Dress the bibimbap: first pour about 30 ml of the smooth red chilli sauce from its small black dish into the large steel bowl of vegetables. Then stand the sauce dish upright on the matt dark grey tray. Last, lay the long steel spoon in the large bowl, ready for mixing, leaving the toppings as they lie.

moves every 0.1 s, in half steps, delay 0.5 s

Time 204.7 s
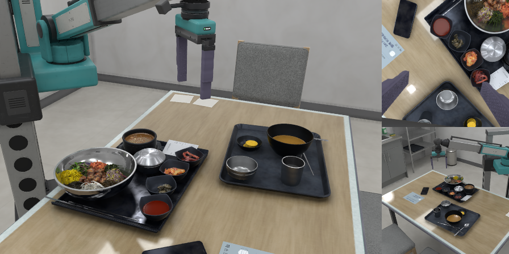C526 R505579464500600500458500591128e489516482

hold
R497508497500496500500
R490522491500492500500
R478544481500480500500
R469564472500464500481
R462578466500450500500
R461580463500442500500
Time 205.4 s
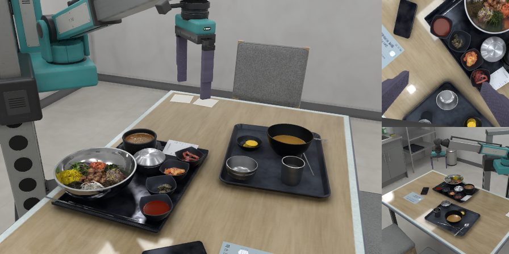C526 R505579464500600500458500591128e489516482

R460580465500440500500
R461576468500438500500
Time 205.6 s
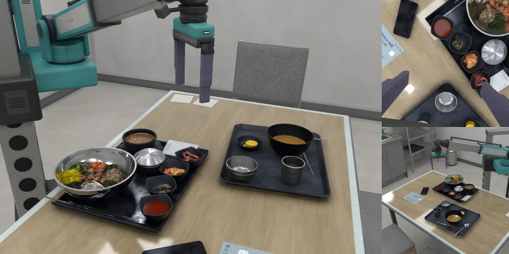C526 R503582463500600500454500589128e488518482

R465574469500438500500
R465572469498438499500
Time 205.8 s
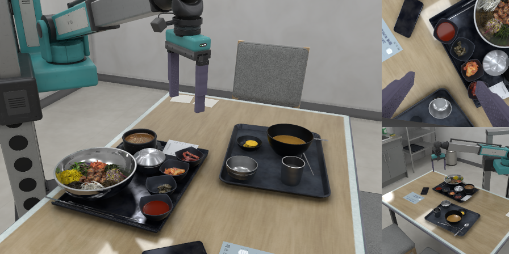C526 R500589460500600500441500581109e485524479

R467574470498438499500
R467580471500438500500
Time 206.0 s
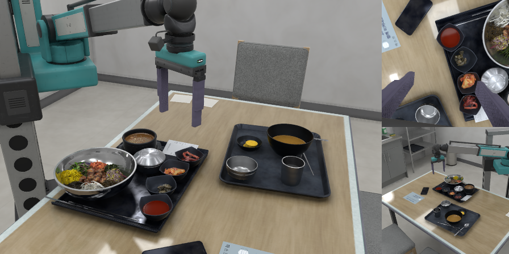C526 R496596457500600500429500570109e482531476

R470586473500442500500
R475590478500446500500
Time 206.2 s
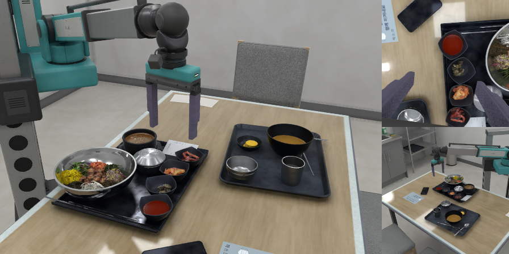C526 R491606453500600501412500548109e478538473

R482580484498458499500
R490558491498474499500
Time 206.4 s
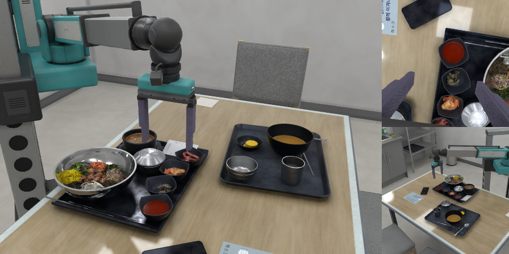C526 R488614449500600500404500527109e475545470

R499532498500488500500
hold
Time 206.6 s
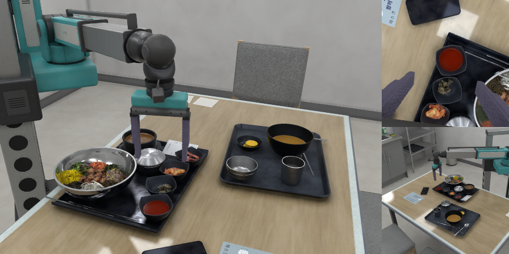C526 R484622446500600501400500505109e471553468

hold
R499498502
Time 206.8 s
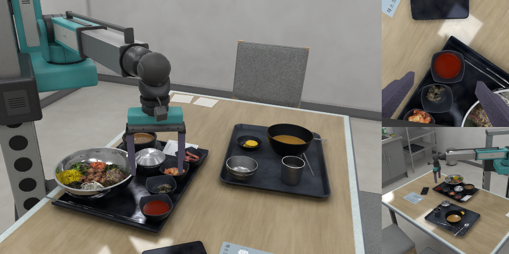C526 R482632444500600501401500487109e469561465

hold
hold
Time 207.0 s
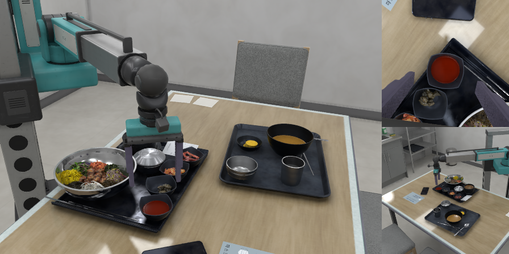C526 R481636444500600500402500480109e468567465

R500502500
R500512500
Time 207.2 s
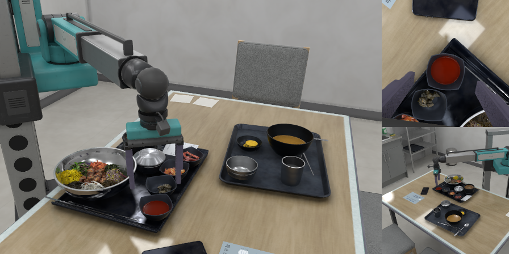C526 R481638443500600501402500478109e468568464

R500526500500498500500
R502548501
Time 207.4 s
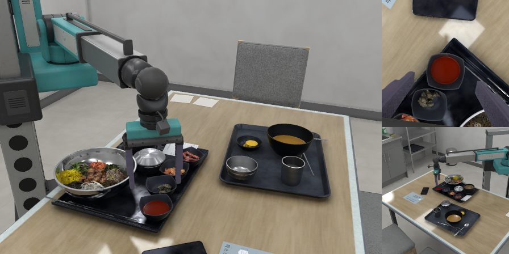C526 R481638444500600500402500478109e468568464

R502566501498496499500
R502570501
R500562500
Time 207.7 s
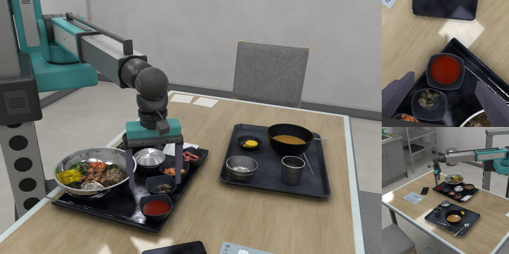C526 R481638444500600500402500478109e468568465

R499548502
R500532500
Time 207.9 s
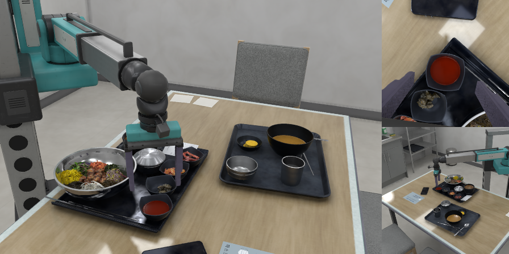C526 R481640444500600501402500478109e468571465

R502516501
R502504501
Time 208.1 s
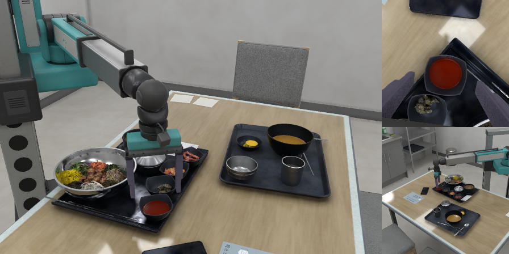C526 R481647444500600500403500477109e468577465

hold
R500498500500500500460
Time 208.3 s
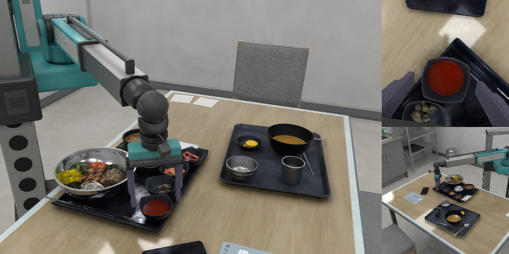C526 R481652444500600500403500476109e468582465

R500500500500500500460
R500500500500500500460
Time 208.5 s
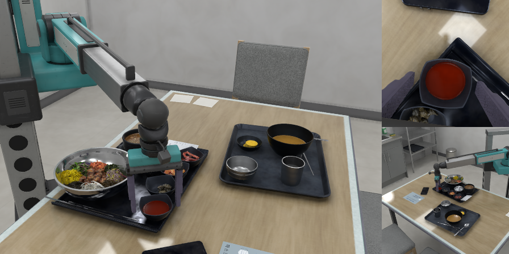C526 R481658444500600500403500476109e468586465

hold
R500498500500500500460
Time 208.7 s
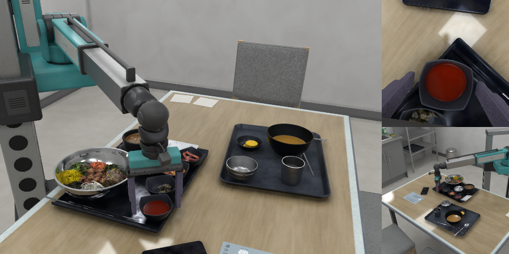C526 R481658444500600500403500476109e468586465

R500500500500500500490
R500500500500500500490
R500498500500500500490
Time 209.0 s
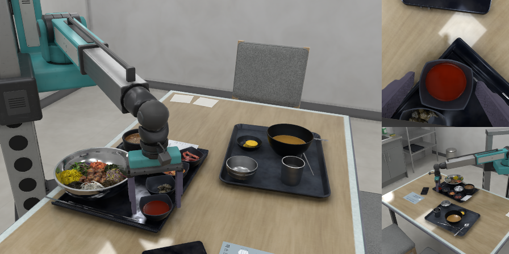C526 R481658444500600500403500476109e468586465

hold
hold
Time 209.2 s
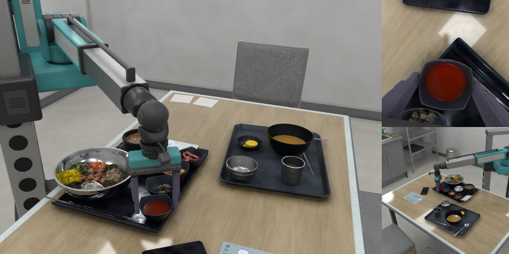C526 R481658444500600500403500476089e468586465

hold
hold
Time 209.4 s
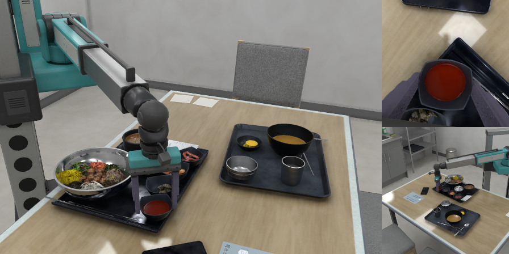C526 R481658444500600500403500476089e468586465

hold
R500488500
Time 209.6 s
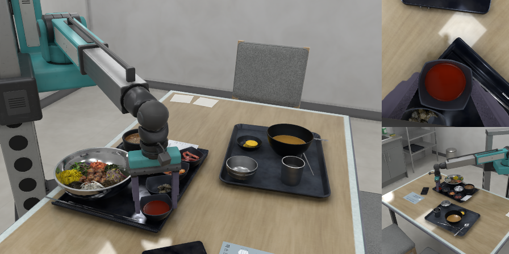C526 R481658444500600500403500476089e468586465

R500474500
R500454500
R499438502500502500500
R493424504502512501500
R484420506502522501500
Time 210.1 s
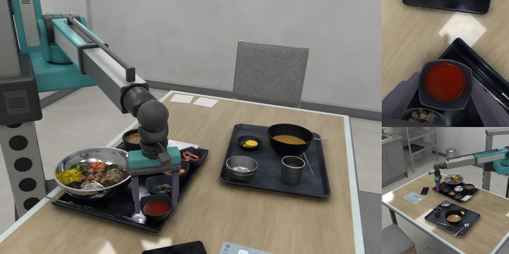C526 R481658444500600500403500476089e468586465

R472434509500528500500
R463452512499530502500
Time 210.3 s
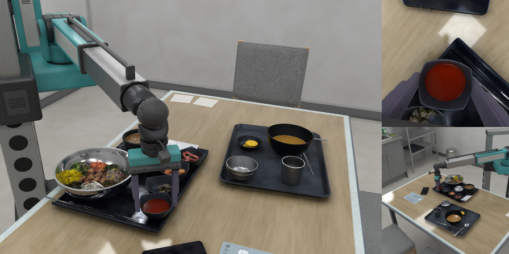C526 R481656444501600500403500476089e468584465

R452470515499532502500
R445482517500532500500
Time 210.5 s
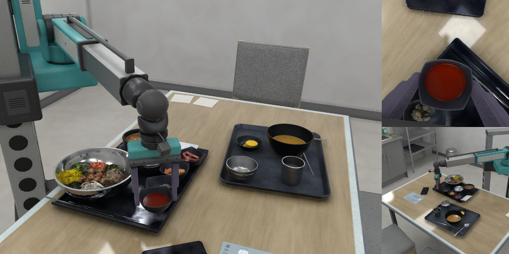C526 R481652444500600500403500476089e468579465

R442490519500534500500
R442494519500536500500
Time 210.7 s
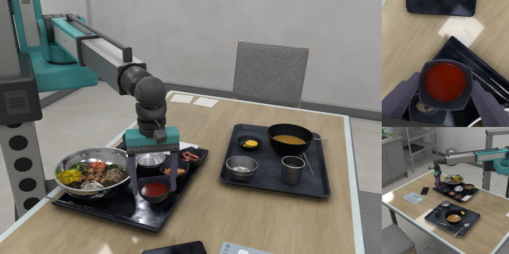C526 R480641444500600500401500484089e466571465

R441498518498536501500
R439500517495536503500
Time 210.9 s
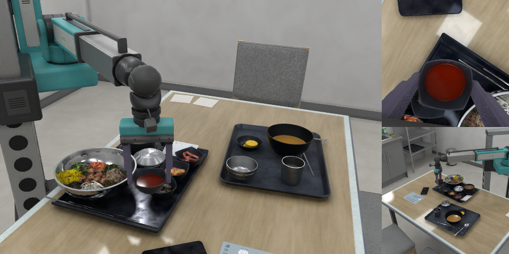C526 R477637445500600500400500492089e463567467

R439502516490532505500
R440504512485528508500
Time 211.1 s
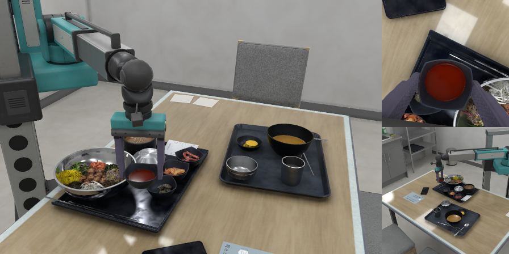C526 R470634447500600500400500507089e458565469

R447506511483524510500
R453508511483520508500
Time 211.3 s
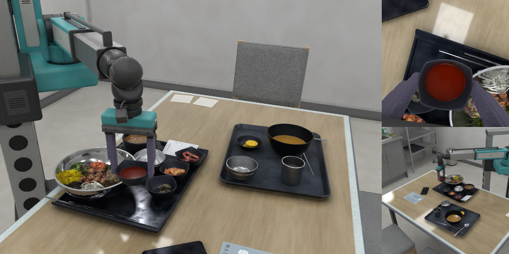C526 R464634449500600500402500520089e452565472

R462510510490514505500
R471510506494510505500
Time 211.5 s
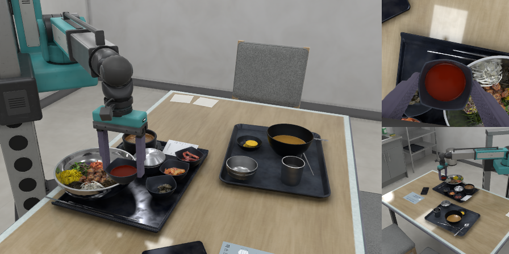C526 R458634451500600498405500533089e447565475

R487506502
R495502503
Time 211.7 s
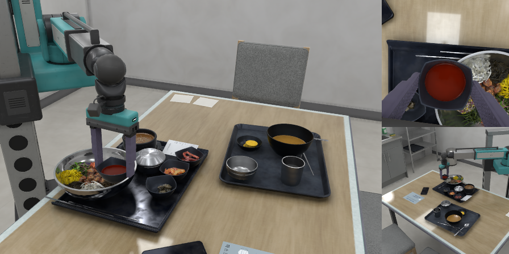C526 R452634452497600493409500542089e443565480

hold
hold
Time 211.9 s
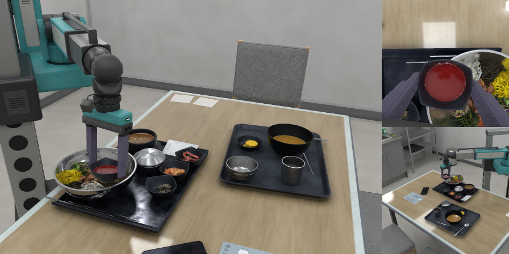C526 R447635454493599487413500549089e440567485

hold
R502498501
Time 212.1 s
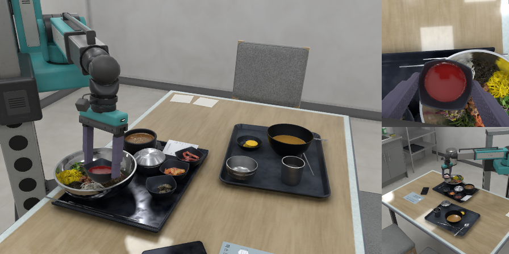C526 R443636454491599485415500553089e438568487

hold
hold
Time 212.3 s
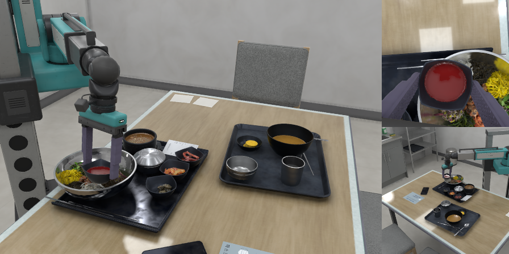C526 R443637455491598485415500553089e438568487

hold
hold
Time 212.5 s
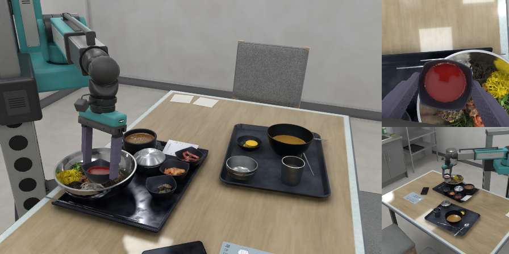C526 R442637455491598485415500553089e438568487

R500498500495500503500
R500498500488500507500
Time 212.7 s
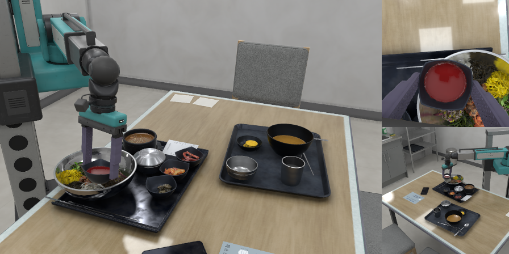C526 R443637455491598485415500553089e438568487

R500498500480500513500
R500496500475500516500
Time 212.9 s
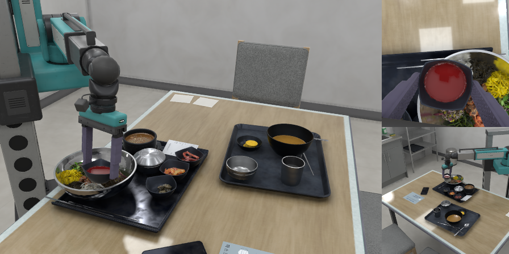C526 R443637455491598485415500553089e438568487

R500494500470500518500
R500494500467500520500
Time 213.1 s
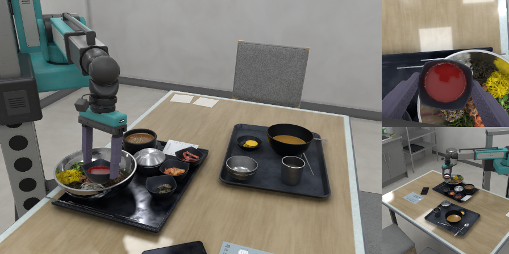C526 R443637455491598485415500553089e438568487

R501496502467500521500
R503498503467500521500
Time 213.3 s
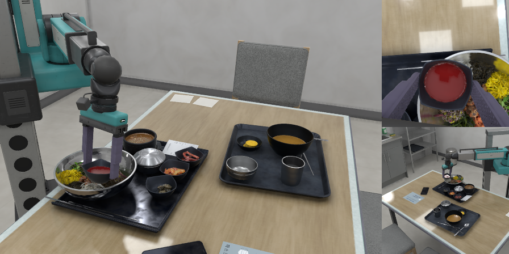C526 R443636455488598481415500553089e439569490

R503498503467500521500
R503498505467500520500
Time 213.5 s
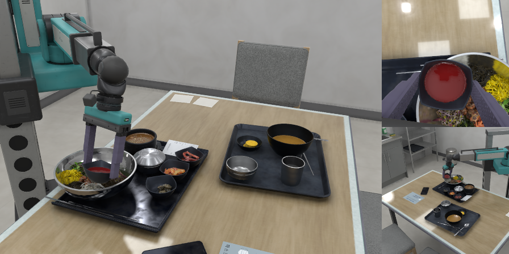C526 R443636455483595473415500553089e442570495

R502498507469500520500
R502498507472500519500
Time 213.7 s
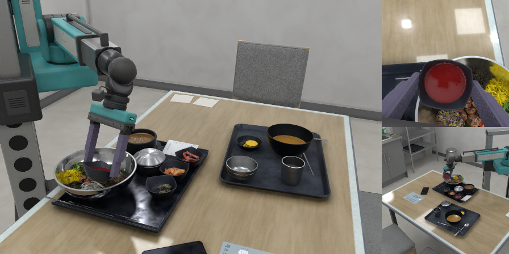C526 R442636454476589462415500553089e446573502

R505498506475500516500
R503496503480500513500
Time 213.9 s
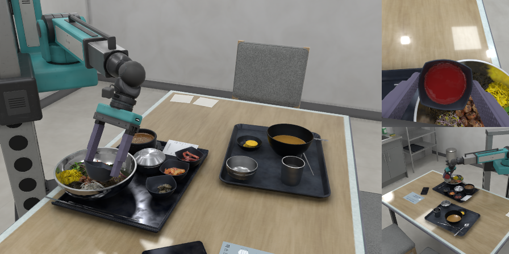C526 R443636455470582451415500553089e450577509

R503496503487500509500
R501498502493500504500
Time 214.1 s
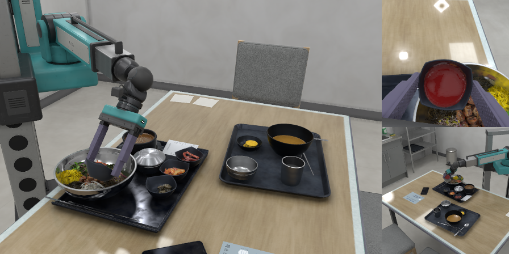C526 R443636455464573442415500553089e453582515

hold
R500500500498500501500
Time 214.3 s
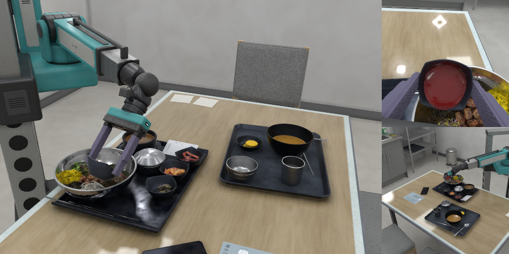C526 R443635456460566436415500553089e456588520

R500500500497500503500
R501498502497500503500
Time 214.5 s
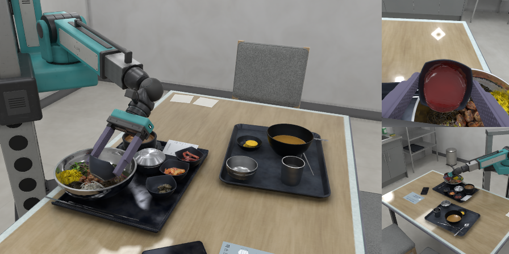C526 R444635456456556430415500553089e458592524

R501498502498500501500
R499498502498500501500
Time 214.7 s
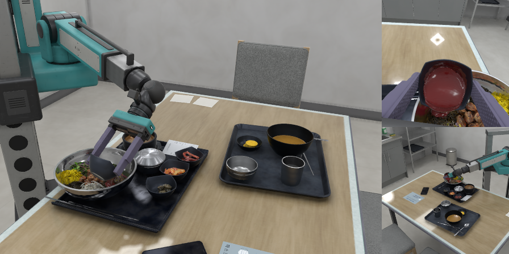C526 R444635456455554428415500553089e458593525

R500500500497500503500
R500500500497500503500
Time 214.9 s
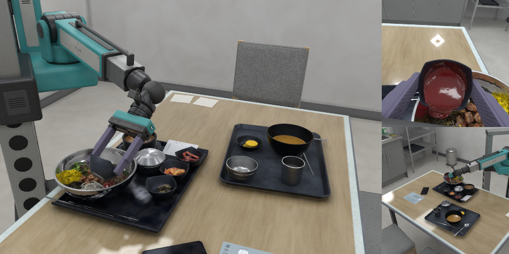C526 R444635456455553428415500553089e459594525

R502500501496500501500
R501498502496500501500
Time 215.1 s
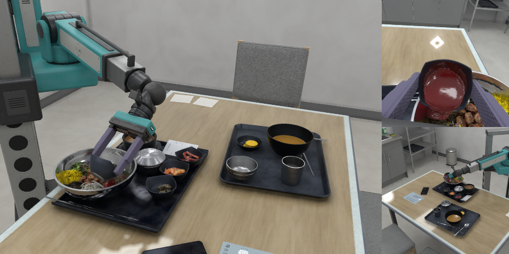C526 R444635457455551427415500553089e459594525

hold
R499498502497500503500
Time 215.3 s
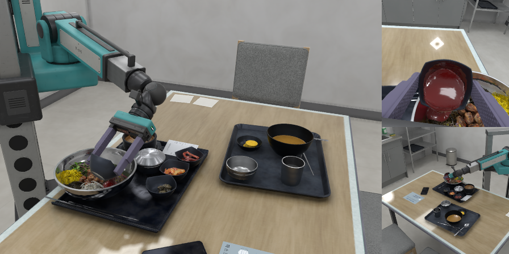C526 R444635457454551427415500553089e459595526

hold
R502498501497500503500
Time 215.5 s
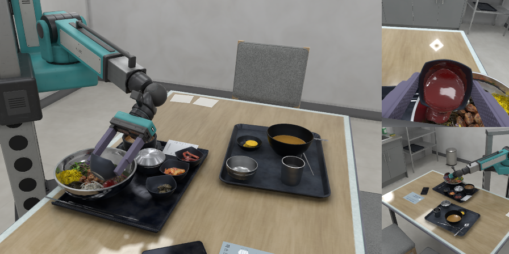C526 R444635457454549426415500553089e460596526

R502498501498500501500
R502500501498500501500
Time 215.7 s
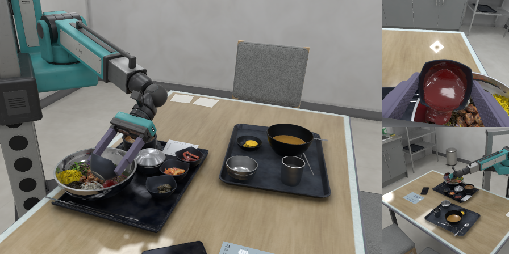C526 R444635457454548426415500553089e460596527

R500500500498500501500
R500498500496500501500
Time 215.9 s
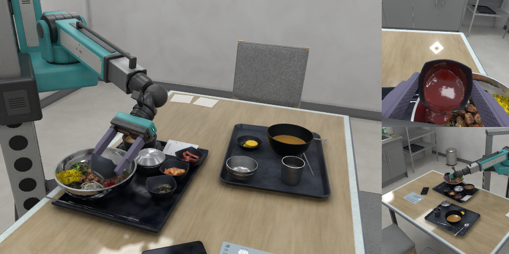C526 R444635457453547425415500553089e460597527

R499498502498500501500
hold
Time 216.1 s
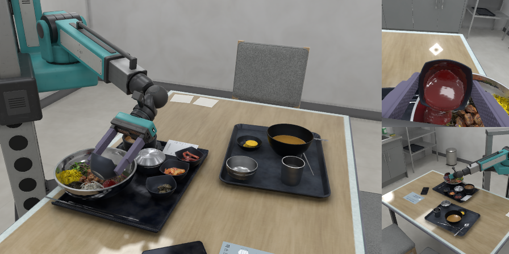C526 R444635457453546425415500553089e460597527

R500500500505500497500
R499502498510500493500
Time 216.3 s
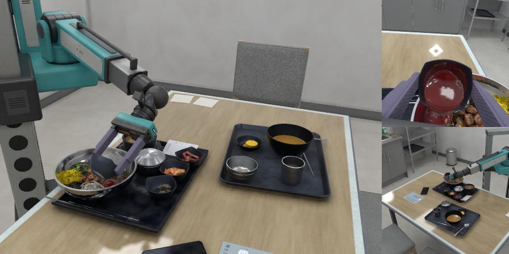C526 R444635457453545424415500553089e460598528

R497502495518500489500
R496502493525500484500
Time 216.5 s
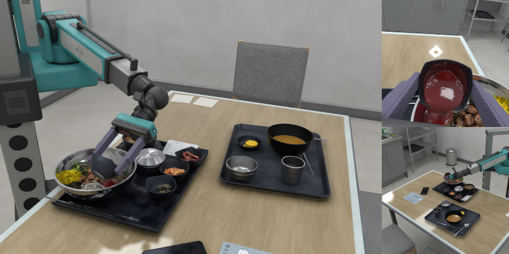C526 R444635457452544424415500553089e460599528

R496502493530500482500
R498502493531500480500
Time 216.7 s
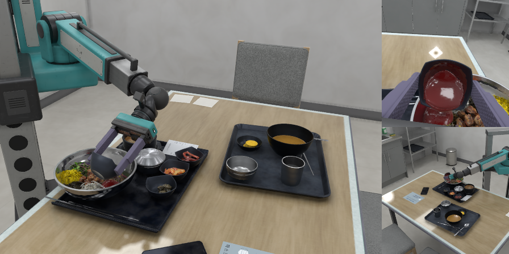C526 R444635457452543424415500553089e460599528

R497500495533500480500
R497500495533500479500
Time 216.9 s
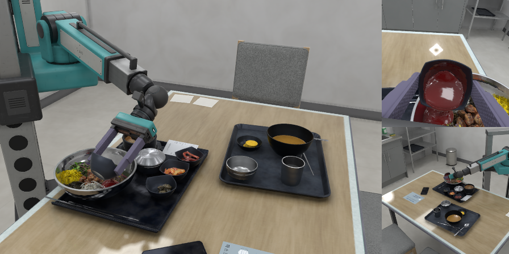C526 R444635457453547425415500553089e460597527

R497500495533500479500
R497500497533500479500
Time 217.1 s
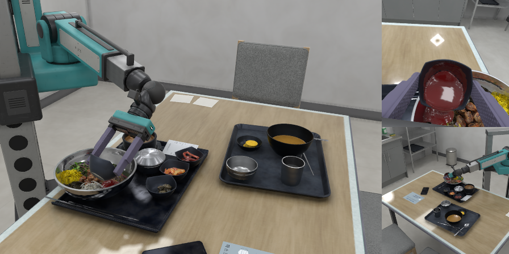C526 R444635457455553428415500553089e458592524

R499500498533500480500
R498502499533500480500
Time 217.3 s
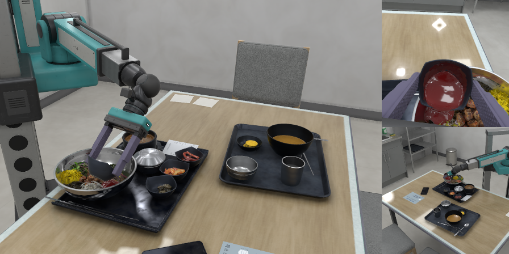C526 R443635456461567437415500553089e455586519

R500502500533500480500
R500504500533500479500
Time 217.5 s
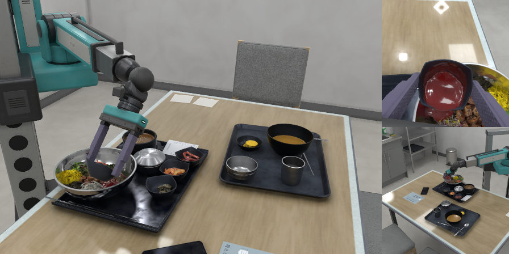C526 R443636455466577446415500553089e452580513

R502504501531500480500
R501504502530500482500
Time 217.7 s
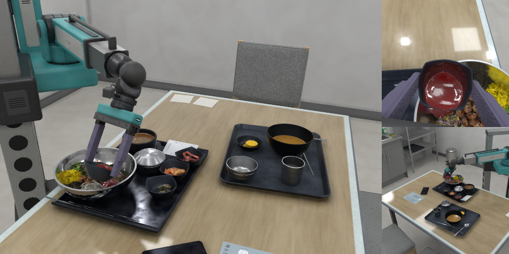C526 R443636455473585456415500553089e448575506

R501504502525500484500
R501502502520500487500
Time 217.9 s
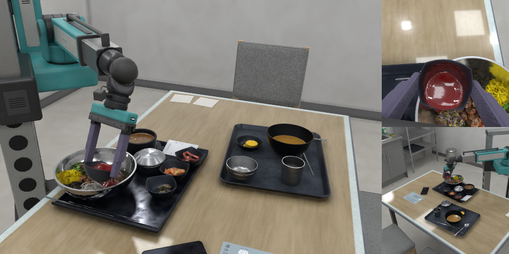C526 R443636454479592466415500553089e444572499

R501502502513500491500
R502502501507500496500
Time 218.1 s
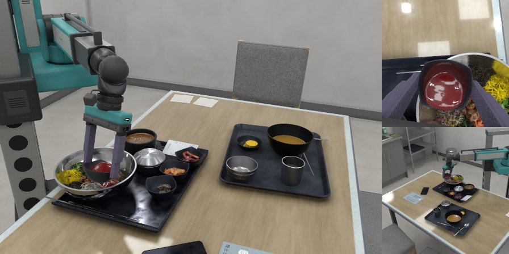C526 R443636455486597478415500553089e441569492

R500500500
hold
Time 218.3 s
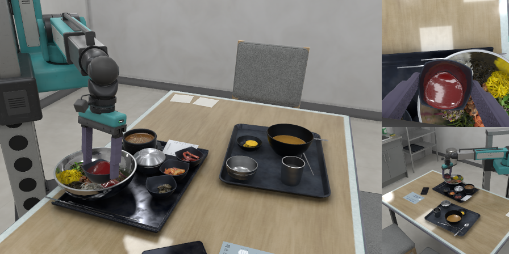C526 R443637455493599489415500553089e437568485

hold
hold
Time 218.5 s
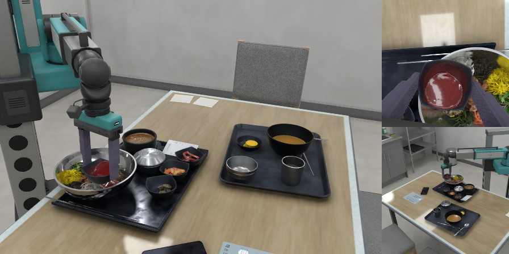C526 R443637455498600496415500553089e434568480

R500500500
hold
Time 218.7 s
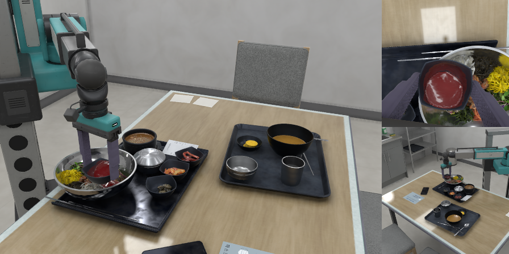C526 R443637455500600499415500553089e433568478

R505498506
R513494512
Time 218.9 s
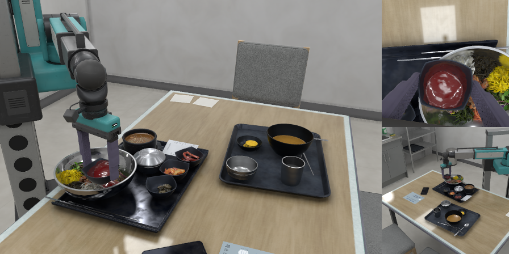C526 R443637455500600500415500553089e433568478

R527490522500502500500
R540488535
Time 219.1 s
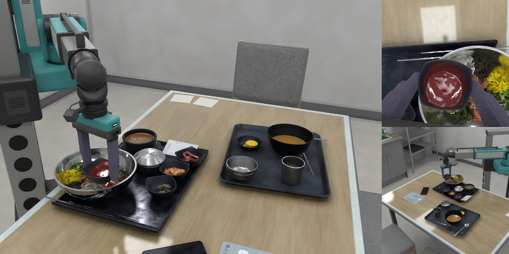C526 R443637455500600500415500553089e433568478

R554488549501504498500
R567490561501504498500
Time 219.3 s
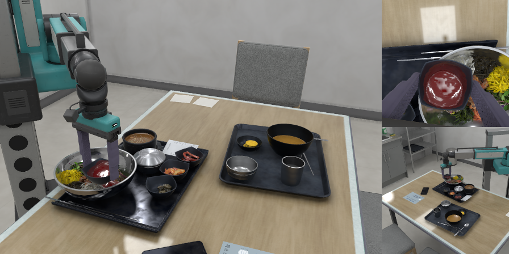C526 R443637455500600500415500553089e433568478

R576494568500506500500
R579498571502506501500
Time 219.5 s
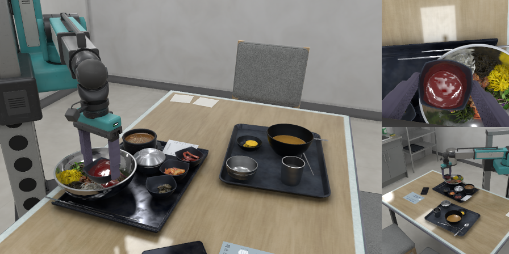C526 R444637456500600500415500553089e434568479

R579500571502506499500
R578498569501506498500
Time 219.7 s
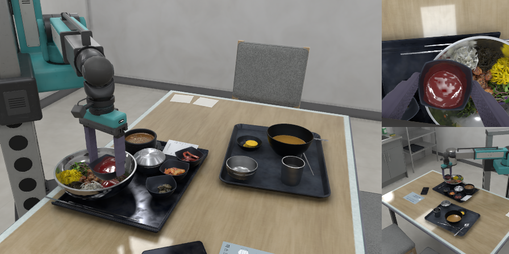C526 R448636459500600500416500554089e438567482

R578498569500508500500
R579498571500508500500
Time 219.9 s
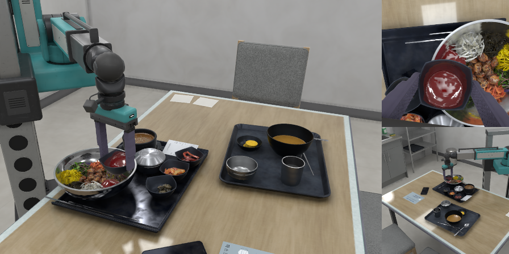C526 R455635466500600500417500555089e443566488

R579500571501508498500
R577500571501508498500
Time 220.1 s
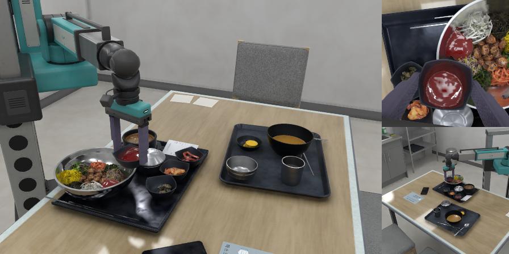C526 R463635473500600500418500557089e450566494

R577500571502508499500
R579500571502510501500
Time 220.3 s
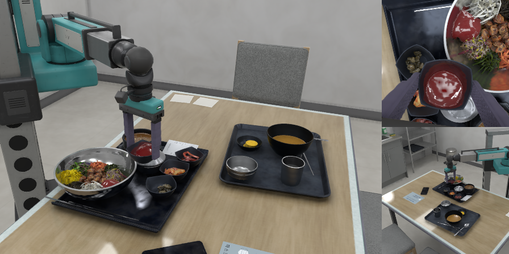C526 R471635480500600500419500559089e457566501

R580498569500510500500
R578498569500508500500
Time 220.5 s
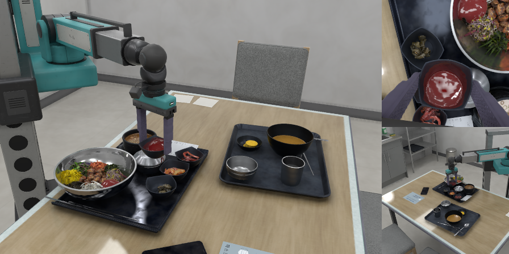C526 R479635488499600500421500561089e464566507

R577498571501508498500
R579500571501508498500
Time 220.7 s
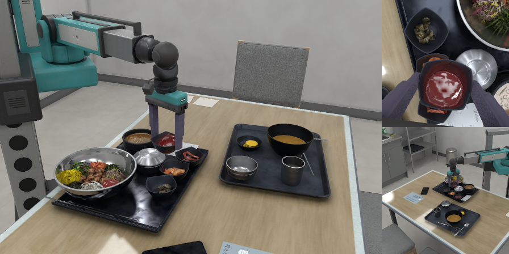C526 R487635495500600500423500564089e470566513

R579500571501510498500
R577500571502510501500
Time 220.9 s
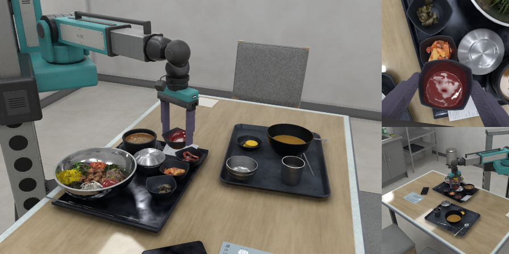C526 R496635502500600500425500566089e478566519

R577498571502508501500
R580498569501508498500
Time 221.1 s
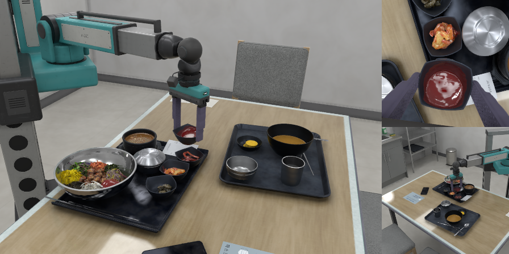C526 R504635509499600500427500569089e485566526

R580500569501508498500
R577500571501508498500
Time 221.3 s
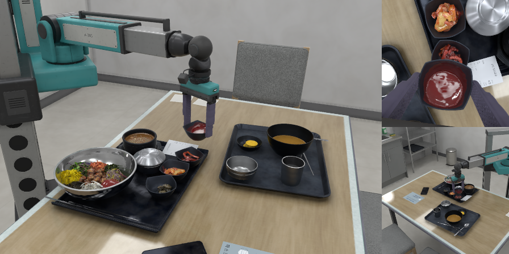C526 R512635517500600500430500571089e492566532

R577500571500508500500
R577498571500508500500
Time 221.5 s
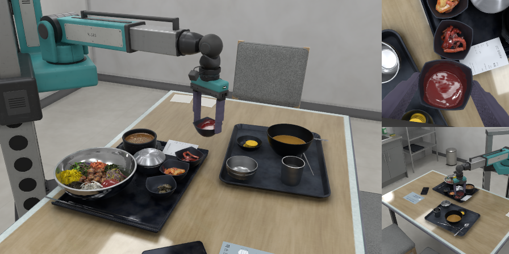C526 R518635523500600500432500573089e500566538

R577498571501508498500
R578500569501508498500
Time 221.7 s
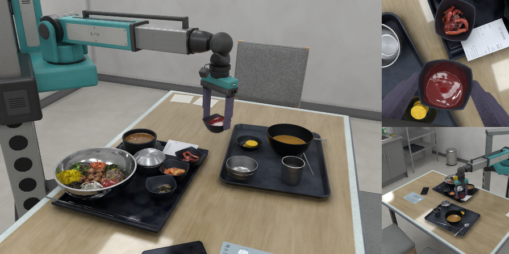C526 R527635530499600500434500575089e507566544

R578502569501506498500
R576508568502506501500
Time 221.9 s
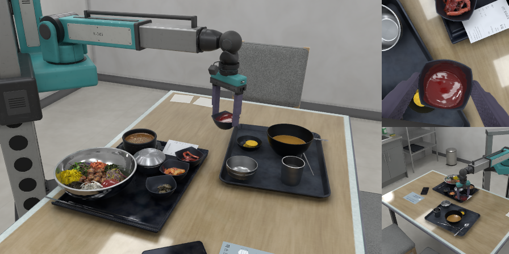C526 R535635537500600500436500577089e514566550

R566520559
R551538546501504498500
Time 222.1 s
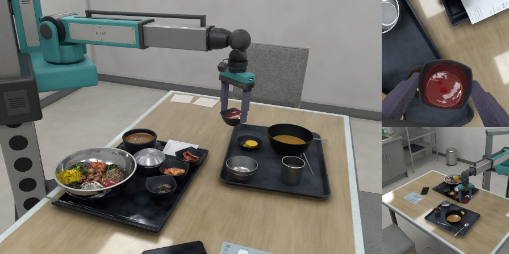C526 R543635544499600500439500579089e522566556

R533558530501504498500
R518574518
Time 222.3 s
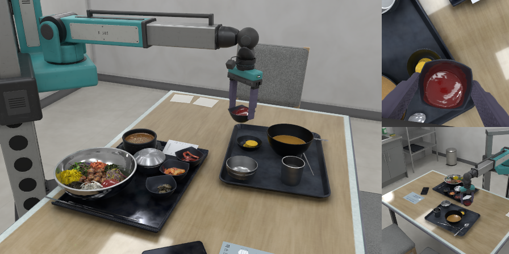C526 R553635554500600500442500581089e530566562

R508576507
R503564503
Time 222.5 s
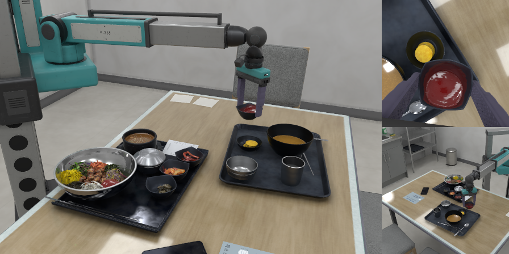C526 R559635559500600500443500582089e537566568

R500546500
R500530500
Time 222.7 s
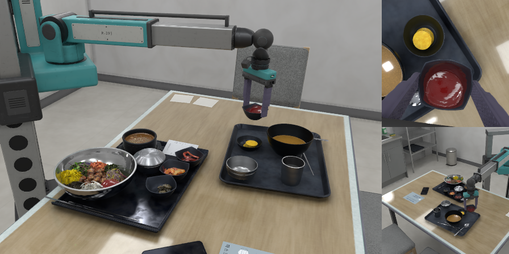C526 R567639566500600500444500583089e543569572

R500518500
R500506500
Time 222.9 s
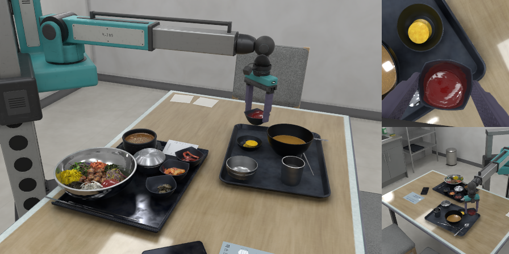C526 R569647568500600500445500584089e545576574

hold
hold
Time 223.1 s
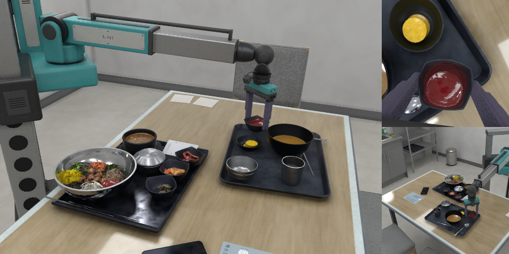C526 R570654568500600500445500584089e545582574

R500500500500500500515
hold
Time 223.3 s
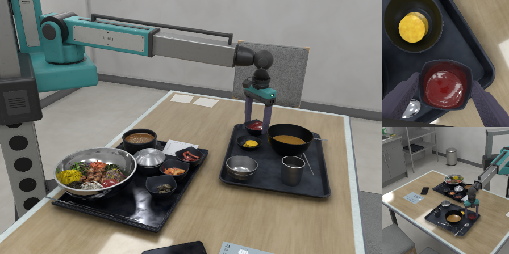C526 R570658568500600500445500584089e545586574

hold
hold
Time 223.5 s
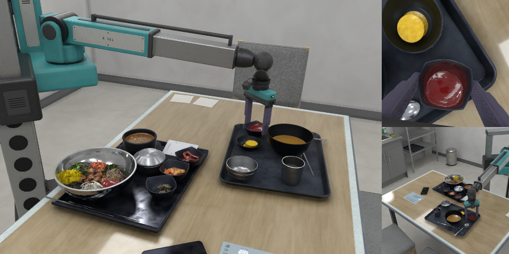C526 R570659568500600500445500584089e545586574

hold
hold
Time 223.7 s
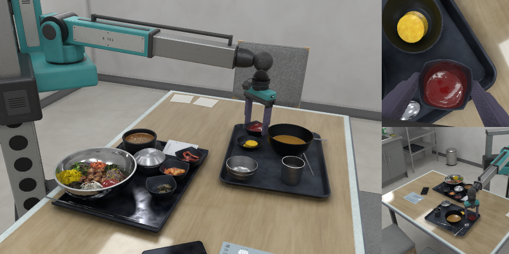C526 R570659568500600500445500584089e545586574

hold
hold
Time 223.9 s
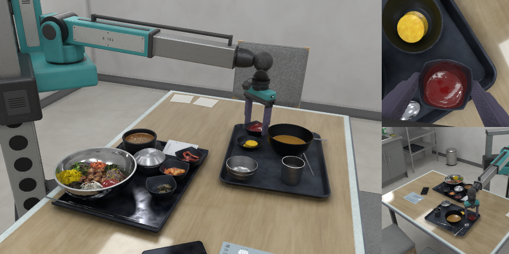C526 R570659568500600500445500584089e545586574

R500486500
R500470500500502500500
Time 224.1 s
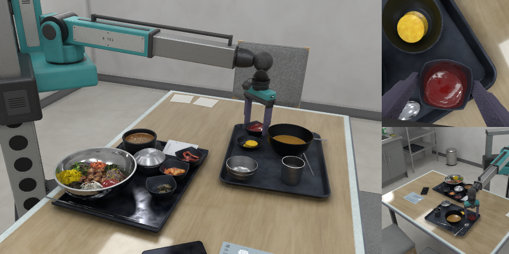C526 R570659568500600500445500584104e545586574

R502446501501508496500
R504430499504516493460
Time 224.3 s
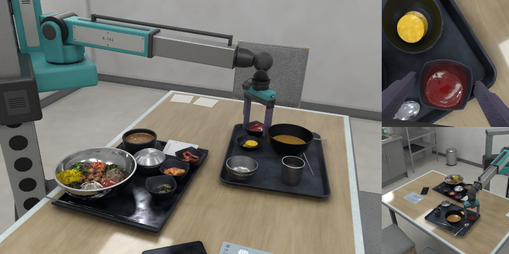C526 R570659568500600500445500584104e545587574

R515430498508526488460
R528440498509534484460
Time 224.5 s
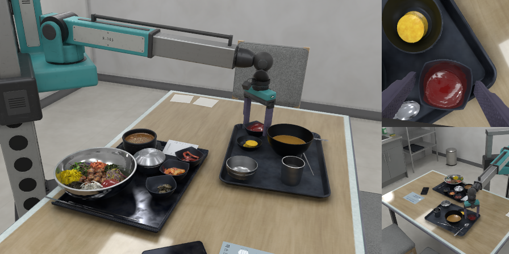C526 R570659568500600500445500584104e545587574

R540460497508538481500
R550476494506540481500
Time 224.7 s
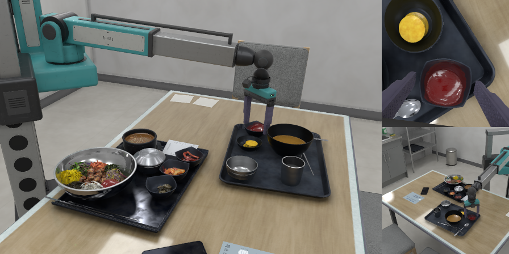C526 R570656568500600500446500584104e545584574

R559490490504544478460
R566498488503546476460
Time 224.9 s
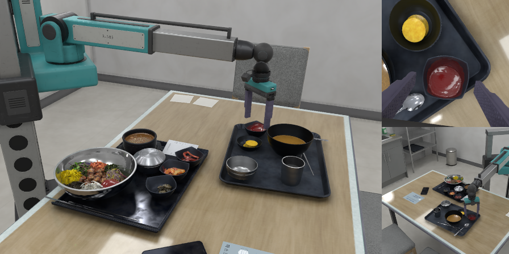C526 R570651568502600501449500586104e544578574

R570504489502548473460
R572504488500548473462
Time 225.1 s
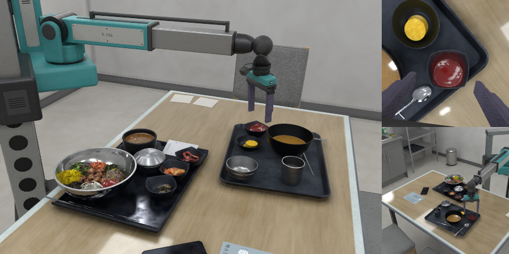C526 R573642568509600504461500592104e542572572

R573504486497546474500
R570504483496540478500
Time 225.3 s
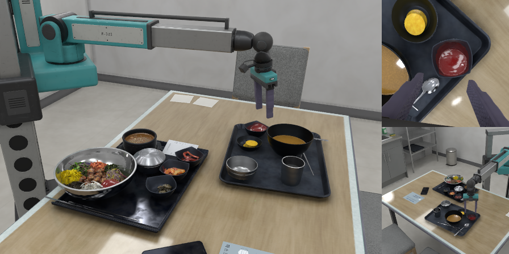C526 R578639567516599504475500597068e542570571

R556504485496530484500
R540502491498518491500
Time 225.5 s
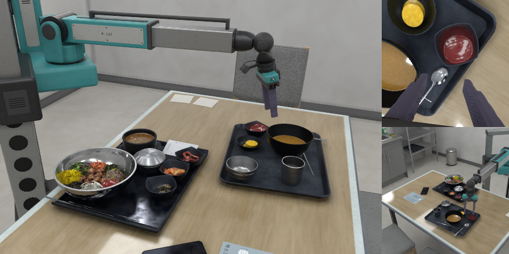C526 R584639566525597502492500600058e543571571

R520500497499508496500
hold
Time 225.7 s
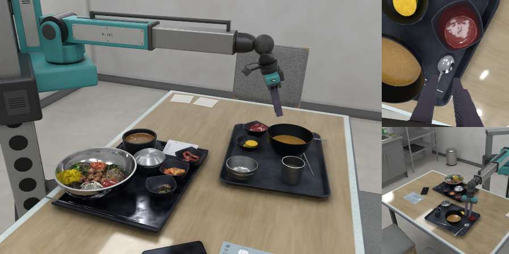C526 R592640565534594497509500600020e544573573

R500500500
hold
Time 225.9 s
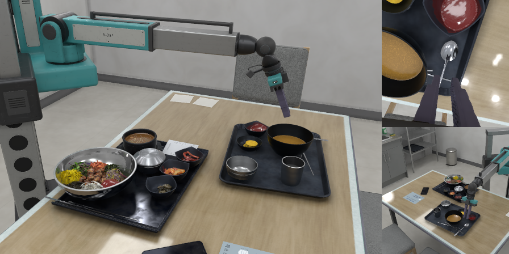C526 R599640563540591490524500597020e547576576

hold
R505514497
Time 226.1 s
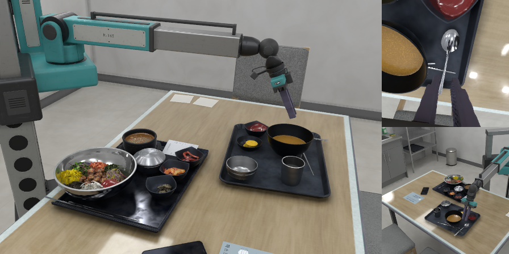C526 R604640562542590486531500595020e550577577

R512530495
R526554491
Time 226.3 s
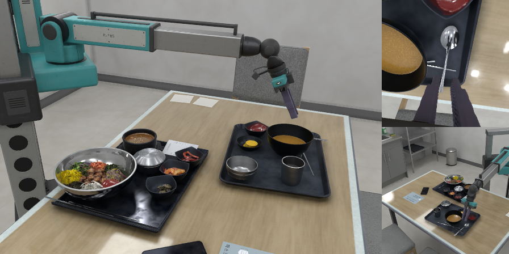C526 R605640562543589486532500595020e550577577

R535570487
R535572487
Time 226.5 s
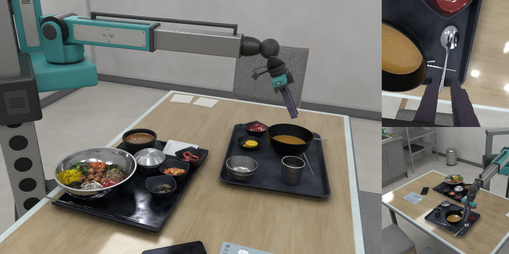C526 R605640562543589486532500595020e550577577

R530564490
R521546494
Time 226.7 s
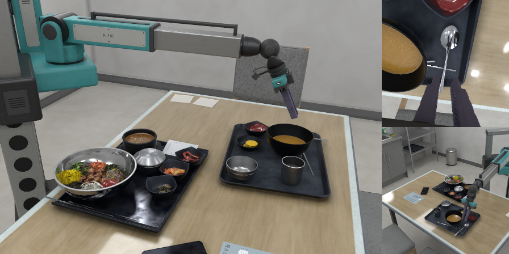C526 R605641562543589486532500595020e551578577

R514532496
R507514498
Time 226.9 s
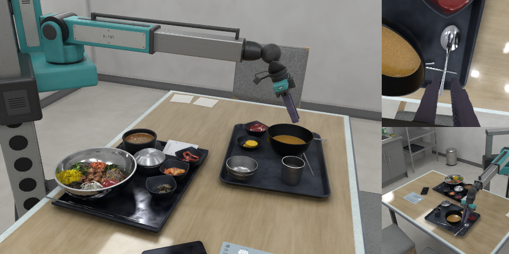C526 R607646561543589486532500595020e553582576

R502504499
hold
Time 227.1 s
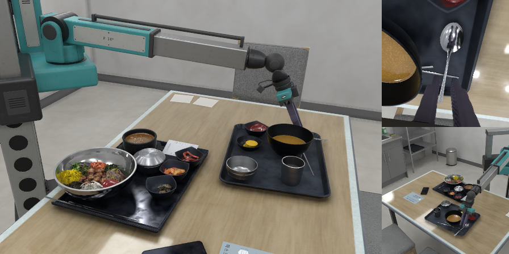C526 R611654559543589486532500595020e557589575

R500500500500502500480
hold
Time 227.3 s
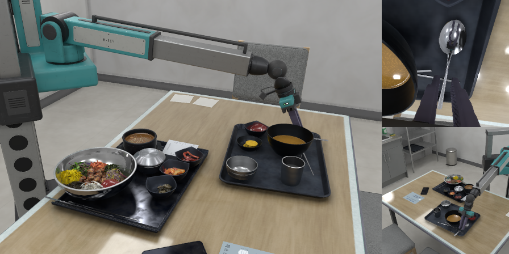C526 R614660559543589486532500595020e560594574

hold
hold
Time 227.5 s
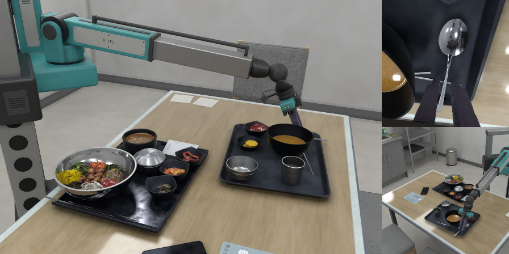C526 R615662558543589486532500595020e560596574

hold
hold
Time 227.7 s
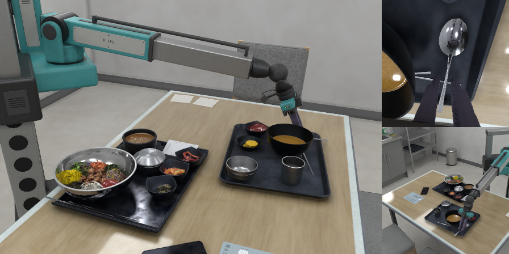C526 R615662558543589486532500595020e560596574

hold
hold
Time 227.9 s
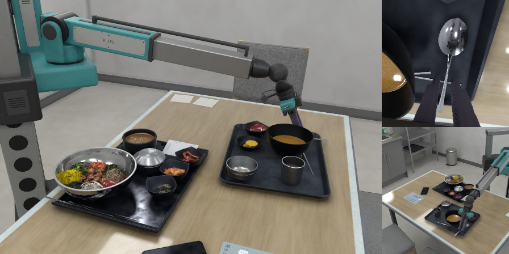C526 R615662558543589485533500594020e561596574

R500484500
R500466500
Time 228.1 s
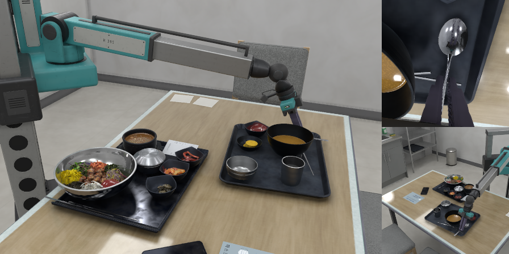C526 R615662558543589485533500594005e561596574

R500440500
R500418500
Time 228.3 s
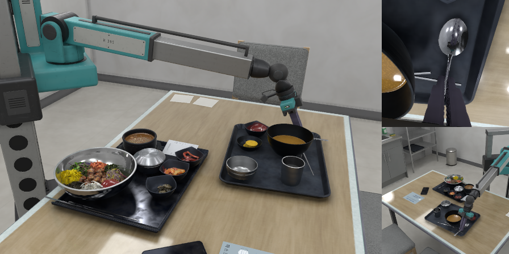C526 R615662558543589485533500594005e561596574

R498402499
R492398498
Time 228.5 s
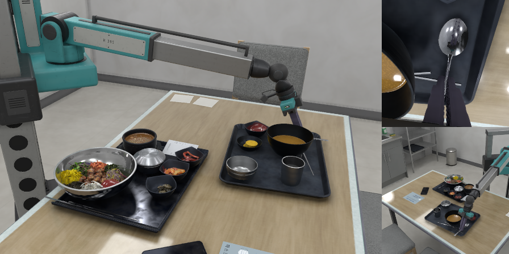C526 R615662558543589485533500594005e561596574

R474416490500498500500
R454438480500496500500
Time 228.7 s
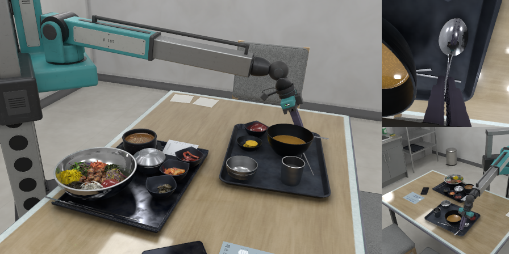C526 R615658558543589485533500594005e560593574

R429466471500494500500
R411488463498494499500
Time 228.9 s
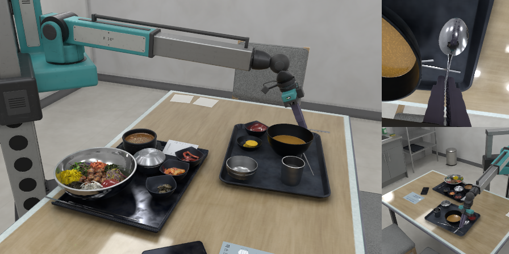C526 R615650558543589485533500594005e560586574

R399500460499492498500
R397502460500490500500
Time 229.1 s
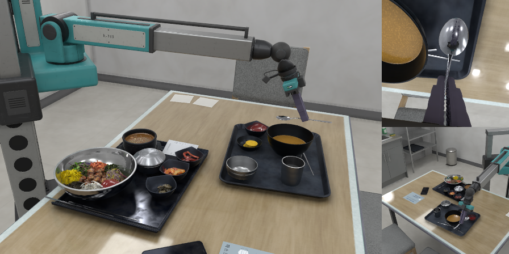C526 R614640558543589485533500594005e560576574

R397502460500490500500
R400500458500490500500
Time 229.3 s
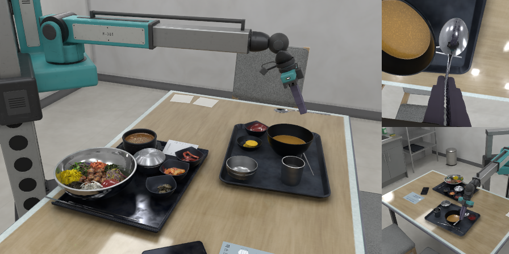C526 R609633556543589486532500595005e555570572

R399500460500488500500
R399502460500486500500
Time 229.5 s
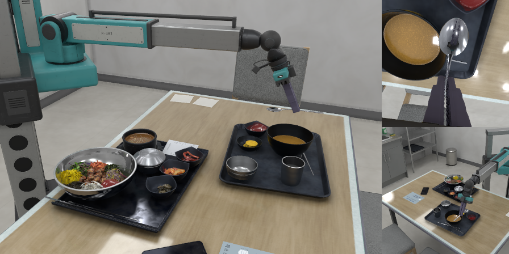C526 R600631553544589487529500596005e546569569

R397502460500486500500
R397502460500486500500
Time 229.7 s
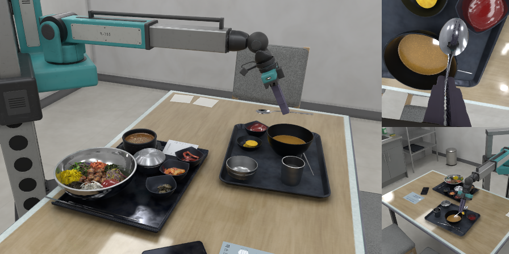C526 R589631548545589488526500597005e534570565

R399502460500486500500
R399502462500486500500
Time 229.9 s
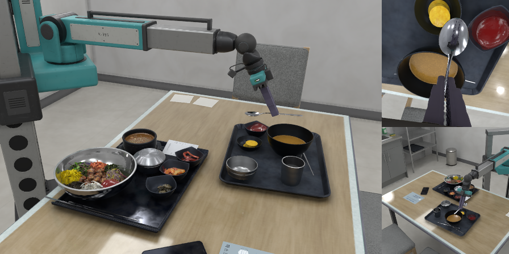C526 R579631544546588490522500597005e523570560

R397502461500486500500
R397500460498486499500
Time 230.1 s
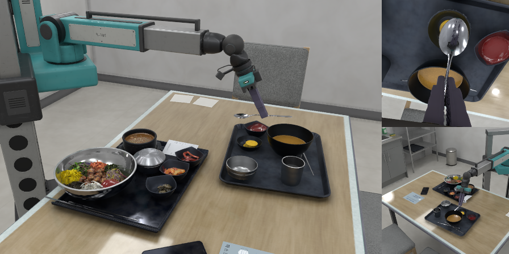C526 R568632540546588492517500598005e513570556

R397502460500486500500
R399502460500486500500
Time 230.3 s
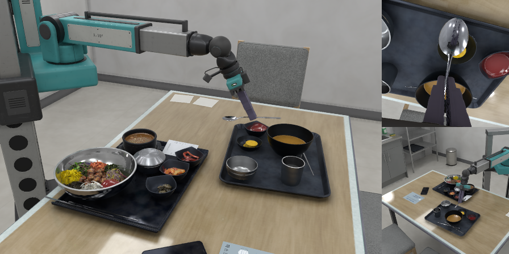C526 R557632536547588494512500599005e502570551

R399502460500486500500
R399502462500486500500
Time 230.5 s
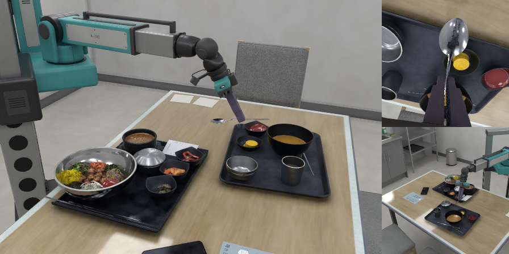C526 R547632532548588497507500600005e492571547

R397502461500486500500
R397502460500486500500
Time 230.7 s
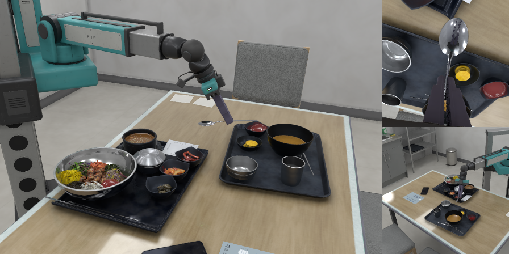C526 R536632528548587499502500600005e481571542

R397502460500488500500
R399502460500488500500
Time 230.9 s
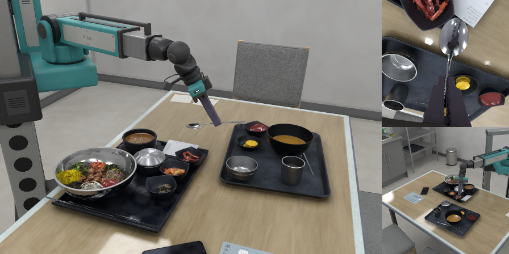C526 R525632523549587502496500600005e472571538

R397502460500488500500
R397500460500488500500
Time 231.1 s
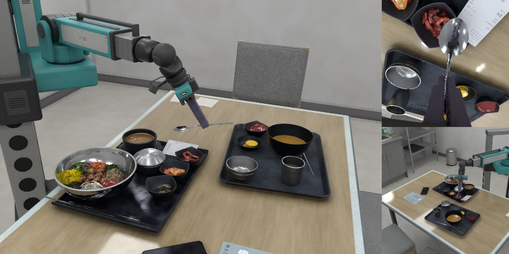C526 R514632519549587504491500600005e462571533

R397500461500490500500
R399502462500490500500
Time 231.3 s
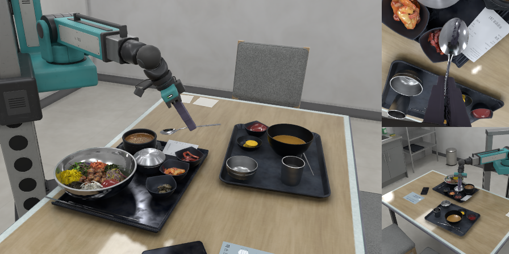C526 R503632515549587507486500599005e452572529

R399502460500492500500
R400502458499494502500
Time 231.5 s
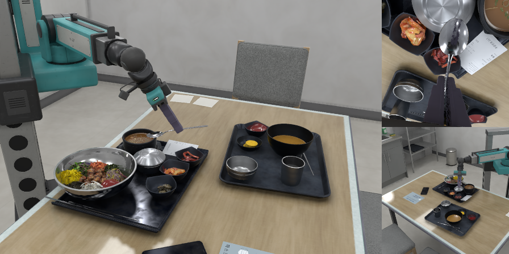C526 R495633512549587509483500599005e443572525

R399502460499496502500
R405504462
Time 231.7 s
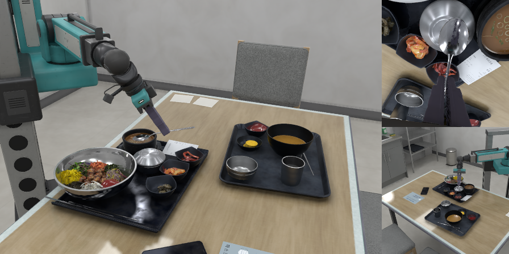C526 R482633507549586511477500597005e434572520

R425518470
R448532479
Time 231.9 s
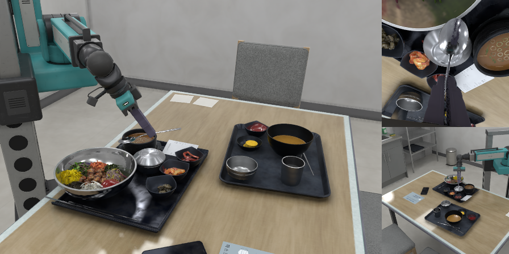C526 R471633503549586513474500597005e425572516

R474538488
R491536495
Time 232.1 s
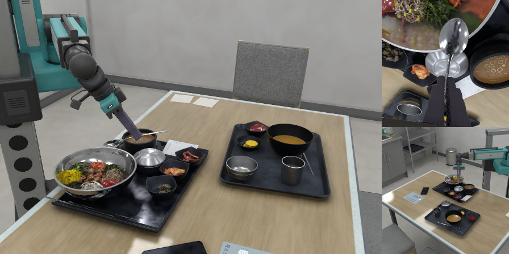C526 R460633498549586514472500596005e417573512

R498522499
hold
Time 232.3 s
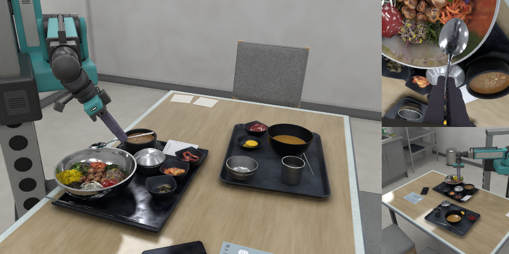C526 R450633495549586515471500596005e408573508

hold
hold
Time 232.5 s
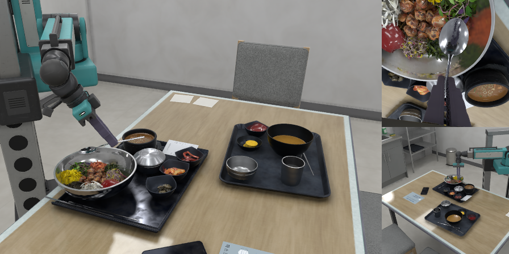C526 R444636492549586515471500596005e403575506

R502508501
R502516501
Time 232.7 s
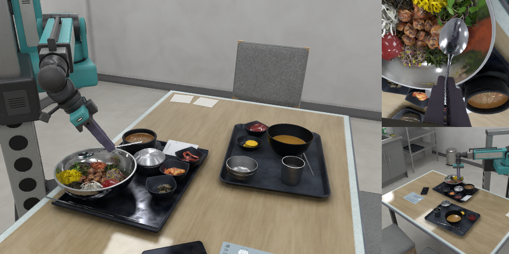C526 R443640491549586515471500596005e403579505

R502520501
R499518502501500498500
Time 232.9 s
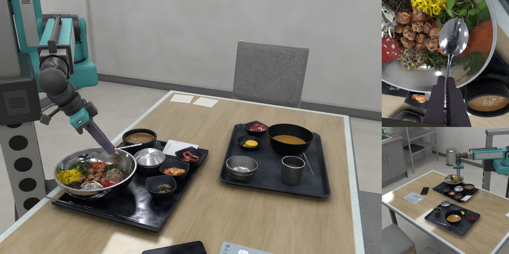C526 R443641492549586515471500596005e403579505

R499516502
R500514500
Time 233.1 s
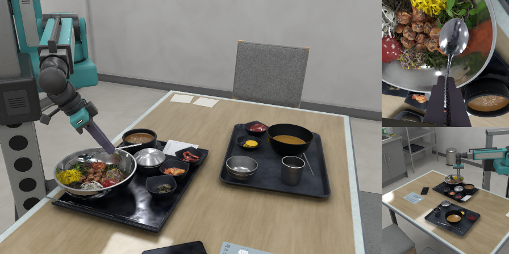C526 R443641492548586515471500596005e403579505

R500508500
hold
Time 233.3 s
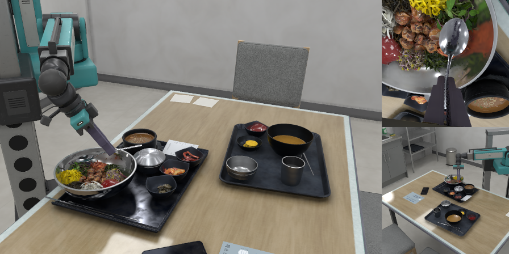C526 R443643492548586515471500596005e403581505

hold
R500500500500500500516
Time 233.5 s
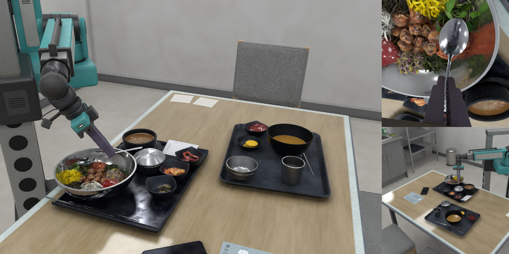C526 R443645492549586515471500596005e403583505

hold
hold
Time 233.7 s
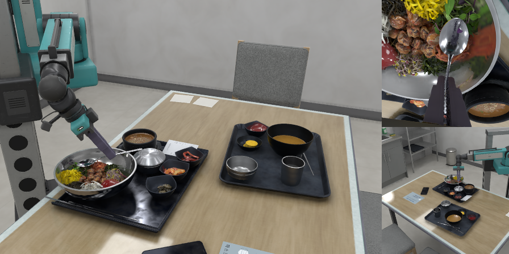C526 R443647492549586515471500596005e402584505

hold
R500498500
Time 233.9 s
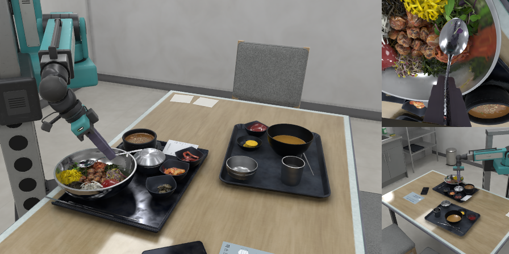C526 R443647492549586515471500596005e402584505

R496484499
R490466497500500500540
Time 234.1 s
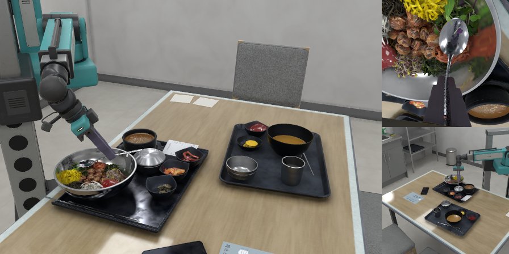C526 R443647492549586515471500596005e402584505

R483440495500500500540
R475418493500500500535
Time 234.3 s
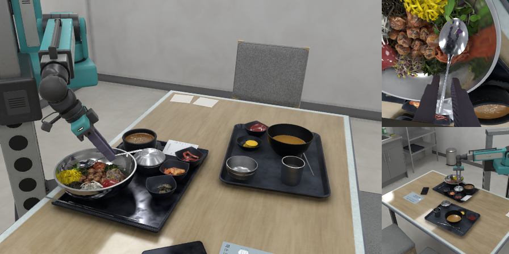C526 R443647492549586515471500596021e402584505

R473408492
R473410492
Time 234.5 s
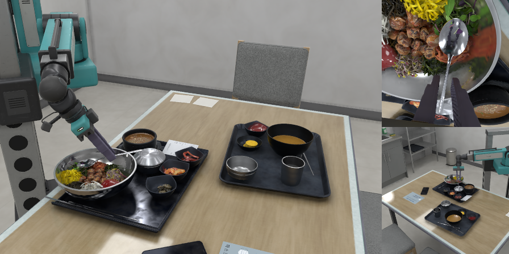C526 R443647492549586515471500596021e402584505

R479430494
R487454496
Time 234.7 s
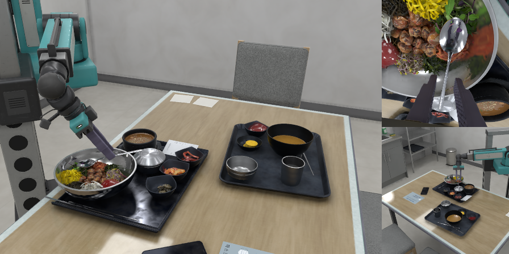C526 R442644491549586515471500596042e402581505

R494478498
hold
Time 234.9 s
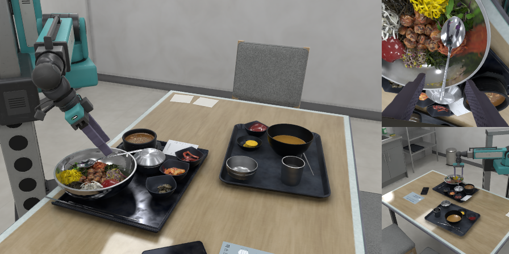C526 R440638491549586515471500596071e400574505

hold
hold
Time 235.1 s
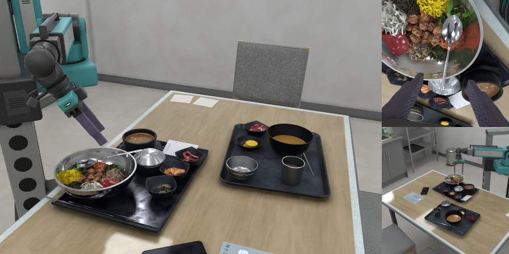C526 R436626490549586515471500596077e397567504

hold
hold
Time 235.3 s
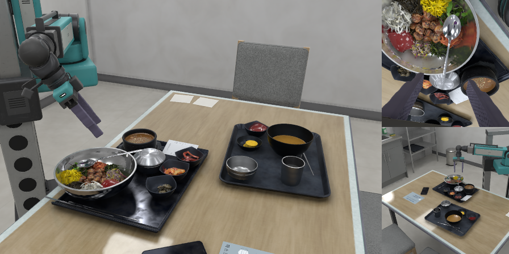C526 R435620489549586515471500596077e396562504

hold
hold
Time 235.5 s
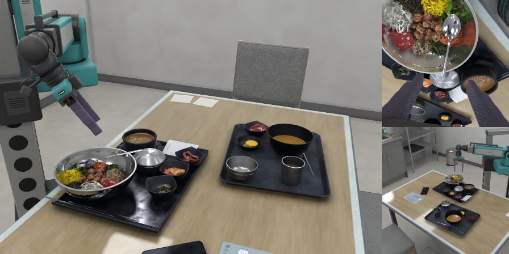C526 R435619489549586515471500596077e396561503

hold
hold
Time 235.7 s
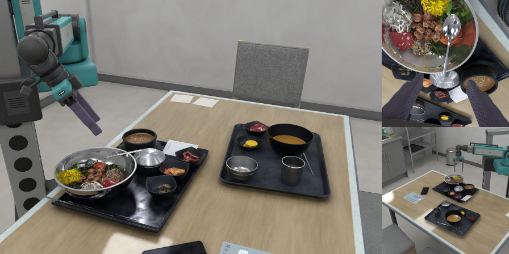C526 R435619489549586515471500596077e396561503

hold
hold
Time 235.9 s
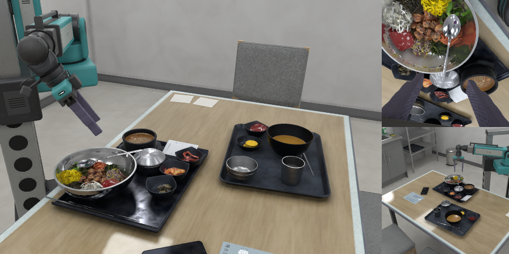C526 R435620489549586515471500596077e396562503

hold
hold
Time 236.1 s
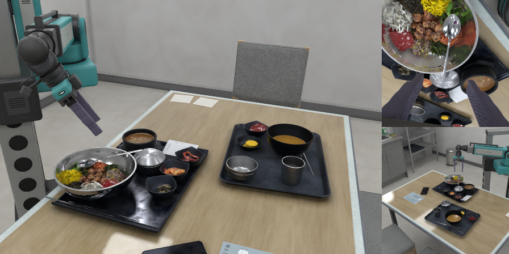C526 R435620489549586515471500596077e396562503

hold
hold
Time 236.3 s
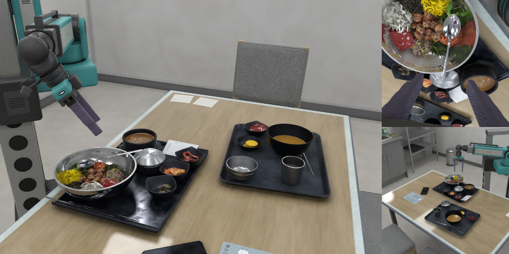C526 R435620489549586515471500596077e396562503

hold
hold
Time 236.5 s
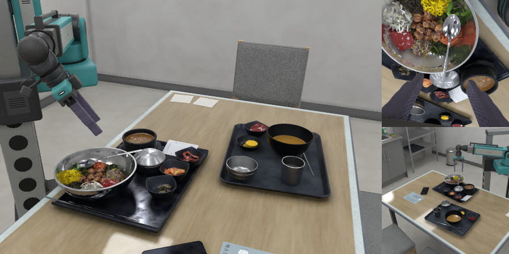C526 R435620489549586515471500596077e396562503

hold
hold
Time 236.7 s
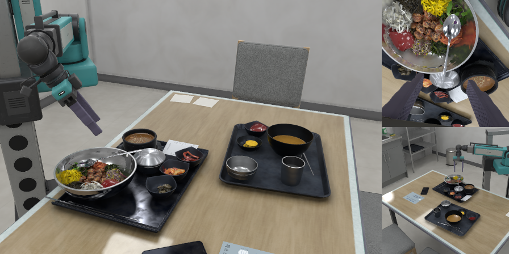C526 R435620489549586515471500596077e396562503

done
